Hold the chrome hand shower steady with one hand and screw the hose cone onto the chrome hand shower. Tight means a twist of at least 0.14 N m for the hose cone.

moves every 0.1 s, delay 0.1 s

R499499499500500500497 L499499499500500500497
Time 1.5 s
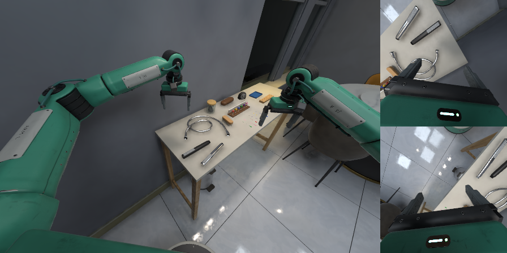C541 R595594359500600500401500512110e641572285 L484589385500600500401500513110e406551335

R497500502 L502500497499496499500
R493502506500499500493e495497507 L506502494498490498496
R489504511500497500500e493492510 L511504492496483498500
R486505516500496500493e489489515 L515506489494477497494
R483507520500496500500e487486517 L519507487493472496500
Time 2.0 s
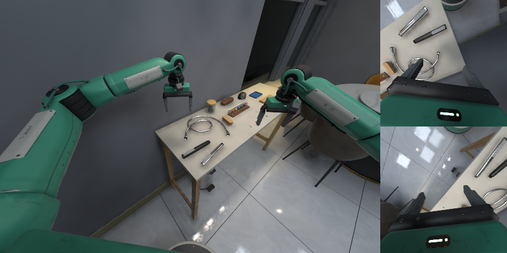C541 R591596363500600500400500509094e639571287 L488590383502600495400502493097e408552336

R482508522501496500493e485483519 L521507486492469495494
R481509522501496500500e484488518 L522507486492468495500
R481510522501496500493 L522508486493468495494
R482512521500496500500 L523510487493468494500
R482514521500496500494 L523511487493467493494
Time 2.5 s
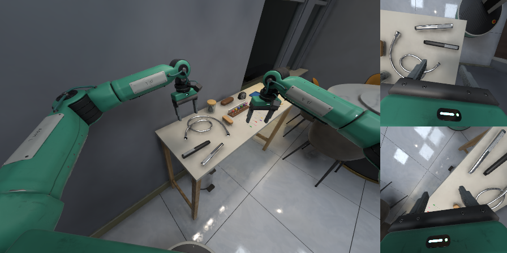C541 R582601375500600500400500502080e632565296 L500595376516598487421505439085e410556337

R482515520501496500500 L523512487494467493500
R483516519501496500494 L523514488496467493495
R484518518501496499500 L523516489497467492500
R485519518501497499495 L522518489498468491494
R485520518500497500500 L522520490499467491500
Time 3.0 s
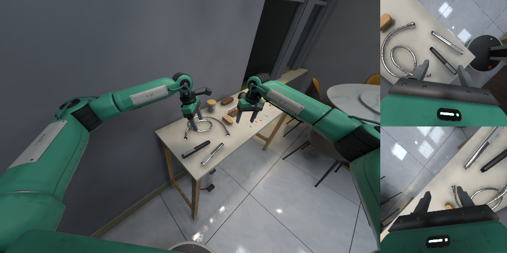C541 R573611387500600500400500494063e621567306 L513603370536593495472505404068e408564336

R485520518500497500495 L522521490499467491494
R485520517501496500500 L522522491500468490500
R486520516501496500495 L521524491502468490494
R487522516501497500500 L521524491502467491500
R488523515501497500500 L521524491502467491496
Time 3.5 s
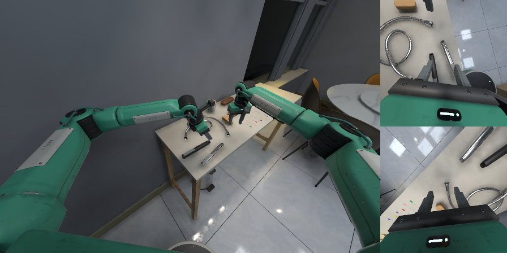C541 R566622397500600500401500488053e609571313 L525616365547586522533505406056e407572335

R491523511 L519526492502470491500
R494523506500499500500 L516528493502473492500
R497520501 L510527495501481494500
R499515499 L505525496501491497500e509518497
R500509499 L500520499
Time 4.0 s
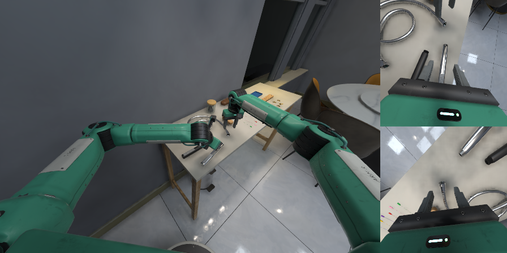C541 R562635401500600499401500485053e600577316 L533631362543579544572500431052e416587335

R500506499 L500513499500499500500
R499504499 L499507499
L499503499
hold
R500499498
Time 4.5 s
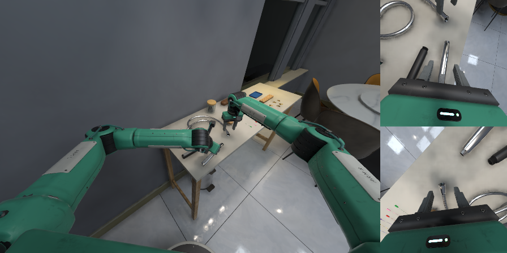C541 R562638401500600500401500485053e600578316 L533636362542579545573500432052e416590334

L500499499
hold
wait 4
R499497498 L499498498
hold
hold
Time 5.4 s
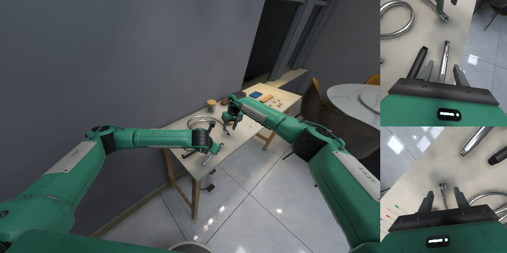C541 R562638401500600500401500485053e600578316 L533636362542579545573500432052e416590334

R500499498
L500499499
hold
R500501500500501500500 L499501498
R500503500500502500500 L498504497
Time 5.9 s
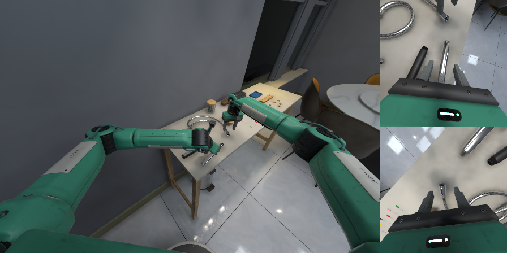C541 R562638401500600500401500486053e600578316 L533636362542579545573500432052e416590334

R500504500500503500500 L498505497
R501504500500503500500 L499504497
R501504500501503500500 L499504496
R500504500501503500500 L498505496
R500504500500502500500 L498505497
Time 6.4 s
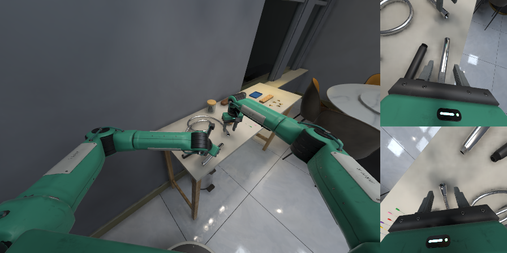C541 R563640402500600500400500491053e600579316 L532639360542579545573500432052e416592333

R500504500 L499504498500501500500
R500504499 L499504499
R500504499 L500505499
R500504499 L500505499
R499505498 L500505499
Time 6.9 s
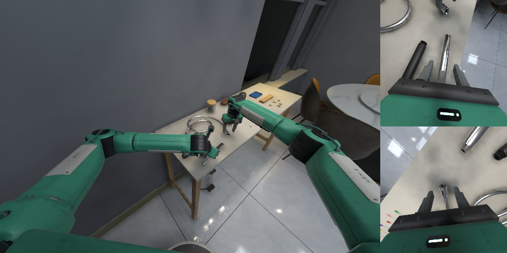C541 R563643402500600500400500492053e599581316 L532642360542579544573500431052e415594332

R499505498 L499505499
R499504499 L499505499
R500503499 L500505499
R500504498 L500505499
R500504499 L500505499
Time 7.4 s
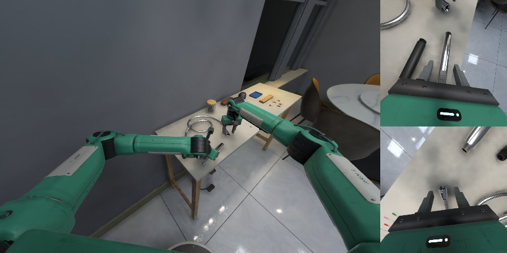C541 R563646402500600500400500492053e598582316 L532645360542579545573500431052e416595332

R500504499 L499504499
R500504499 L499504499
R500504498 L500505499
R499503498 L500505499
R500503499 L500504499
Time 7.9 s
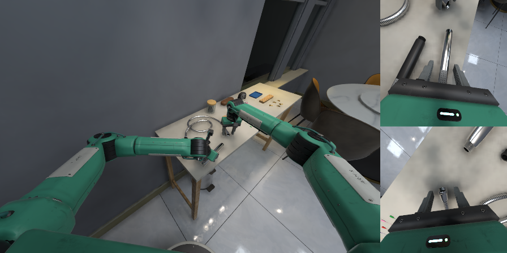C541 R563649402500600500400500492053e598583316 L532648360542579545573500431052e416597331

R500502499
R500502498
R500502498
R500502499
R499502499
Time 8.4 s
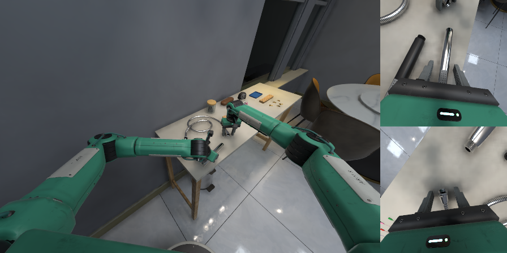C541 R563651402500600500400500492053e597584316 L532649360542579545573500431052e416598331

R499502499
R500502499
R500504499
R500499499
hold
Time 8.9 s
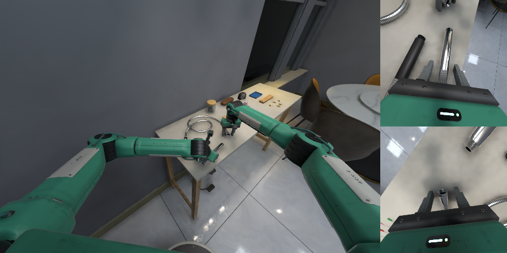C541 R563651403500600500400500492053e597585316 L532649360542579545573500431052e416598331

hold
hold
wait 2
R499498500500500500487 L500500499500500500488
R499498500500500500460 L500500499500500500460
R499498500500500500460 L500500499500500500460
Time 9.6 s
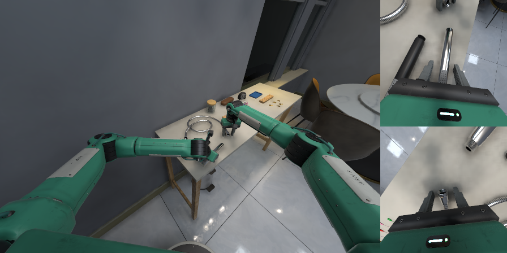C541 R563651403500600500400500492040e597584316 L532649360542579545573500431051e416598331

L499499499500500500471
hold
hold
hold
R500490499 L500494499
R500481498501501500500 L500488499
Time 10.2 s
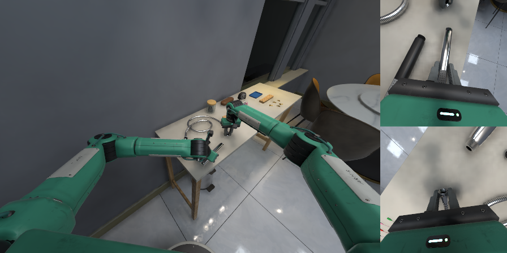C541 R563651403500600500400500492023e596584316 L532649360542579544573500431024e416598331

R497473497501505500500 L500480499
R495468494500510500500 L500475498501499500500
R491467492501516499500 L501472499501496500500
R489471490501521499500 L501471499500493500500
R489474490501524500500 L502471498500491500500e510487507
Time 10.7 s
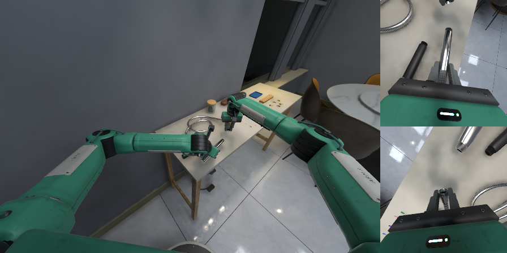C541 R561638401501600501400500507023e600579316 L532639360541579546574500433024e416594332

R489476489502524500500 L502471498500490500500
R488478488502521500500 L502473498500491500500
R488481487501518500500 L502476499500492500500
R489488486500512500500 L502483501500493500500
R490494486500506500500 L503489503501495500500
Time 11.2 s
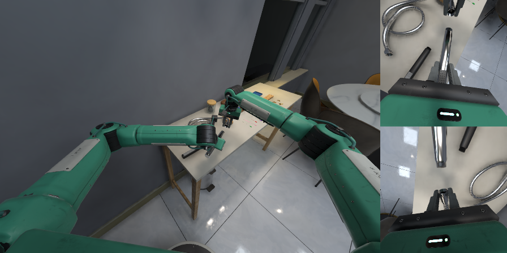C541 R554626395502600503411500546023e604575315 L533625360533579552584500446024e422588336

R493498488 L503494504
R496499492 L502497503
R498499495 L501499502
hold
R499498498
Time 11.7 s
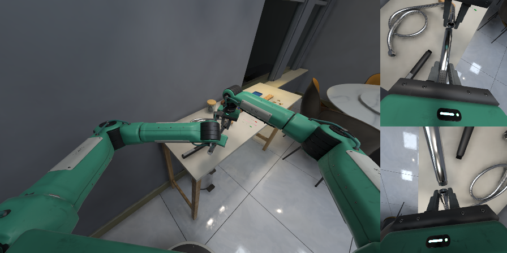C541 R551624391502600503414500550023e606575314 L535622362530579554587500450024e425586336

hold
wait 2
R497499498
R494499497
R493499495
R494498494
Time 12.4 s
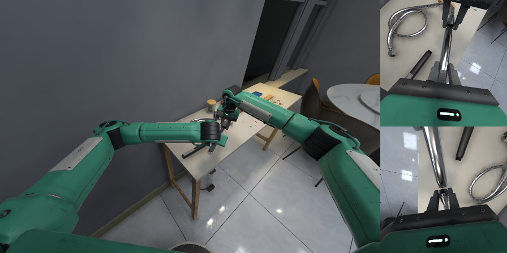C541 R550624390502600503413500550023e605575314 L535623362531579554587500450024e425586336

R496498495
R498499495
R498499495
R498499496
R498498497
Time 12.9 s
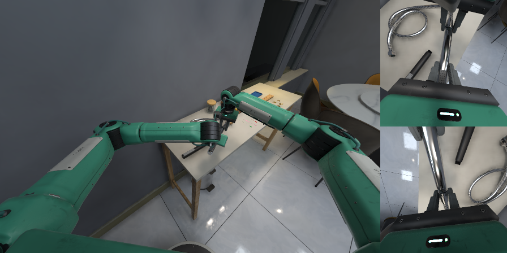C541 R548624388502600503413500550023e606575314 L535623362531579554587500450024e425586336

R498498497
R498498497
hold
hold
R498498498497500496500
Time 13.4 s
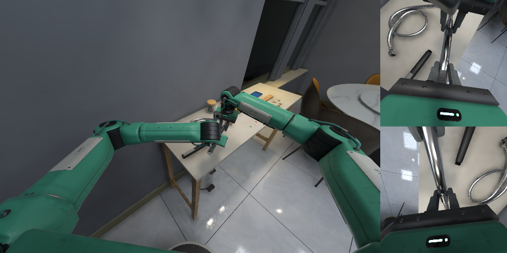C541 R548624387502600503413500550023e606575314 L535623361530579553587500450024e425586336

R498498498495500492500
R498498498493501488500
R499498497491501485500
R499498497490500483500
R500499497489500482500e457483515
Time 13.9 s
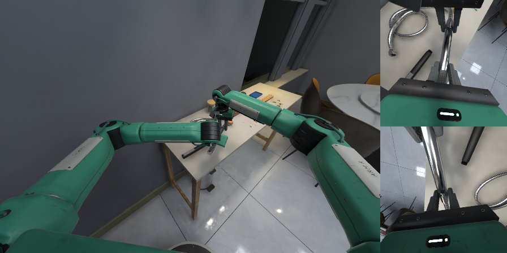C541 R548624387522597491416523549023e597572318 L535623362530579554587501451024e425586336

R500498497489500481500e453479514
R501497497490500481500e452483511
R501497497491500483500e453488508
R502497497492501485500
R502497497493501488500e463501502
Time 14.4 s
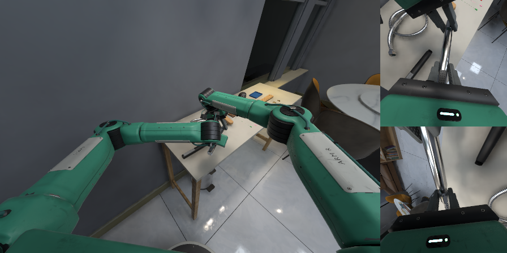C541 R549625387551582474429558541023e575563324 L535623362530579553587500451024e425587336

R501497497495500492500
R501496498498500495500
hold
hold
R501499499e491500501
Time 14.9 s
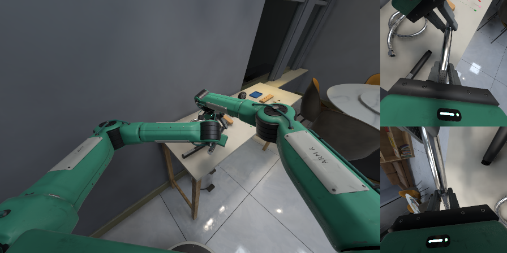C541 R550623387560574469436567538023e565563325 L535622362531579554587500450024e425586336

R501500500e489499501
R501499501e490500500
R502498501e491500500
Re493502500
hold
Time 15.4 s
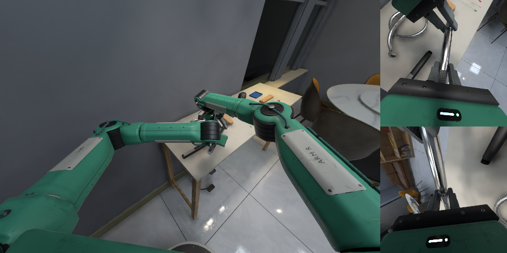C541 R550624387559574469436567538023e563561325 L535623362531579554587500450024e425587336

hold
hold
R500499498
hold
R501498498500500500500
R501498499
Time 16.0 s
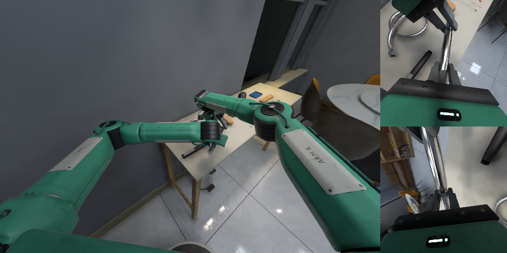C541 R550624387559574469436567537023e563561325 L535623362531579554587500450024e425586336

R500499498
R500499498
hold
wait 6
R500499498500500500519
hold
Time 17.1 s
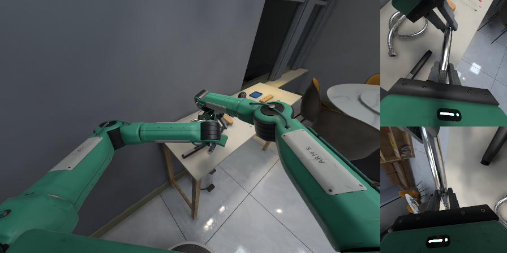C541 R550624387559574469436567537023e563561325 L535622362530579554587500450024e425586336

hold
hold
R501499498503500504500
R501498498509499513500
R502497498515500525500
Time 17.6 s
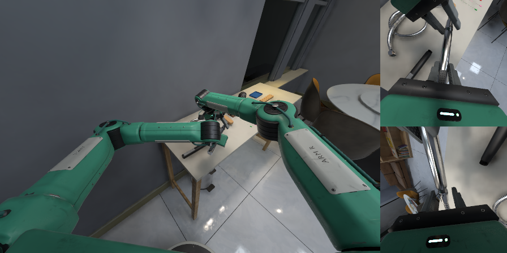C541 R550624387556578471433563539042e565560325 L535623362530579553587500450024e426586336

R501498498520500536500
R499499499524500543500
R497501500526500547500
R496501500527500549500
R495499501527500550500
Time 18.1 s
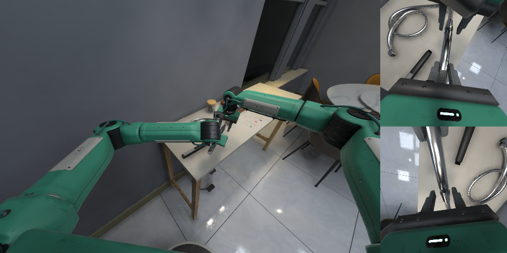C541 R549624387490599511414486549042e609558313 L535622362530579553587500450024e425586336

R495498501526500547500
R496498501524501542500e538552453
R496497501521501538500e521553461
R495497502519500534500
R496498502518500531500
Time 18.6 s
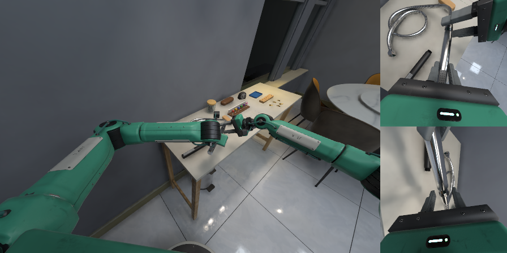C541 R546623388427551545456414525042e636584287 L535622362530579553587500450024e425586337

R496497502517501529500
R497496501515501526500e466578475
R498495501512501522460e454573479
R499497500508501514460e463549487
R500500499503501505468
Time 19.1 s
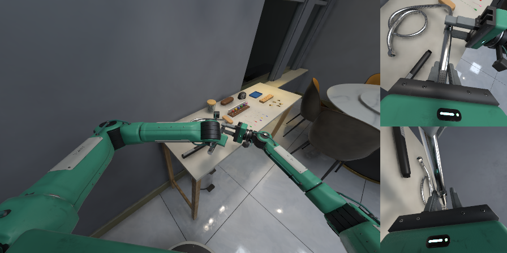C541 R545621389415501553499400501023e624622273 L535622362530579554587500450024e425587336

hold
hold
hold
hold
R499498499498500496500e500498503
R499498499495500491500e506490506
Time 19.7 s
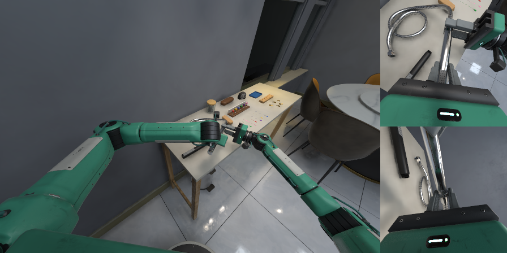C541 R545621389415499553501400499023e621626271 L535623362531579554587500450024e425587336

R499498499493500487500
R499498499491500484500
R500499499490500482500
R500500498489500481500
R500500498488500481500
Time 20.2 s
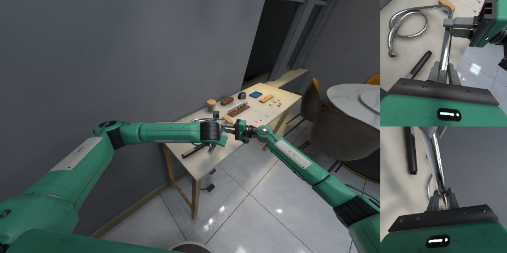C541 R545622390419527551476404513023e630612277 L535622362531578554587500450024e424587336

R500499498488500481500
R500500499488500480500
R500500499489500481500
R500500498489500481500 L499500499499501500500
R500499498489501481500
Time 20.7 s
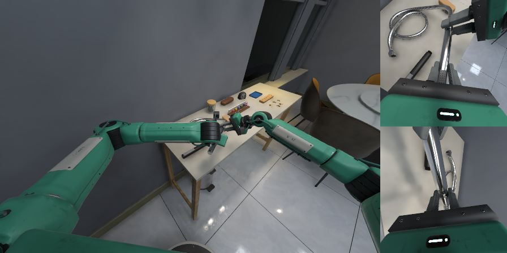C541 R546623389436565541444424532023e632592289 L535622362531578555587500451024e425587336

R500499498488500480500
R500499498488500480500 L499499498
R500499498489500481500
R500499498489500481500
R500499498488501480500
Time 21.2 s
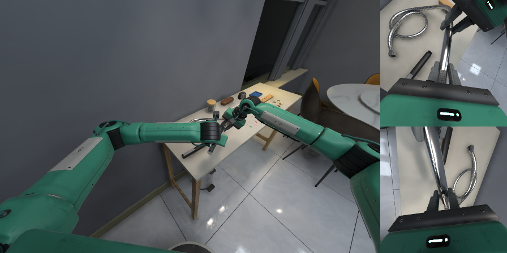C541 R547624389465590525421457545023e623579301 L535622362531578555587500451024e425587336

R500499498488501480500
R500499498489500481500
R500499498489500481500e463481522
R500499498488500481500
R500499498488500481500
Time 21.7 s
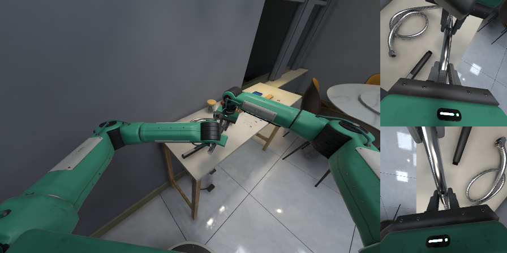C541 R548624388501600504414499550023e607568314 L535622362530578555587500451024e425587336

R500499498489500481500
R501499498489500480500
R501499498489500480500
R500499497489500481500e448495512
R501499497490500483500e450494509 Le500500500
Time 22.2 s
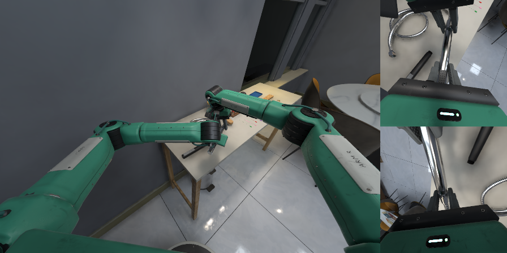C541 R549624387537591483421541546023e585563322 L535622362530578554587500451024e425587336

R501498497491500485500
R501498497493500488500e461503504
R501499498494499491500
R500499498
hold
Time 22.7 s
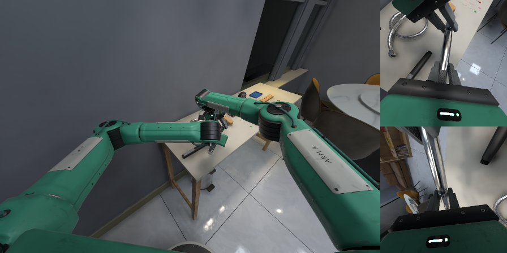C541 R550623387559575470436566538023e565561325 L535622362531578554587500450024e425586336

R500500498
hold
R500499498500500500500
hold
hold
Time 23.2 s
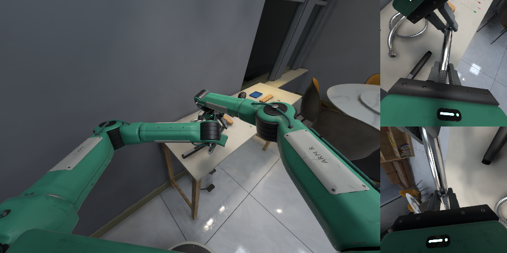C541 R550623387560574470437567538023e565561325 L535622362531578554587500450024e425586336

hold
R500500498500500501519
hold
R499501498499499501500
hold
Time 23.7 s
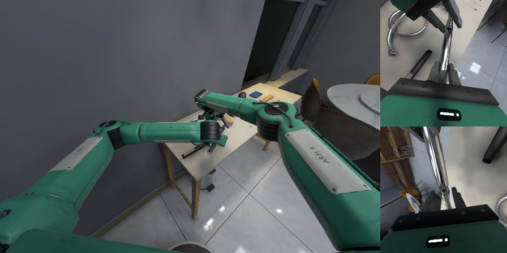C541 R550623387560574470437567539042e565561325 L535623362531579553587500450024e425586336

R499501497500500501500
R500500498504500509500e515492499 Le500500500
R500500499509499519500
R501500499516500530500e569482489
R500501498522500539500
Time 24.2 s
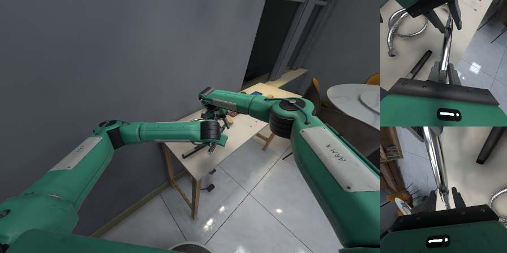C541 R550623387546586478425550543042e574557324 L535622362531579553587500450024e425586336

R499500499525500545500e599514466
R497500500526500548500
R496500501527500549500
R495499501527500549500
R495497501525500545500
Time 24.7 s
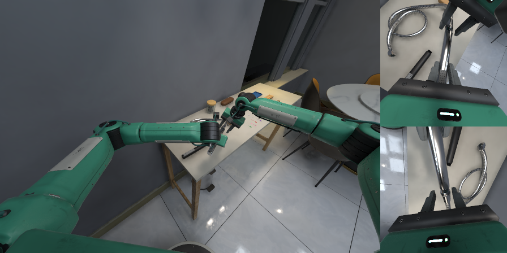C541 R548625388465591524421458545042e622566305 L535623362531579553587500450024e424586336

R496497502523500541500
R495497502521500537500
R496497502520501534500
R497495502518501531500
R497495502516501528500
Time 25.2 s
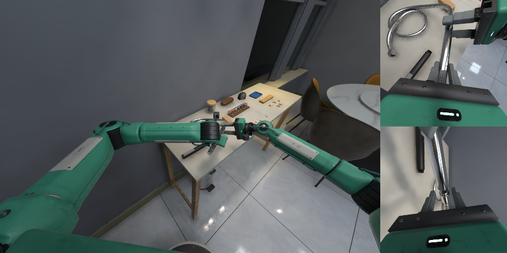C541 R546623389420533549471406516042e635597281 L535623362531579553587500450024e425586336

R497494502514501524500e459574479
R499496500510501517460e460559484
R500499499505501509460
R500498499502501503472
hold
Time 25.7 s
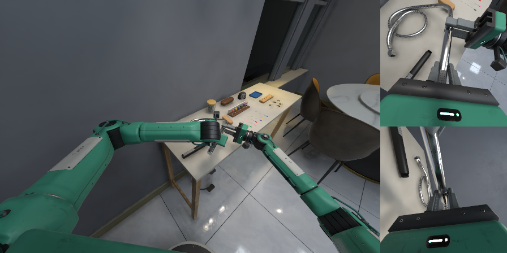C541 R546621390415499553501400499023e621627271 L535623362531579553587500450024e425586337

R499499499498500496500
R499499499494500490500e512484508
R499498499491500483500
R499499498487500477500
R499499498484500473500
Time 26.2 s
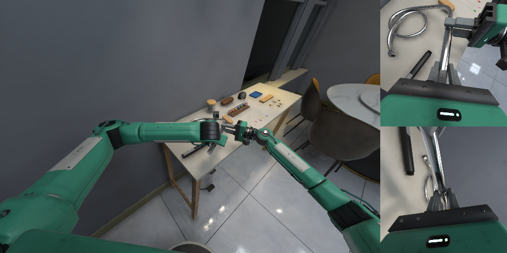C541 R545621390417520552483402509023e626619274 L535622362531578554587500450024e424586337

R499501497483500470500e511441533
R500501498482500469500
R500501498481500469500
R500501498481500469500
R499501498482501469500
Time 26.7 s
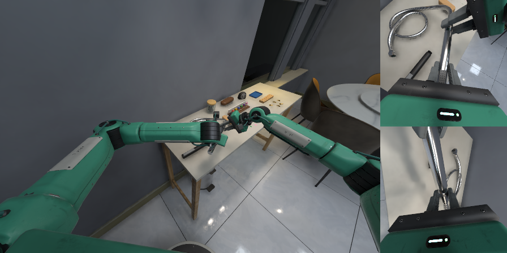C541 R546623389445575536434434537023e631589291 L535622362531578555587500451024e425586337

R499500497482501469500
R500499497482500469500
R499500497481500469500e447468538
R499500497481500469500
R500499496482501469500
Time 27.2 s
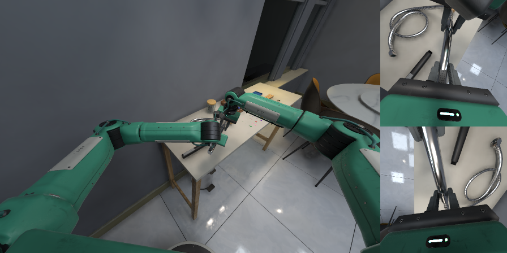C541 R548624388498600506413496550023e611570312 L535622362530578555587501451024e425586336

R500498496482501469500
R500498496483500471500e429492521
R500499495484500473500e429491515
R500498495487500478500e436492510
R500496496490500483500e447497505
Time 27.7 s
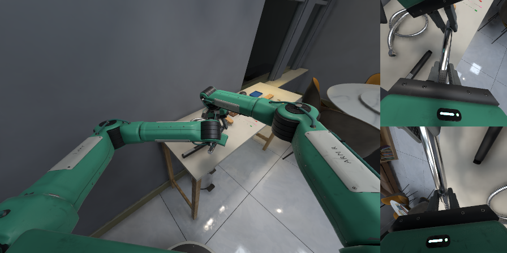C541 R550624387550583476428555542023e578561324 L535622362530579554587500451024e425586336

R500498496493500490500e464504501
R499499497497500496500
hold
hold
hold
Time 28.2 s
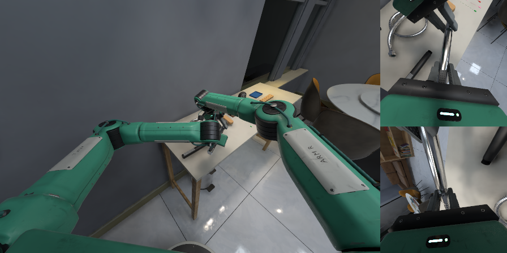C541 R550623387560574470436567538023e564560325 L535622362531578554587500450024e425586336

R499499498500500500519
hold
hold
hold
R501499498503500506500
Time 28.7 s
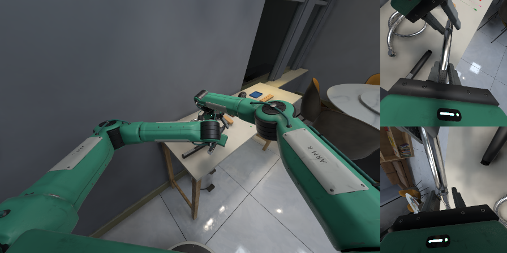C541 R550623387560574470436567538042e564560325 L535622362531579553587500450024e425586336

R501498498508500515500
R502498498514500526500
R501499499520500536500
R500499499525500544500
R498500500526500547500
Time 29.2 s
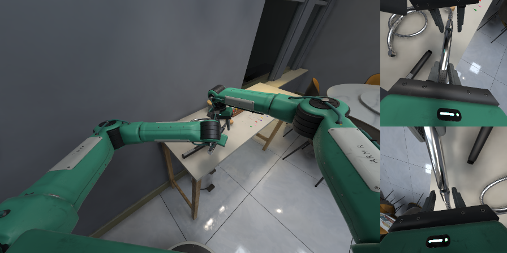C541 R550623387522597492416523549042e590555321 L535622362531579553587500450024e425586336

R496500500527500549500
R495500501527500550500
R496498501526500547500
R496497501523500541500e535551455
R496497501521500536500e519552462
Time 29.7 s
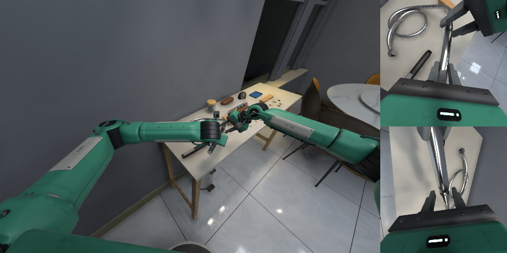C541 R547623388442573537436432536042e632574295 L535622362531579553587500450024e424586337

R496497502519501533500e505563467
R496498502518501531500e490574471 L498499499
R497498502516501529500e478576474
R498496501514501524500
R497494501512501520460e459568482
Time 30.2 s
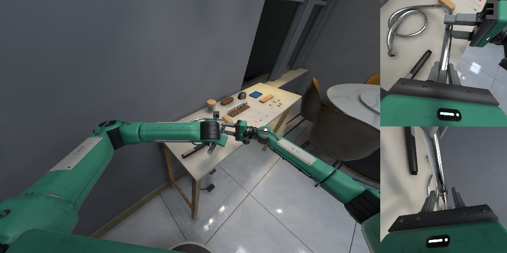C541 R546622389416517552486401508042e633606277 L535623362531579553587500450024e424586336

R498496500508501513460e460554487
R500501499503500506467e476529493
R500499499501500502500
hold
R499498499498500496500 L499499499
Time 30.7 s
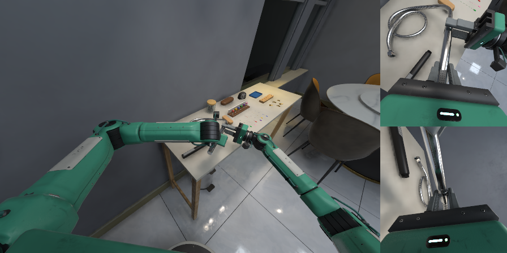C541 R546621389415499553501400499023e621627271 L535622362531579553586500450024e424586337

R499498499494500489500e513481508
R499498498490500482500
R499499498487500477500
R499499498484500473500
R499501498482500470500e510440534
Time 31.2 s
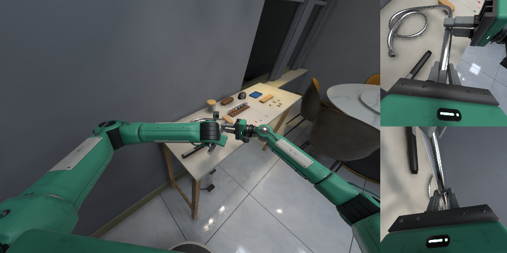C541 R545622389420532551472405515023e630612277 L534622362531578554587500450024e424586337

R500501498481500469500
R500501498481500469500
R500501498482501469500
R500501497482501469500
R500500497482500469500
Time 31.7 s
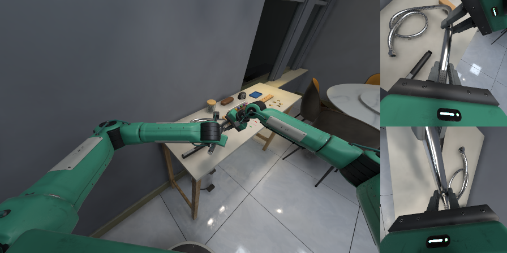C541 R546623389455584531427446542023e629584295 L535622362530578555587500451024e425586336

R499500497481500469500
R499500497481500469500e446470538
R500500497482501469500e440469536
R500499496482501469500
R501499496482500469500
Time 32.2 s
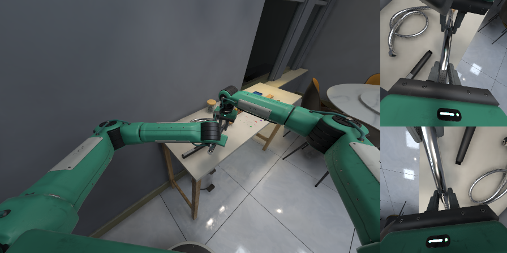C541 R548624388511599499414510550023e605566315 L535622362530578555587501451024e425586336

R500498496482500471500
R500499496484500473500e427494515
R500498495487500478500e437493509
R501497495491500484500e451498505
R500498496494500490500e466503502
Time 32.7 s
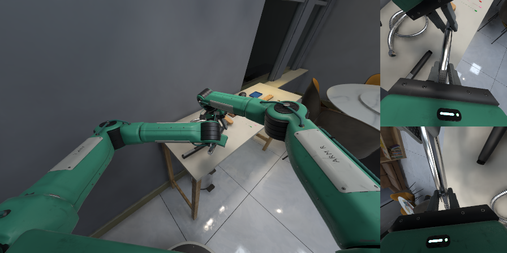C541 R550624387555579473432562540023e571560325 L535623362531578554587500451024e426586336

Re481504500
hold
hold
R500499497499500501519
hold
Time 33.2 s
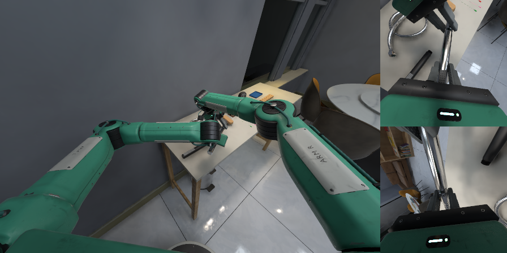C541 R550623387560574470436567538023e564559325 L535622362531578554587500450024e425586336

R499499498
hold
hold
R501499498504500506500
R501498498509500516500
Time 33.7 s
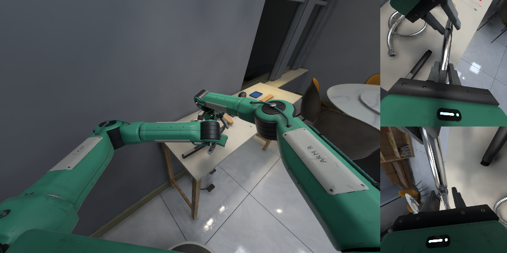C541 R549624386559575470435566538042e564560325 L535622362531579553587500450024e425586336

R503498498516500527500
R501499499521500537500
R499500500524500544500
R497499501527500548500
R496500501528500549500
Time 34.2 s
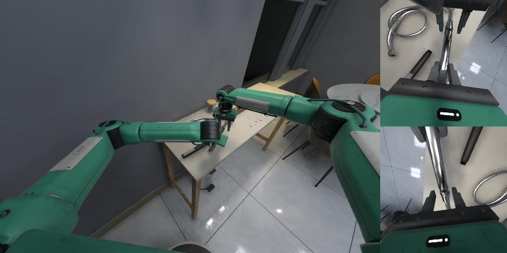C541 R549624387503600503413502550042e601555317 L535622362531579553587500450024e425586336

R496499501527500549500
R496498501525500546500
R497497501523500541500e534554455
R496497501521500536500
R496497502519501533500
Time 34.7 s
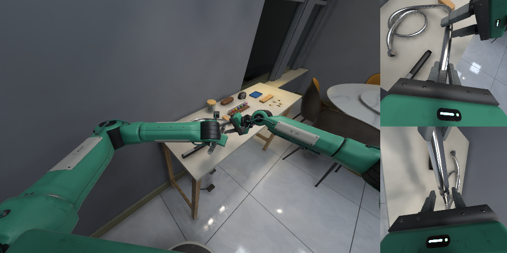C541 R547623388432560542447420530042e635579290 L535622362531579553587500450024e424586337

R496497502517501531500
R497496502516501528500e478574474
R498496501514501523500e470567479
R497494501512501519460e458566482
R498496500507501513460e462551487
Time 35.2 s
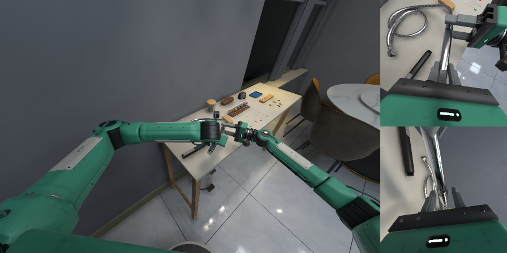C541 R545621389415508553493400503039e630614275 L535623362531579553587500450024e424586337

R500500499503500506472e479525494
hold
R500499499500500500500
R499498499497500495500e505493504
R499498498494500489500e513481508
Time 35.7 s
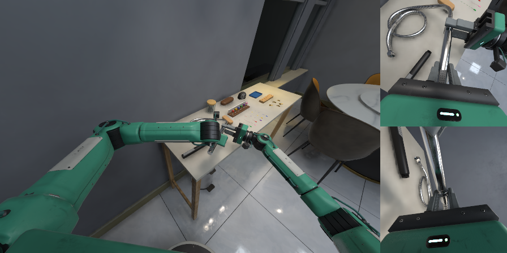C541 R545621389415500553500400500023e621627271 L535623362531579553586500450024e425586337

R499498498490500482500
R499499498486500476500e529444524 L499499499
R499500498484500471500
R500501498482500470500
R500501498481500470500
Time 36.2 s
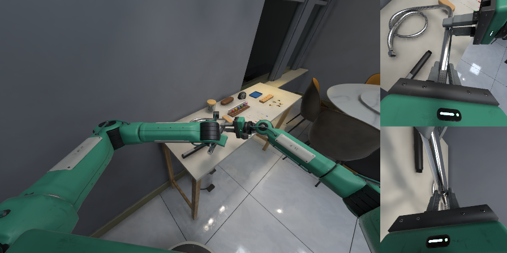C541 R545622389425545548460411522023e633604280 L535622362531578554587500450024e424586337

R500501498481500469500 L499500499
R500500498482500469500
R500500497482501469500
R500500497482501469500
R500500497482500469500
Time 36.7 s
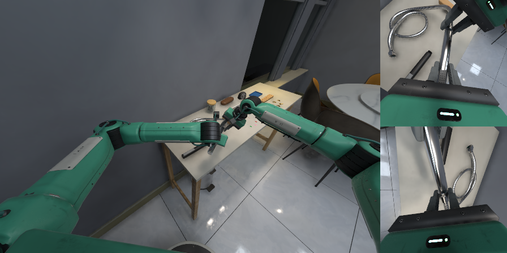C541 R547624388467591524421459545023e625579300 L535622362530578555587501451024e425586336

R499500497482500469500
R499500497482500469500e439472535
R500499497482500469500
R501498496482501469500
R500499496483501471500
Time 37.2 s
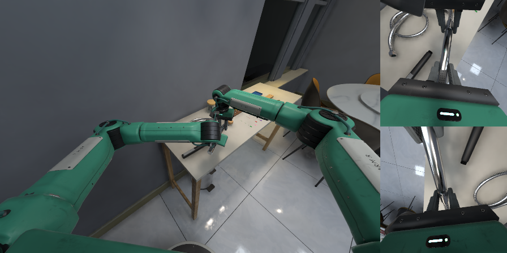C541 R548624388524597492416525548023e597564319 L535622362530578555587501451024e425586336

R500499496484500474500e429495514
R500498496487500479500e438493508
R501497496491500485500e451498504 Le499501499
R500498496494500492500e468503502
hold
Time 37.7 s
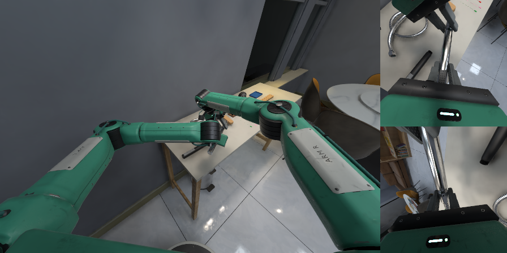C541 R550623386559575471435566539023e567560325 L535622362531578554587500450024e425587336

hold
hold
R499499498500500500519
hold
hold
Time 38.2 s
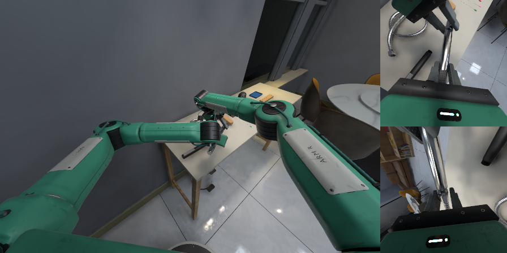C541 R550624386560574470436567538041e564560325 L535623362531579553587500450024e425587336

hold
hold
R501499498504499508500
R501498498510499518500
R502498498516500528500
R501500499521501538500
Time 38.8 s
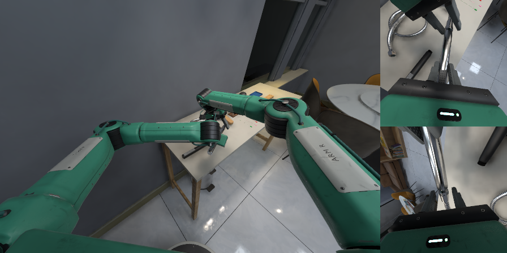C541 R550624386551583476428556541042e574556324 L535623362531579553587500450024e426587336

R499500500524501545500
R498500500526500547500
R496500500528500549500
R495499501527500549500
R496497501525500545500
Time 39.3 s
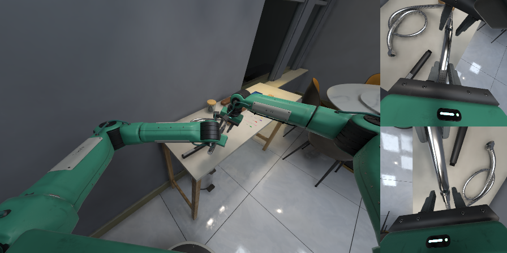C541 R548624387475595519417469547042e621563305 L535623362531579553587500450024e425587336

R497497502523500540500e532552456
R496497501521500537500
R496497502519501533500
R497497502517501530500
R497496502516501528500
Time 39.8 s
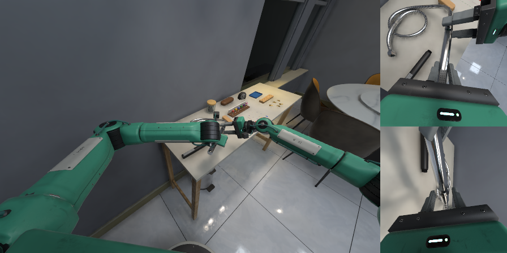C541 R546623388423542548463409521042e637593282 L535623362531579553587500450024e425587336

R498496501514501524500
R498495500511501519460e459565482
R499496500507501512460e464548488
R499499499503501505471e481523496
R500498500501500501500
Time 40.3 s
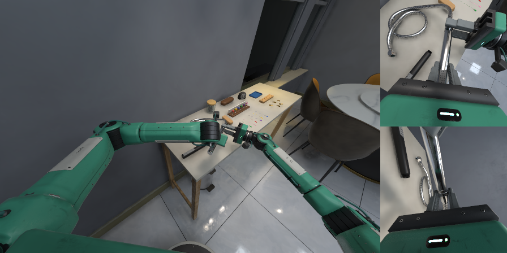C541 R545621389415500553500400500023e622626271 L535623362531579554587500450024e425587336

R499499499500500500500
R499499499497500495500e505492504
R499498498493500488500e514479509
R499498498489500481500
R499499498486500475500
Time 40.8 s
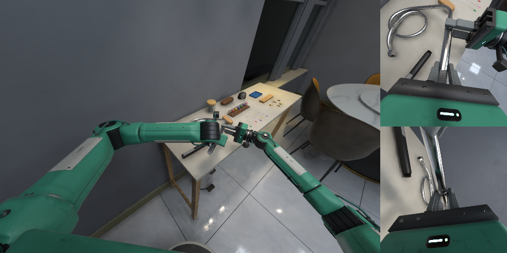C541 R545621389416508553493400504023e624623272 L535622362531578554587500450024e424587336

R499500498484499472500
R499501498482500470500
R500501498481500469500
R500501498481500469500
R500501498482501469500
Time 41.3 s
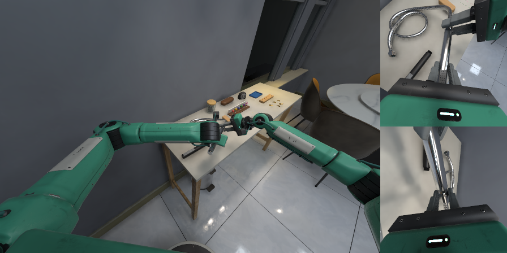C541 R546623389435563542444423531023e633591288 L535622362531578555587500451024e424587336

R500500498482501469500
R500500497482500469500
R499500497482500469500
R499500497481501469500
R500499497482501469500
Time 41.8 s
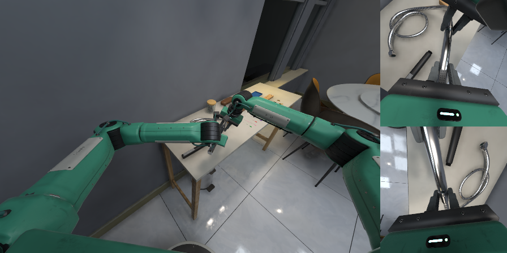C541 R547624388484598514415479549023e615571309 L535622362530578555587501451024e425587336

R500499496482500469500
R500499496482500470500
R500499496483500472500e427491521
R500499495484500474500e429491514
R500498495488500479500e439494509
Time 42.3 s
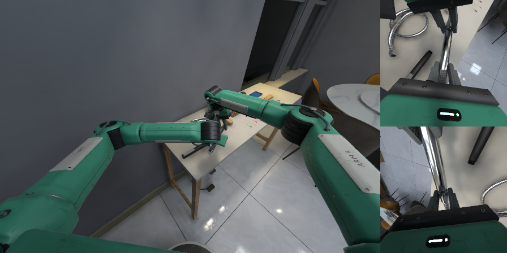C541 R549625387540590482422544545023e583562323 L535623362530579554587500451024e425587336

R500498496491500485500e452500504
R500497497495500492500
hold
R500500497499500500500
hold
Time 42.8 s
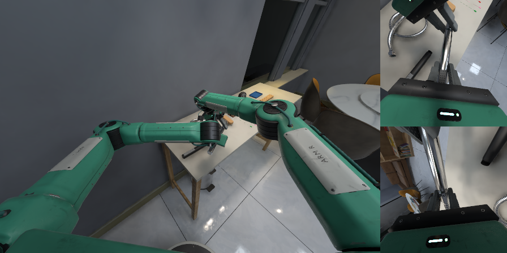C541 R550623386560574470436567538023e565560325 L535622362531578554587500450024e425587336

R499499498499500500519
hold
hold
hold
hold
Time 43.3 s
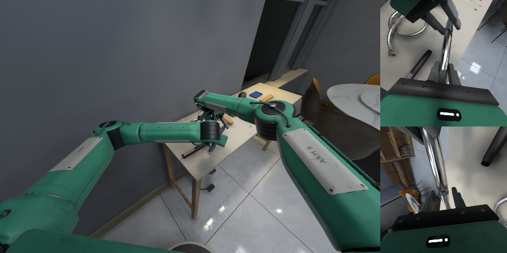C541 R549623386560574469436567537042e564560325 L535623362531579553587500450024e425587336

R501499498504500507500
R501498498510500516500
R503498498516500527500
R501499499521500537500
R499500499524500544500
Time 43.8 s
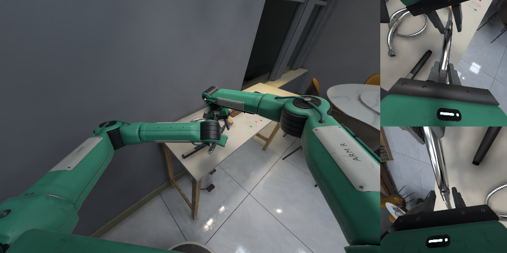C541 R550624386536592484420539546042e581555323 L535623362531579553587500450024e425587336

R497500500526500548500
R496500501527500550500
R496499501527500549500
R496498501526500546500
R496497501523500540500e534551455
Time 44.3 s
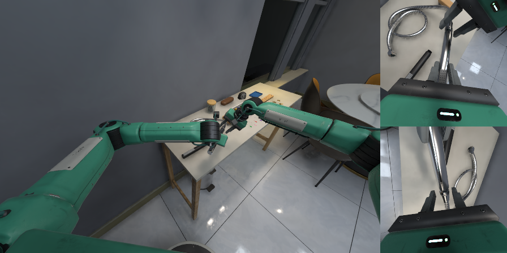C541 R547624387453583531428444541042e627568300 L535623362531579553587500450024e424587336

R496497502521500536500e518553463
R496497502519501533500
R497498502517501531500
R498496502516501529500
R498496501514501524500
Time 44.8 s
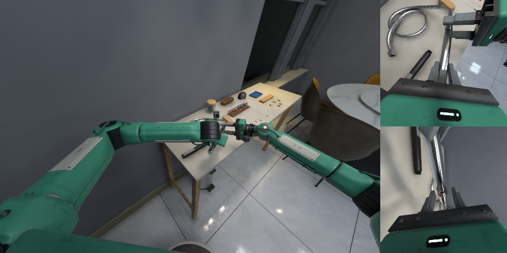C541 R546622389418526551477403513042e636599280 L535622362531579553587500450024e425586336

R497495501512501519460e458566482
R498496500508501512460e461551487
R500501499503501505461e479525494
R500498499501500502500
hold
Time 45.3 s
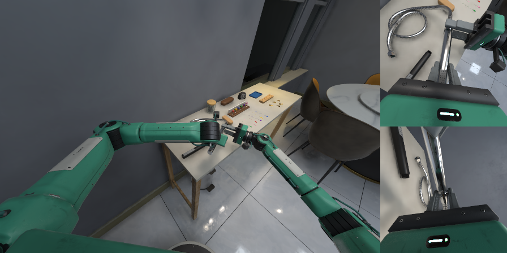C541 R545621389415499553501400499023e621627271 L535622362531578554586500450024e425587336

R499498499497500496500e505492505
R499498499493500489500e514480509
R499497498489500481500
R499498498486500476500
R500499498484500472500e521437531
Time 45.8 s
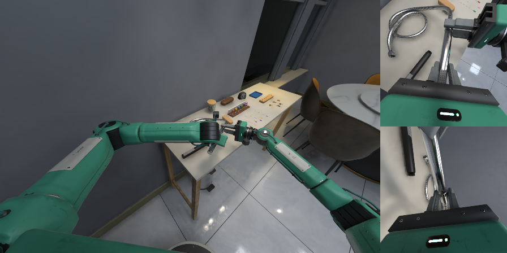C541 R545621389418522552480402511023e627618274 L535622362531578554587500450024e424587336

R500500498482500470500
R500501498481500469500
R500501498481500469500
R500501498482501469500
R500500498482501470500
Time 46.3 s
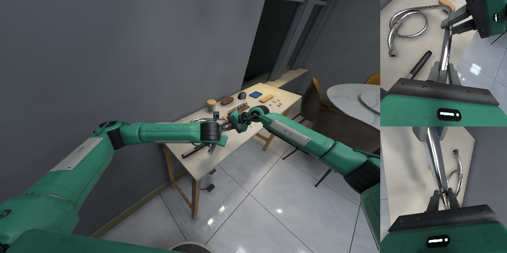C541 R546623389447577535433436538023e631587292 L535622362531578555587500451024e425587336

R500500497482501469500
R500500497481500469500
R499500497481500469500e445470538
R500500497482500469500e440470535
R500499497482500469500
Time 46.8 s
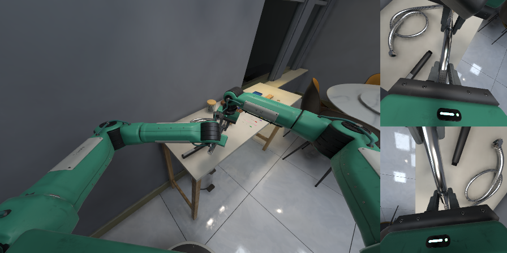C541 R547624388501600504413498550023e610569312 L534622362530578555587501451024e425587336

R500499496482501469500
R500499496483500471500
R500499496484500474500e429493514
R501498496488500479500e439493509
R501497496491500484500e452499504
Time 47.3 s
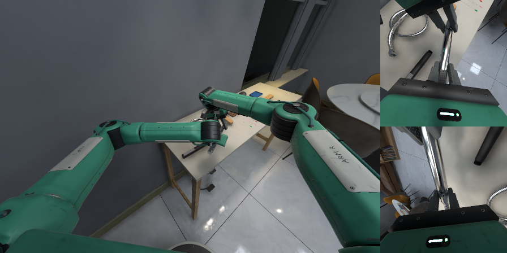C541 R549623387551582475429557542023e576561324 L535622362530579554587500451024e425587336

R500499496494500491500e469504502
hold
hold
R500501497499499501519
hold
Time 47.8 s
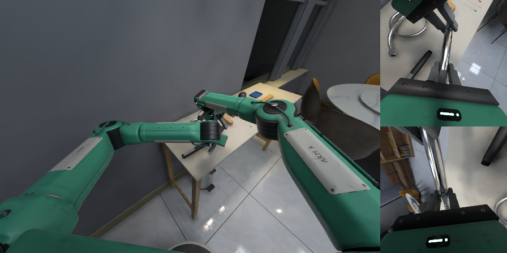C541 R549623386560574470436567538023e564559325 L535622362531578554587500450024e425587336

hold
R499499498500500500500
hold
R501499498504500507500
R501498498510500517500
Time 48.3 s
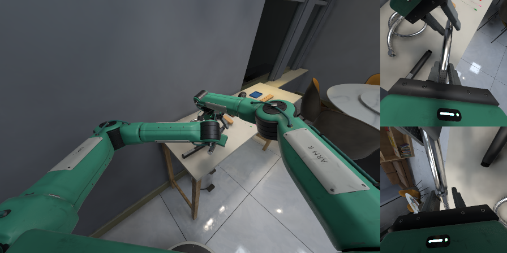C541 R549624386559575470435566538042e564560325 L535622362531579553587500450024e425586336

R502498499516500529500
R501499499521500538500
R500500499525500544500
R497500500527500548500
R496500501527500550500
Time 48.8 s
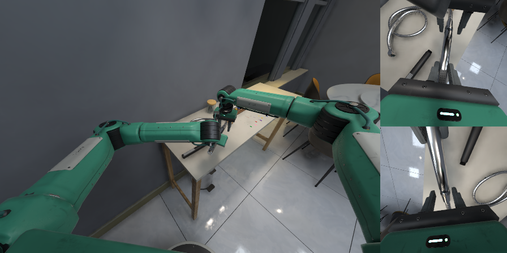C541 R549624386502600504413500550042e603555316 L535622362531579553587500450024e425586336

R495499501527500550500
R496498501525500545500
R496497501522500539500e532549457
R496497502520500535500e516551465
R495497502518501532500
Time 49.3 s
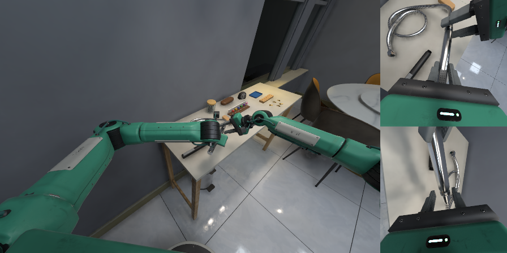C541 R546623388432560542448420530042e635579290 L535622362531579553587500450024e424586337

R496498502517501530500
R497497501516501528500
R498496501514501523500
R497494501512501519460e460565483
R498496500508501513460e461552487
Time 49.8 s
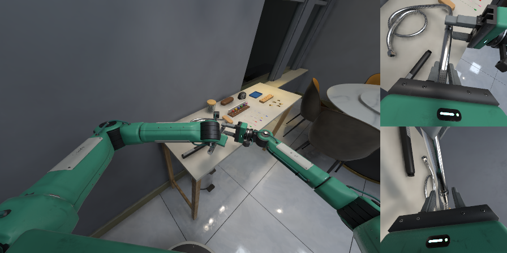C541 R545621389415508553492400503042e630613275 L535623362531579553587500450024e424587336

R500500499503500506463e477527493
hold
hold
R499499499498500496500
R499498499494500490500e513483508
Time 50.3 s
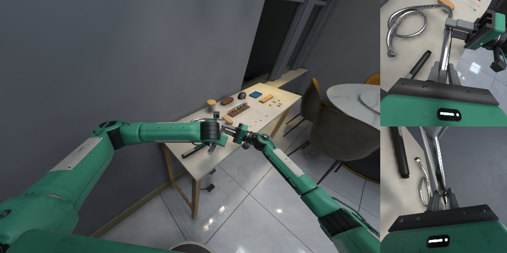C541 R545621389415499553500400499023e621627271 L535623362531579553586500450024e425587336

R499498498490500482500
R499499498486500476500
R500500498484500472500e523436530
R500501498482500470500
R500501498482500470500
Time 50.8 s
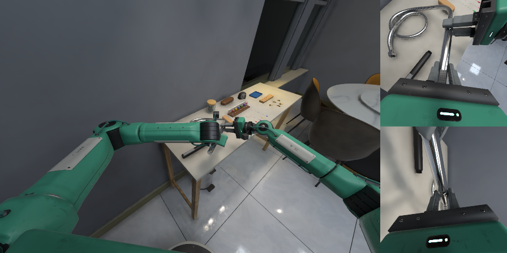C541 R545622389424544548461410521023e633604280 L535622362531578554587500450024e424587336

R500500498482501469500
R500501497481501469500
R500501497482501469500
R500500497482500469500
R499500497481500469500
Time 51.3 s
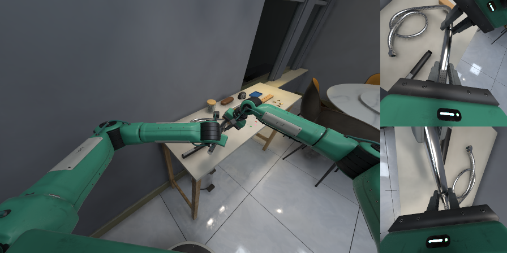C541 R546624388465590525421457545023e626580299 L535622362530578555587500451024e425587336

R499500497481500469500
R499500497482500469500e440472535
R500499496482500469500
R500499496482501469500
R500499496483501471500
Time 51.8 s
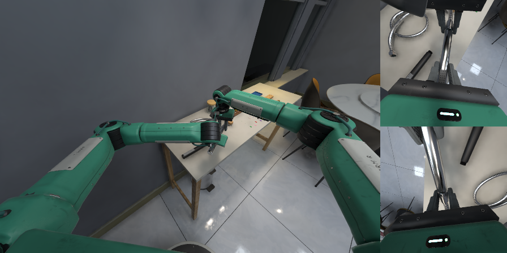C541 R548625387523597492416524549023e598564318 L535623362530578554587501451024e425587336

R500499496484500474500e430493515
R501499495487500478500e438492510
R500497496490500484500e450498504
R500497496494499491500e468502503
hold
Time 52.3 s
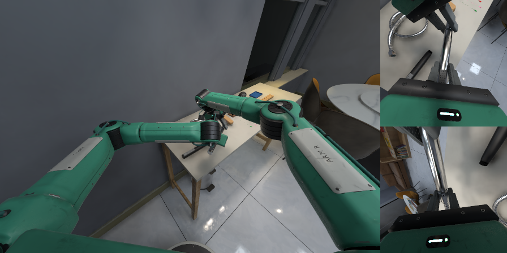C541 R550623386559575470435566539023e568559325 L535622362531578554587500451024e425586336

R499500497499500500500
hold
hold
R499499498500500500519
hold
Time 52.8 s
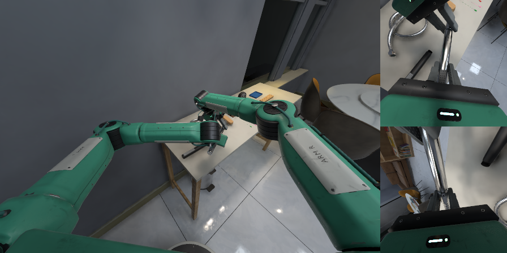C541 R549624386560574470436567538023e565560325 L535623362531579554587500450024e425587336

hold
hold
R500499498502500505500
R501498498507500514500
R502498498514500525500
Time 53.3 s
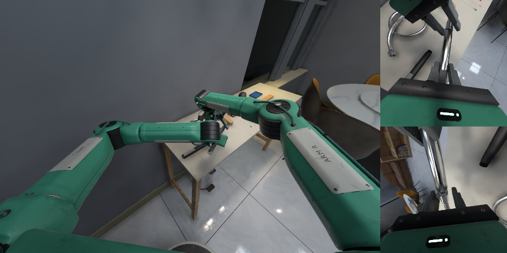C541 R549624386556578472433562539042e567559325 L535623362531579553587500450024e425587336

R501499499520500535500
R499500499524500543500
R498501500526500547500
R497500501527500548500
R495499501528500550500
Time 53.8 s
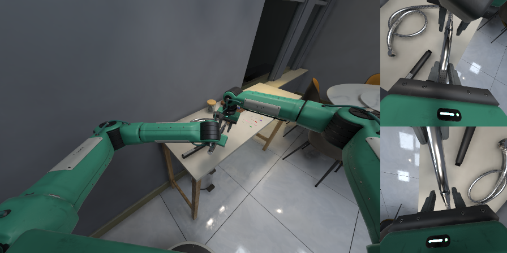C541 R548624386490599511414486549042e610558313 L535623362531579553587500450024e425587336

R495498501526500547500
R497498501523500541500e536552455
R496498501520500536500
R496498501519500533500
R496497502518501530500
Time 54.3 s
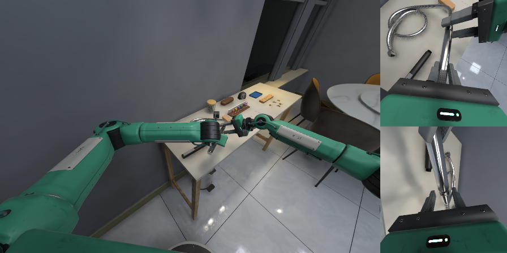C541 R546623388427552545455415526042e637583287 L535623362531579553587500450024e425587336

R497497502516501528500e482571474
R497497501514501525500
R497495501512501521500e463566482
R498496500509500515460e459560485
R499499499505500508460e471536492
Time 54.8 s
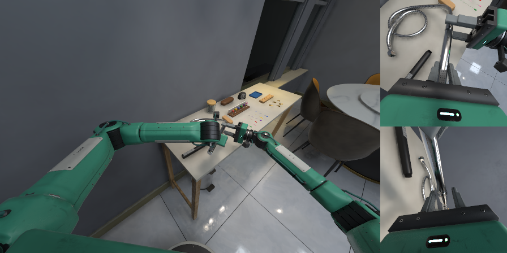C541 R545621389415504553497400502042e628618273 L535623362531579553587500450024e425587336

R499500499502501503460
hold
R499499499499500498500
R499498499495500491500e510485508
R498498499491500484500
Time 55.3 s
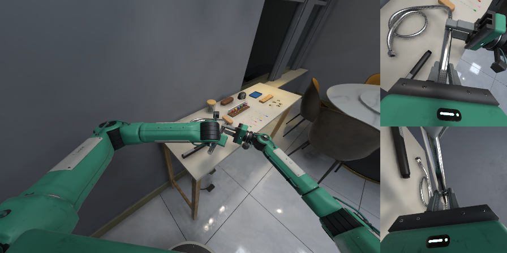C541 R545621389415502553498400501023e621626271 L535622362531578554587500450024e425587336

R498498498487500478500e528450522
R499499497484500474500
R499500498483500471500
R499501498482500470500
R499501498481500470500
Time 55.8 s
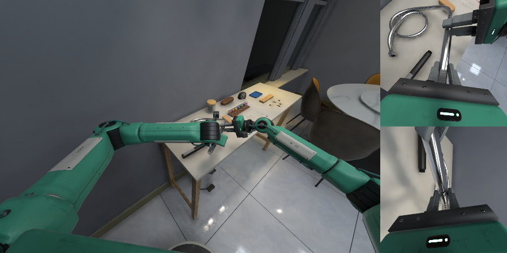C541 R545622389428552546454415525023e634599282 L534622362531578555587500451024e424587336

R499501498481500469500
R500501498481500469500
R500501497482501469500
R500500497482501469500
R499500497482500469500
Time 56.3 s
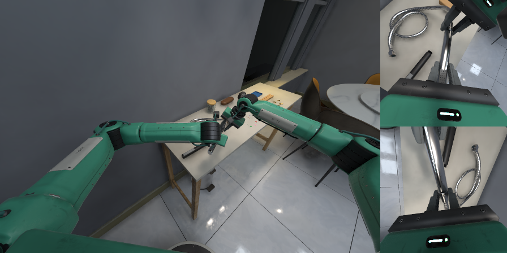C541 R546624388473594521418466547023e623577302 L535622362530578555587501451024e425587336

R499500496481500469500e441470537
R500499496481501469500e434474534
R500499496482501469500
R500499496483500470500
R500500495484500472500e429495517
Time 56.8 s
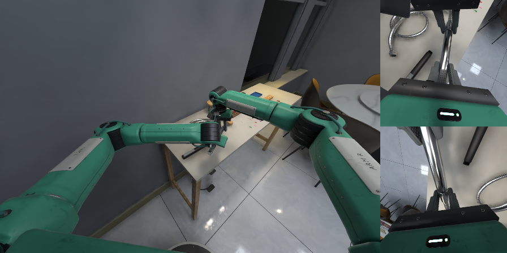C541 R548626387530594487418532548023e593564320 L535624362530578554587501451024e425587336

R501498495486500476500e434493511 Le499504500
R501497496489500482500e446497506
R500496496493500489500e462501503
R499498496496500495500e478503501
hold
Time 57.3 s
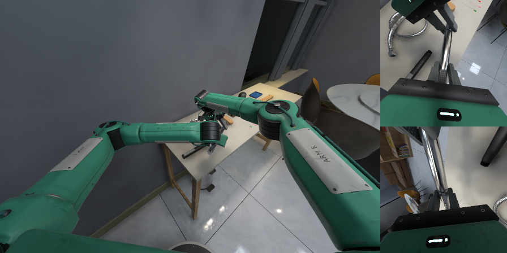C541 R550624386560575470436567538023e566560325 L535623362531578554587500450024e425587336

hold
hold
R499499498500500500519
hold
hold
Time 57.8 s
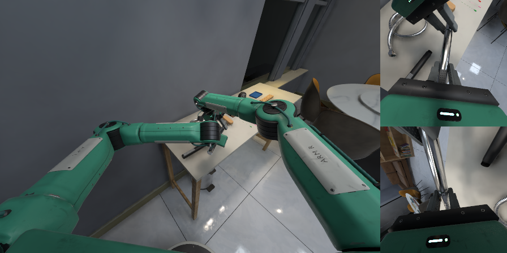C541 R549624386560574470436567538035e564560325 L535623362531579554587500450024e425587336

hold
R501500498502500504500
R501499498507500513500
R502498498513500524500
R501498498519500535500
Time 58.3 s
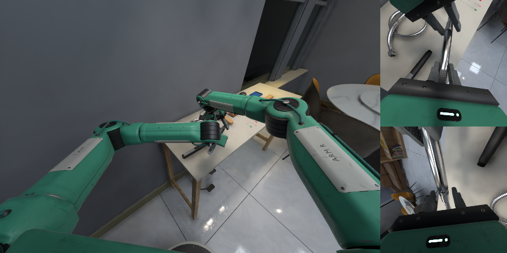C541 R549624386550583476428556542042e571557325 L535623362531579553587500450024e426587336

R500499499524500543500
R498500500526500547500
R496500501527500549500
R495500501528500549500
R496498501527500547500
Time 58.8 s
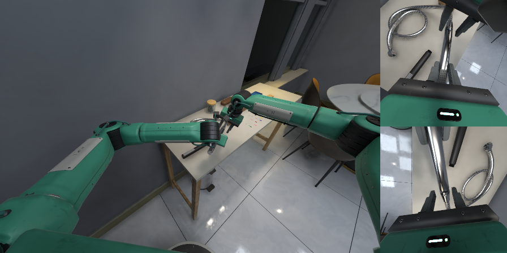C541 R548624387473594520418467547042e618561308 L535623362531579553587500450024e425587336

R496497501523500541500
R496497501520500537500e522551462
R495497502519500533500
R496497503518501530500
R497498502517501529500
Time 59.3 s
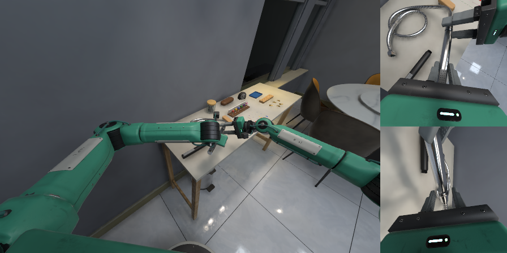C541 R546623388423542548463409521042e637588284 L535623362531579553587500450024e425587336

R498497501515501526500
R498496501512501521500e466565481
R497495500509500515460e460558485
R498498499505500509460e470538491
R500500499502501503461
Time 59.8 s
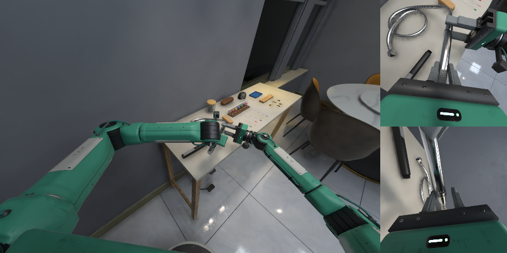C541 R545621389415500553500400500028e624623272 L535622362531579553587500450024e425587336

hold
R499498499499500498500
R499498499495500492500e508487507
R499497499492500485500
R499498498488500479500e527452521
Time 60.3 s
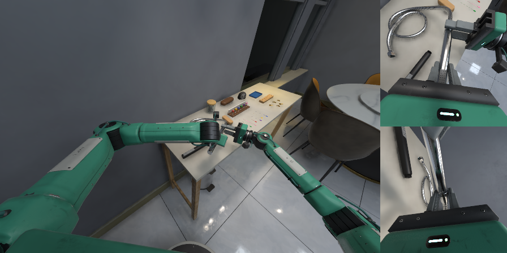C541 R545621389416508553493400504023e623624271 L535622362531578554586500450024e424587336

R499499498485500474500
R499500498483500471500
R500501498481500470500
R500501498481500469500
R500501498481501469500
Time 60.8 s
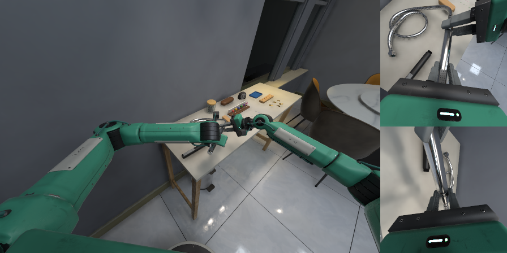C541 R545623388434562542446422530023e634594285 L535622362531578555587500451024e424587336

R500501498482501469500
R500500498482501469500
R500500497482500469500
R500500497481500469500
R499500497481500469500
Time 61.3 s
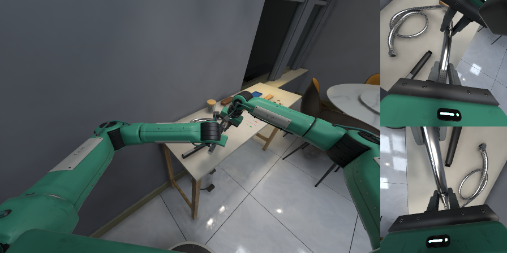C541 R547624387483597515415478548023e619574306 L535622362530578555587501451024e425587336

R500500497482500469500e438475532
R500499496482501469500 Le499499500
R501498496483501470500
R500498496484500472500e429495517
R500500495485500476500e432498512
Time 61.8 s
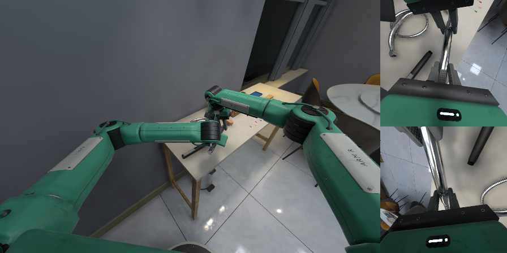C541 R549624386539590482422543546023e587561322 L535622362530578554587500451024e425586336

R501498496489500482500e444498506 Le498500500
R500498496492500488500e460501503
R500499496496500494500
hold
hold
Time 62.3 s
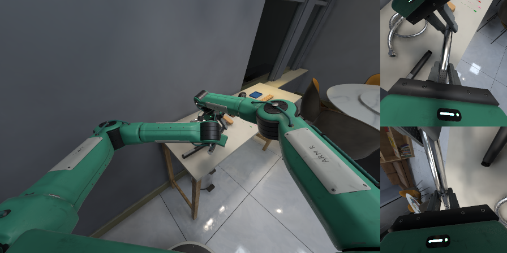C541 R549624386560574470437567538023e565559325 L535622362531578554587500450024e425586336

R499500498
R499499498499499501519
R499499498
R500499498500500500500
hold
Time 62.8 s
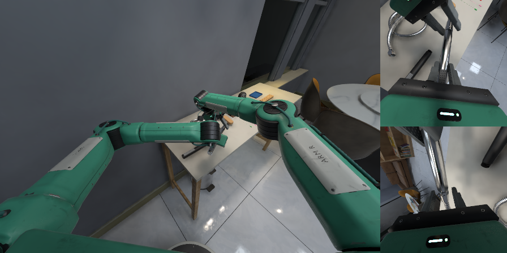C541 R549624386560574470436567537042e565560325 L535623362531579553587500450024e425586336

R500499498502500503500
R500499498507500512500
R502498498513500522500
R502499499519500533500
R500500499523500542500
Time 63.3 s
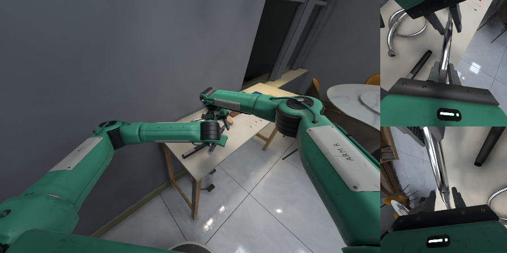C541 R549624385542589481423545545042e578556324 L535623362531579553587500450024e425586336

R498500500526500547500
R496500501527500549500
R495499501527500549500
R496498501526500548500
R496498501524500542500e541552452
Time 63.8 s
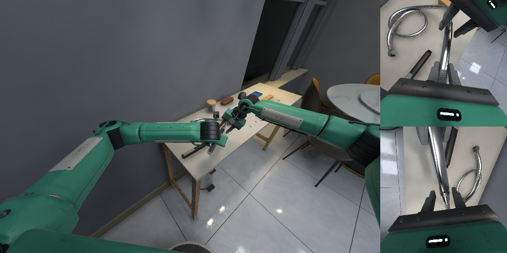C541 R547624387459587528425450543042e625566302 L535623362531579553587500450024e425586336

R496497501521500536500e524549461
R495497501519500534500e510557467
R496497502518501531500e497568470
R498497502517501529500e484575472
R498497501515501525500
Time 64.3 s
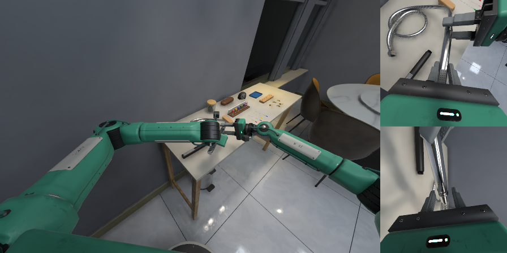C541 R545623388420532550472405516042e637595281 L535623362531579553587500450024e425586336

R497496501512501521500e465568481
R497495501510500517460e457564484
R499498500506500510460e467542490
R500500499502501503461
hold
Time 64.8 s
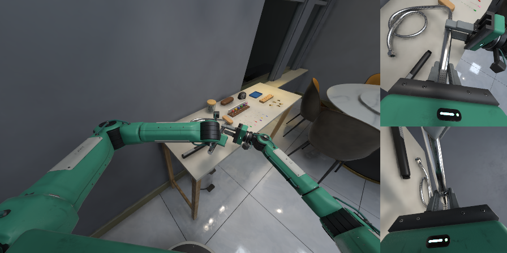C541 R545621388415499553501400499023e622626271 L535622362531578554587500450024e425586336

R499499499499500499500
R499498499496500493500e507489506
R499497499492500486500e517475511
R498498498488500479500
R499499498485500475500
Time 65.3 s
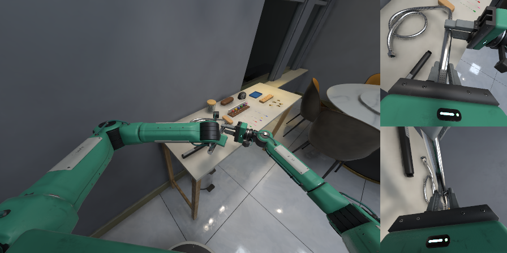C541 R545621388416516553486401507023e625621273 L535622362531578554587500450024e424586336

R499500498483500471500
R500501498482500469500
R500501497481500469500
R500501497481500469500
R500501498482501469500
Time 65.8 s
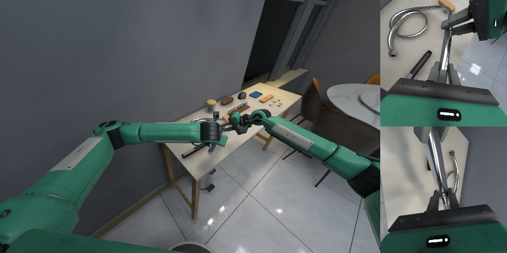C541 R545623388442572538437430535023e633589289 L535622362531578555587500451024e425586336

R499501498482501469500
R499500497481500470500
R499500497481500470500
R500500496482501469500
R500499496482501469500e438476533
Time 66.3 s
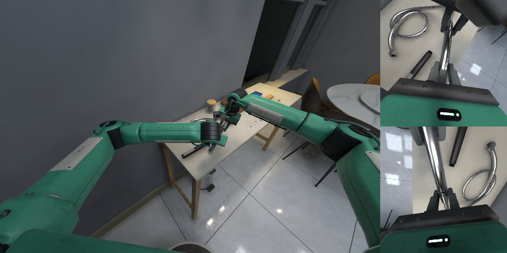C541 R547624387493599508414490550023e614571310 L534622362530578555587501451024e425586336

R500499496482500469500e431481530
R500499496482500470500
R500500495483500472500e429494518
R500499495485500475500e431494513
R500497496489500481500e444497507
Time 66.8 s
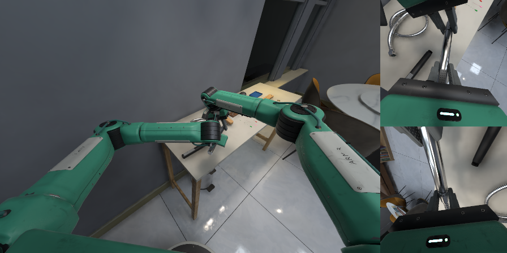C541 R549624386547585478426552543023e581561323 L535622362530579554587500451024e425586336

R500497496492500488500e459500503
R500499496496500494500
hold
hold
hold
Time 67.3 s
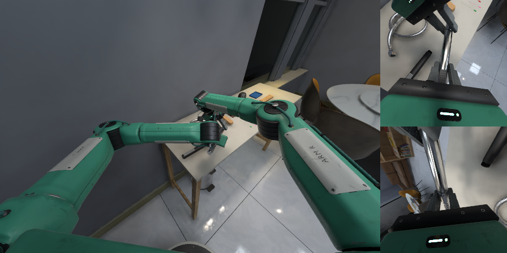C541 R549624385560574470436567538023e565560325 L535623362531578554587500450024e425587336

R499499498499500500519
hold
hold
hold
R501499498502500503500
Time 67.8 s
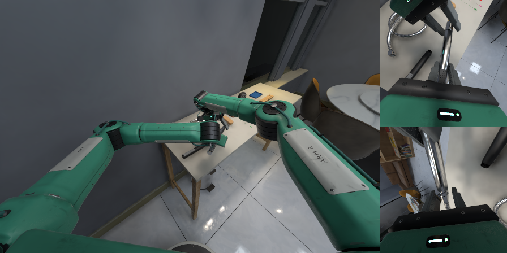C541 R549624385560574469436567537042e564560325 L535623362531579553587500450024e425587336

R501498498507500511500
R501498498512500521500
R502499498518500532500
R500500499523500541500
R498500500526500546500
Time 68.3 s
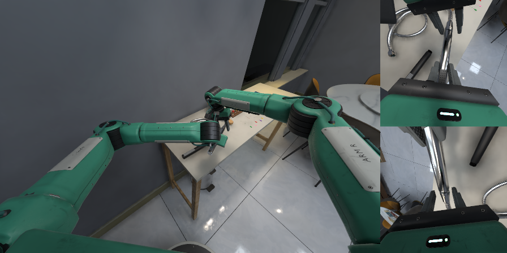C541 R549624385529595488418531548042e587555322 L535623362531579553587500450024e425587336

R497500501527500549500
R496500501527500549500
R495499501527500548500
R495498501524500543500e543553451
R496497501521500537500e526549460
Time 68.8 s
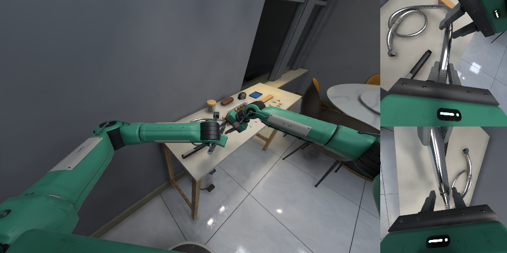C541 R547624386447578535433437539042e630571297 L535623362531579553587500450024e424587336

R496497501519500534500e512556466
R496497502518500531500
R497498502517501529500
R497497502515501526500
R498496501513501522500e467568479
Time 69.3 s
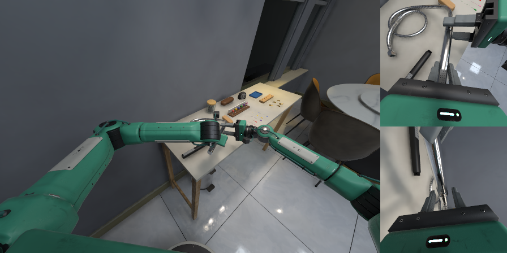C541 R545622388417523551481403511042e635602278 L535623362531579553587500450024e424586336

R498495500511501517460e458564483
R499498499506501510460e466544489
R499500499502500504465
hold
R499499499500500499500
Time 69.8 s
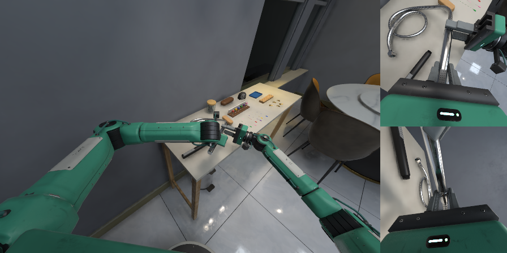C541 R545621388415499553501400499023e621627270 L535623362531578554587500450024e425586337

R499498499496500494500e506491505
R499498499492500487500
R499498498488500479500e529452520
R499499498485500473500
R499500498483500470500
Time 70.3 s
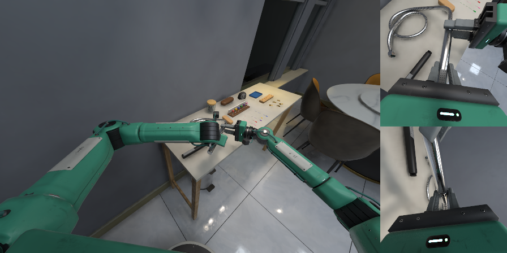C541 R545621388418526552477404512023e629615275 L534622362531578554587500450024e424586336

R500501498481500469500
R500501498480500468500
R500501498480501468500
R500501498481501468500
R500500497481500467500
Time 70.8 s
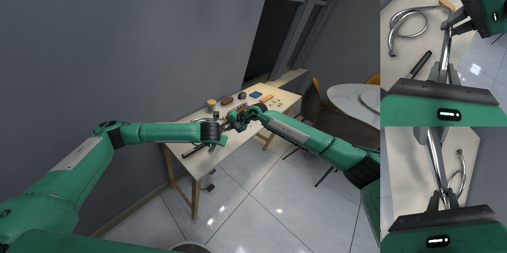C541 R546623388452581532429442540023e630584294 L535622362530578555587500451024e425586336

R500500497481500467500
R500500497481501468500
R500500497481501468500e438471538
R500500496481500468500
R500499496482500469500
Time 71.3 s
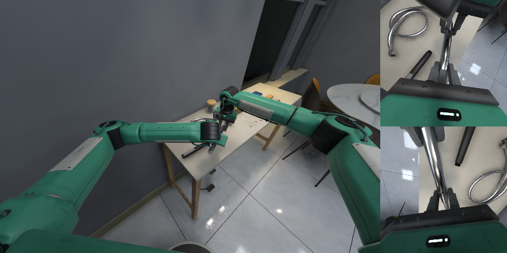C541 R547624387509600500414508550023e606566314 L535622362530578554587500451024e425587336

R500500495484500473500
R500500495486500477500e440493515
R501499495488500481500e445491510 Le499499500
R500498496490500485500e452495506 Le499500500
R500499496492500488500e459501504
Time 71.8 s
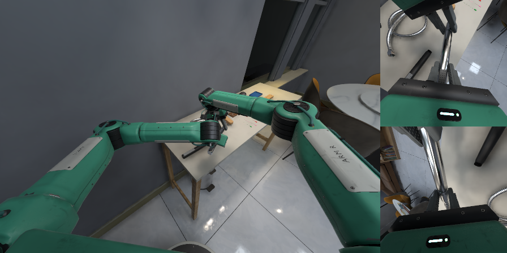C541 R549624386550583476429556542023e577559324 L535623362531579553587500450024e425586336

R500499496495500491500
R500498497497500494500
R500499497498500497500
hold
hold
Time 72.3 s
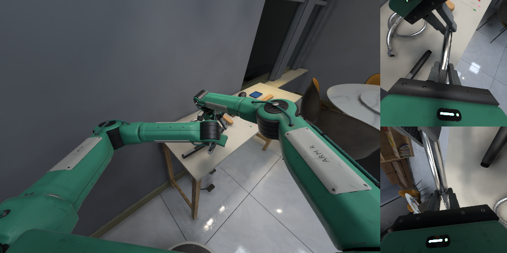C541 R549623386560574470436567538023e565559325 L535622362532579553586500449024e425586336

R500500497499500500519
hold
hold
hold
R500499498502500504500
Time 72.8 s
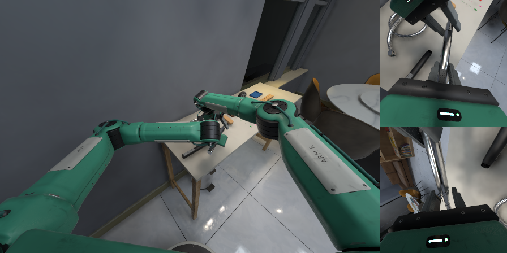C541 R549623385560574470436567537042e564559325 L535622362531579553587500450024e425586336

R500499498507500511500
R501499498511500519500
R501500499514500525500
R499501500514500525500
R497501500511500521500
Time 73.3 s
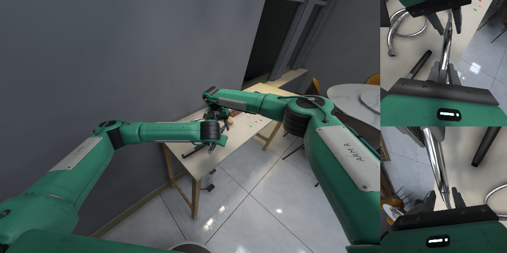C541 R549624385535592485420538546042e583555323 L535622362531579553587500450024e425586336

R496500500507500513460
R497499500503500506460
R499499499501500502461
hold
R500499499498500497500
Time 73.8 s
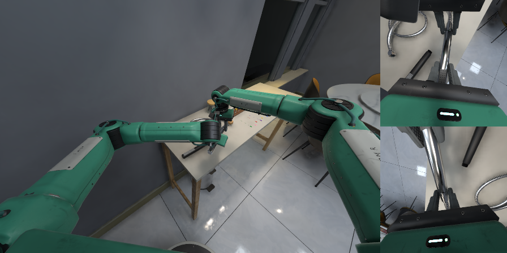C541 R548624386520598493415521549023e596555319 L535622362531579553586500450024e425586336

R499499499495500492500
R499499499492500486500
R500499498490500482500
R501498498490500481500
R502497497491501482500
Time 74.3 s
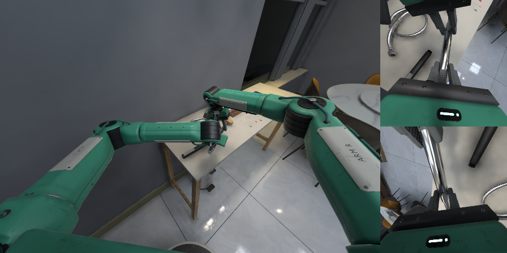C541 R548624386540590481422544545023e584555323 L535622362531579553587500451024e425586336

R502497497492501485500
R502497497494500488500
R502497497496500491500
R502498497497500494500
R501498498498500496500
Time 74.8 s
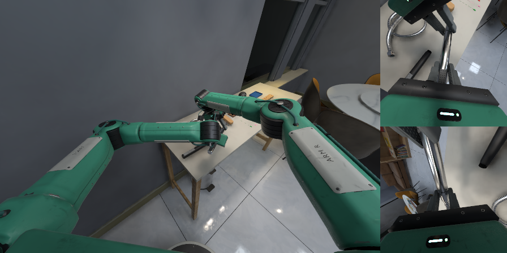C541 R549624385558576471434565539023e567558325 L535622362532579553586499449024e425586336

R501499498
hold
hold
hold
R501499498500500500532
hold
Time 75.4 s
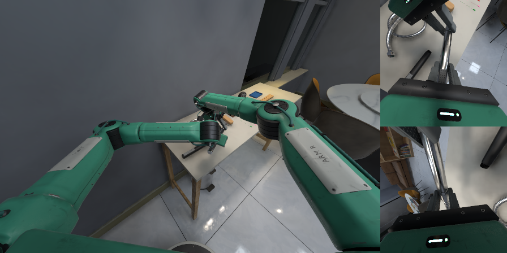C541 R549624385560575470436567538023e565559325 L535622362532579553586500449024e425586336

hold
hold
hold
hold
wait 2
R501499498
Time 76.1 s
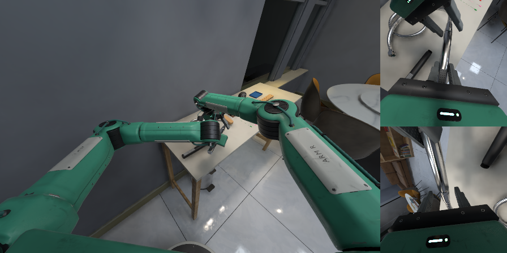C541 R549624385560574470436567538055e565559325 L535622362531579553587500450024e425586336

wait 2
R500499498
hold
R499498499
R496492503
R492484509500500500504
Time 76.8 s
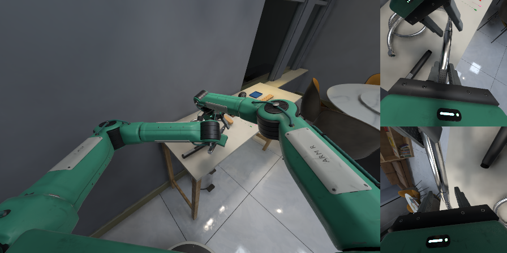C541 R549623385560574470436567538055e565559325 L535622362531579553587500450024e425586336

R489475516501500501500
R490469521502500504500 L499499499
R504468523506500511500 L497505499501502500500
R521471522509500517500 L495512498501505500500
R535475520511500521500 L494520498500507500500
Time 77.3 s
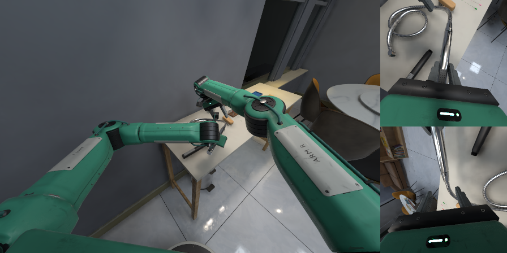C541 R547609397551582474429557541059e555556325 L534624362532579553585500448024e425587336

R538480516512500522500 L493526498500507500500
R535482514512501522500 L493530499500506499500
R531483513510501520500 L494530498501504499500
R526484511508500517500 L496526499501502500500
R522487509507500514500 L498522499e500508497
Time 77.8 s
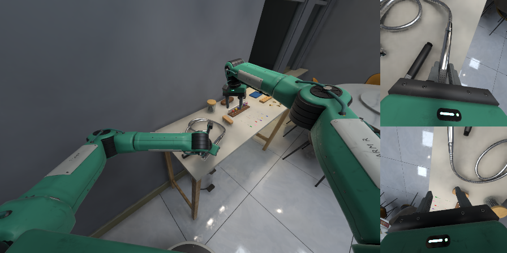C541 R565599406515599492415517549059e584546322 L530640361537579549580500440024e416594332

R517490506506500511500 L500517499e501506498
R512493504504500508500 L500511499
R506496501502500504500 L500504499
R501498499
L499499499
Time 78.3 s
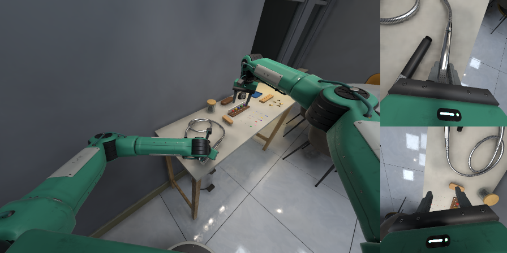C541 R572595409500600500413500550059e595546318 L530647362537579549580500439024e416597331

hold
R500499498
hold
L500500498
L500502498
L499504499
L499504500
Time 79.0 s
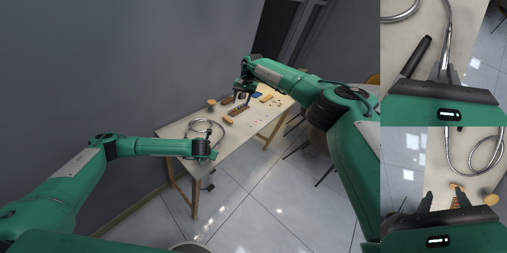C541 R572595409500600500413500550059e595546318 L530648361537579549580500439024e416598331

L499505499
L499506499
L500505499
L500499499500500500500
hold
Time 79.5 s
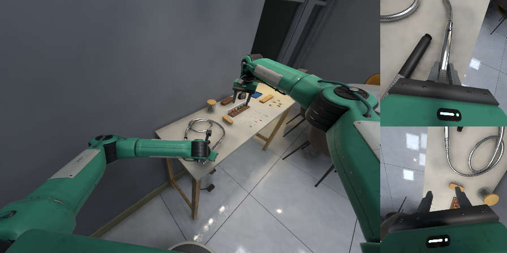C541 R572595409500600500413500550059e595546319 L530649362538578550579500439024e416599331

hold
hold
hold
hold
L500500499499500501519
hold
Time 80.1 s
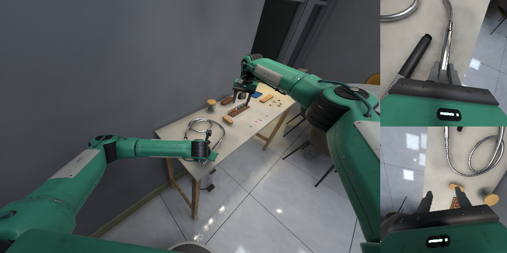C541 R572595409500600500413500550059e595546318 L530649362538578550580500439024e416599330

hold
hold
L498495499
L497486496
L496475493
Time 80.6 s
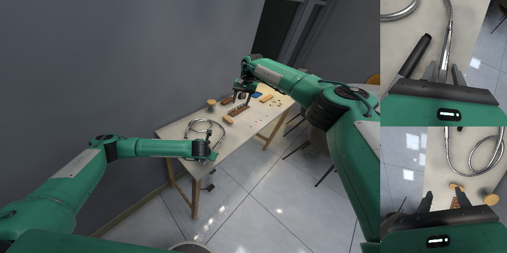C541 R572595409500600500413500550059e595546318 L530649362537579549580500439043e416599330

L494464491
L491457488e492478506
L490454487e491476506
L491456487e493478505
L492462488e494481504
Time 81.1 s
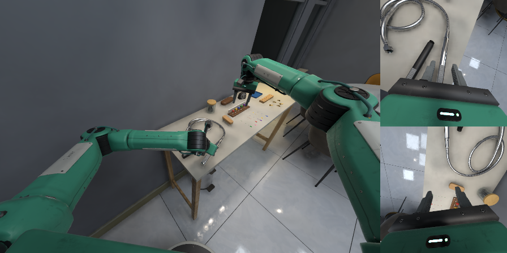C541 R572595409500600500413500550059e595546318 L526630357537579549580500439043e412590333

L493468490e495484503
L495476492e497489502
L496483494e498491502
L498491497
hold
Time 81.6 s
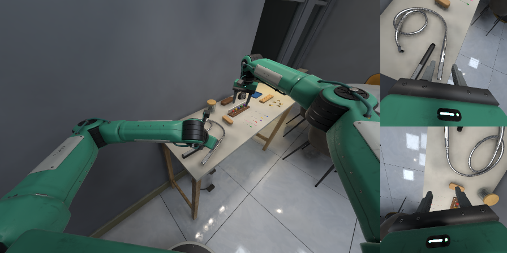C541 R572596409500600500413500550059e595546319 L523614352537579549580500439043e410582335

hold
hold
hold
hold
hold
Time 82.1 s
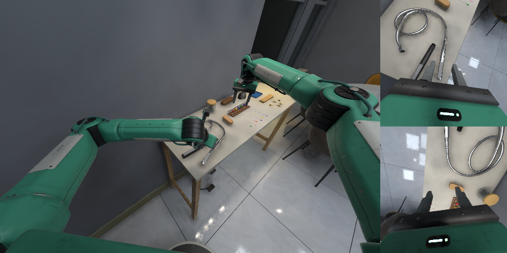C541 R572595409500600500413500550059e595546318 L523614352537579549580500439043e410581335

hold
hold
hold
hold
hold
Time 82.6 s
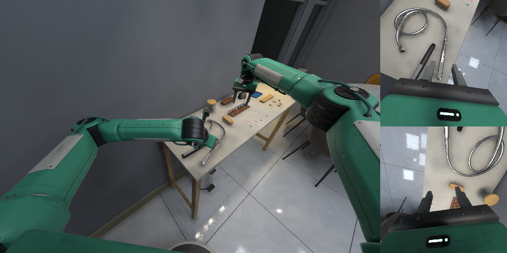C541 R572595409500600500413500550059e595546318 L523614352537579549580500439043e410581335

done
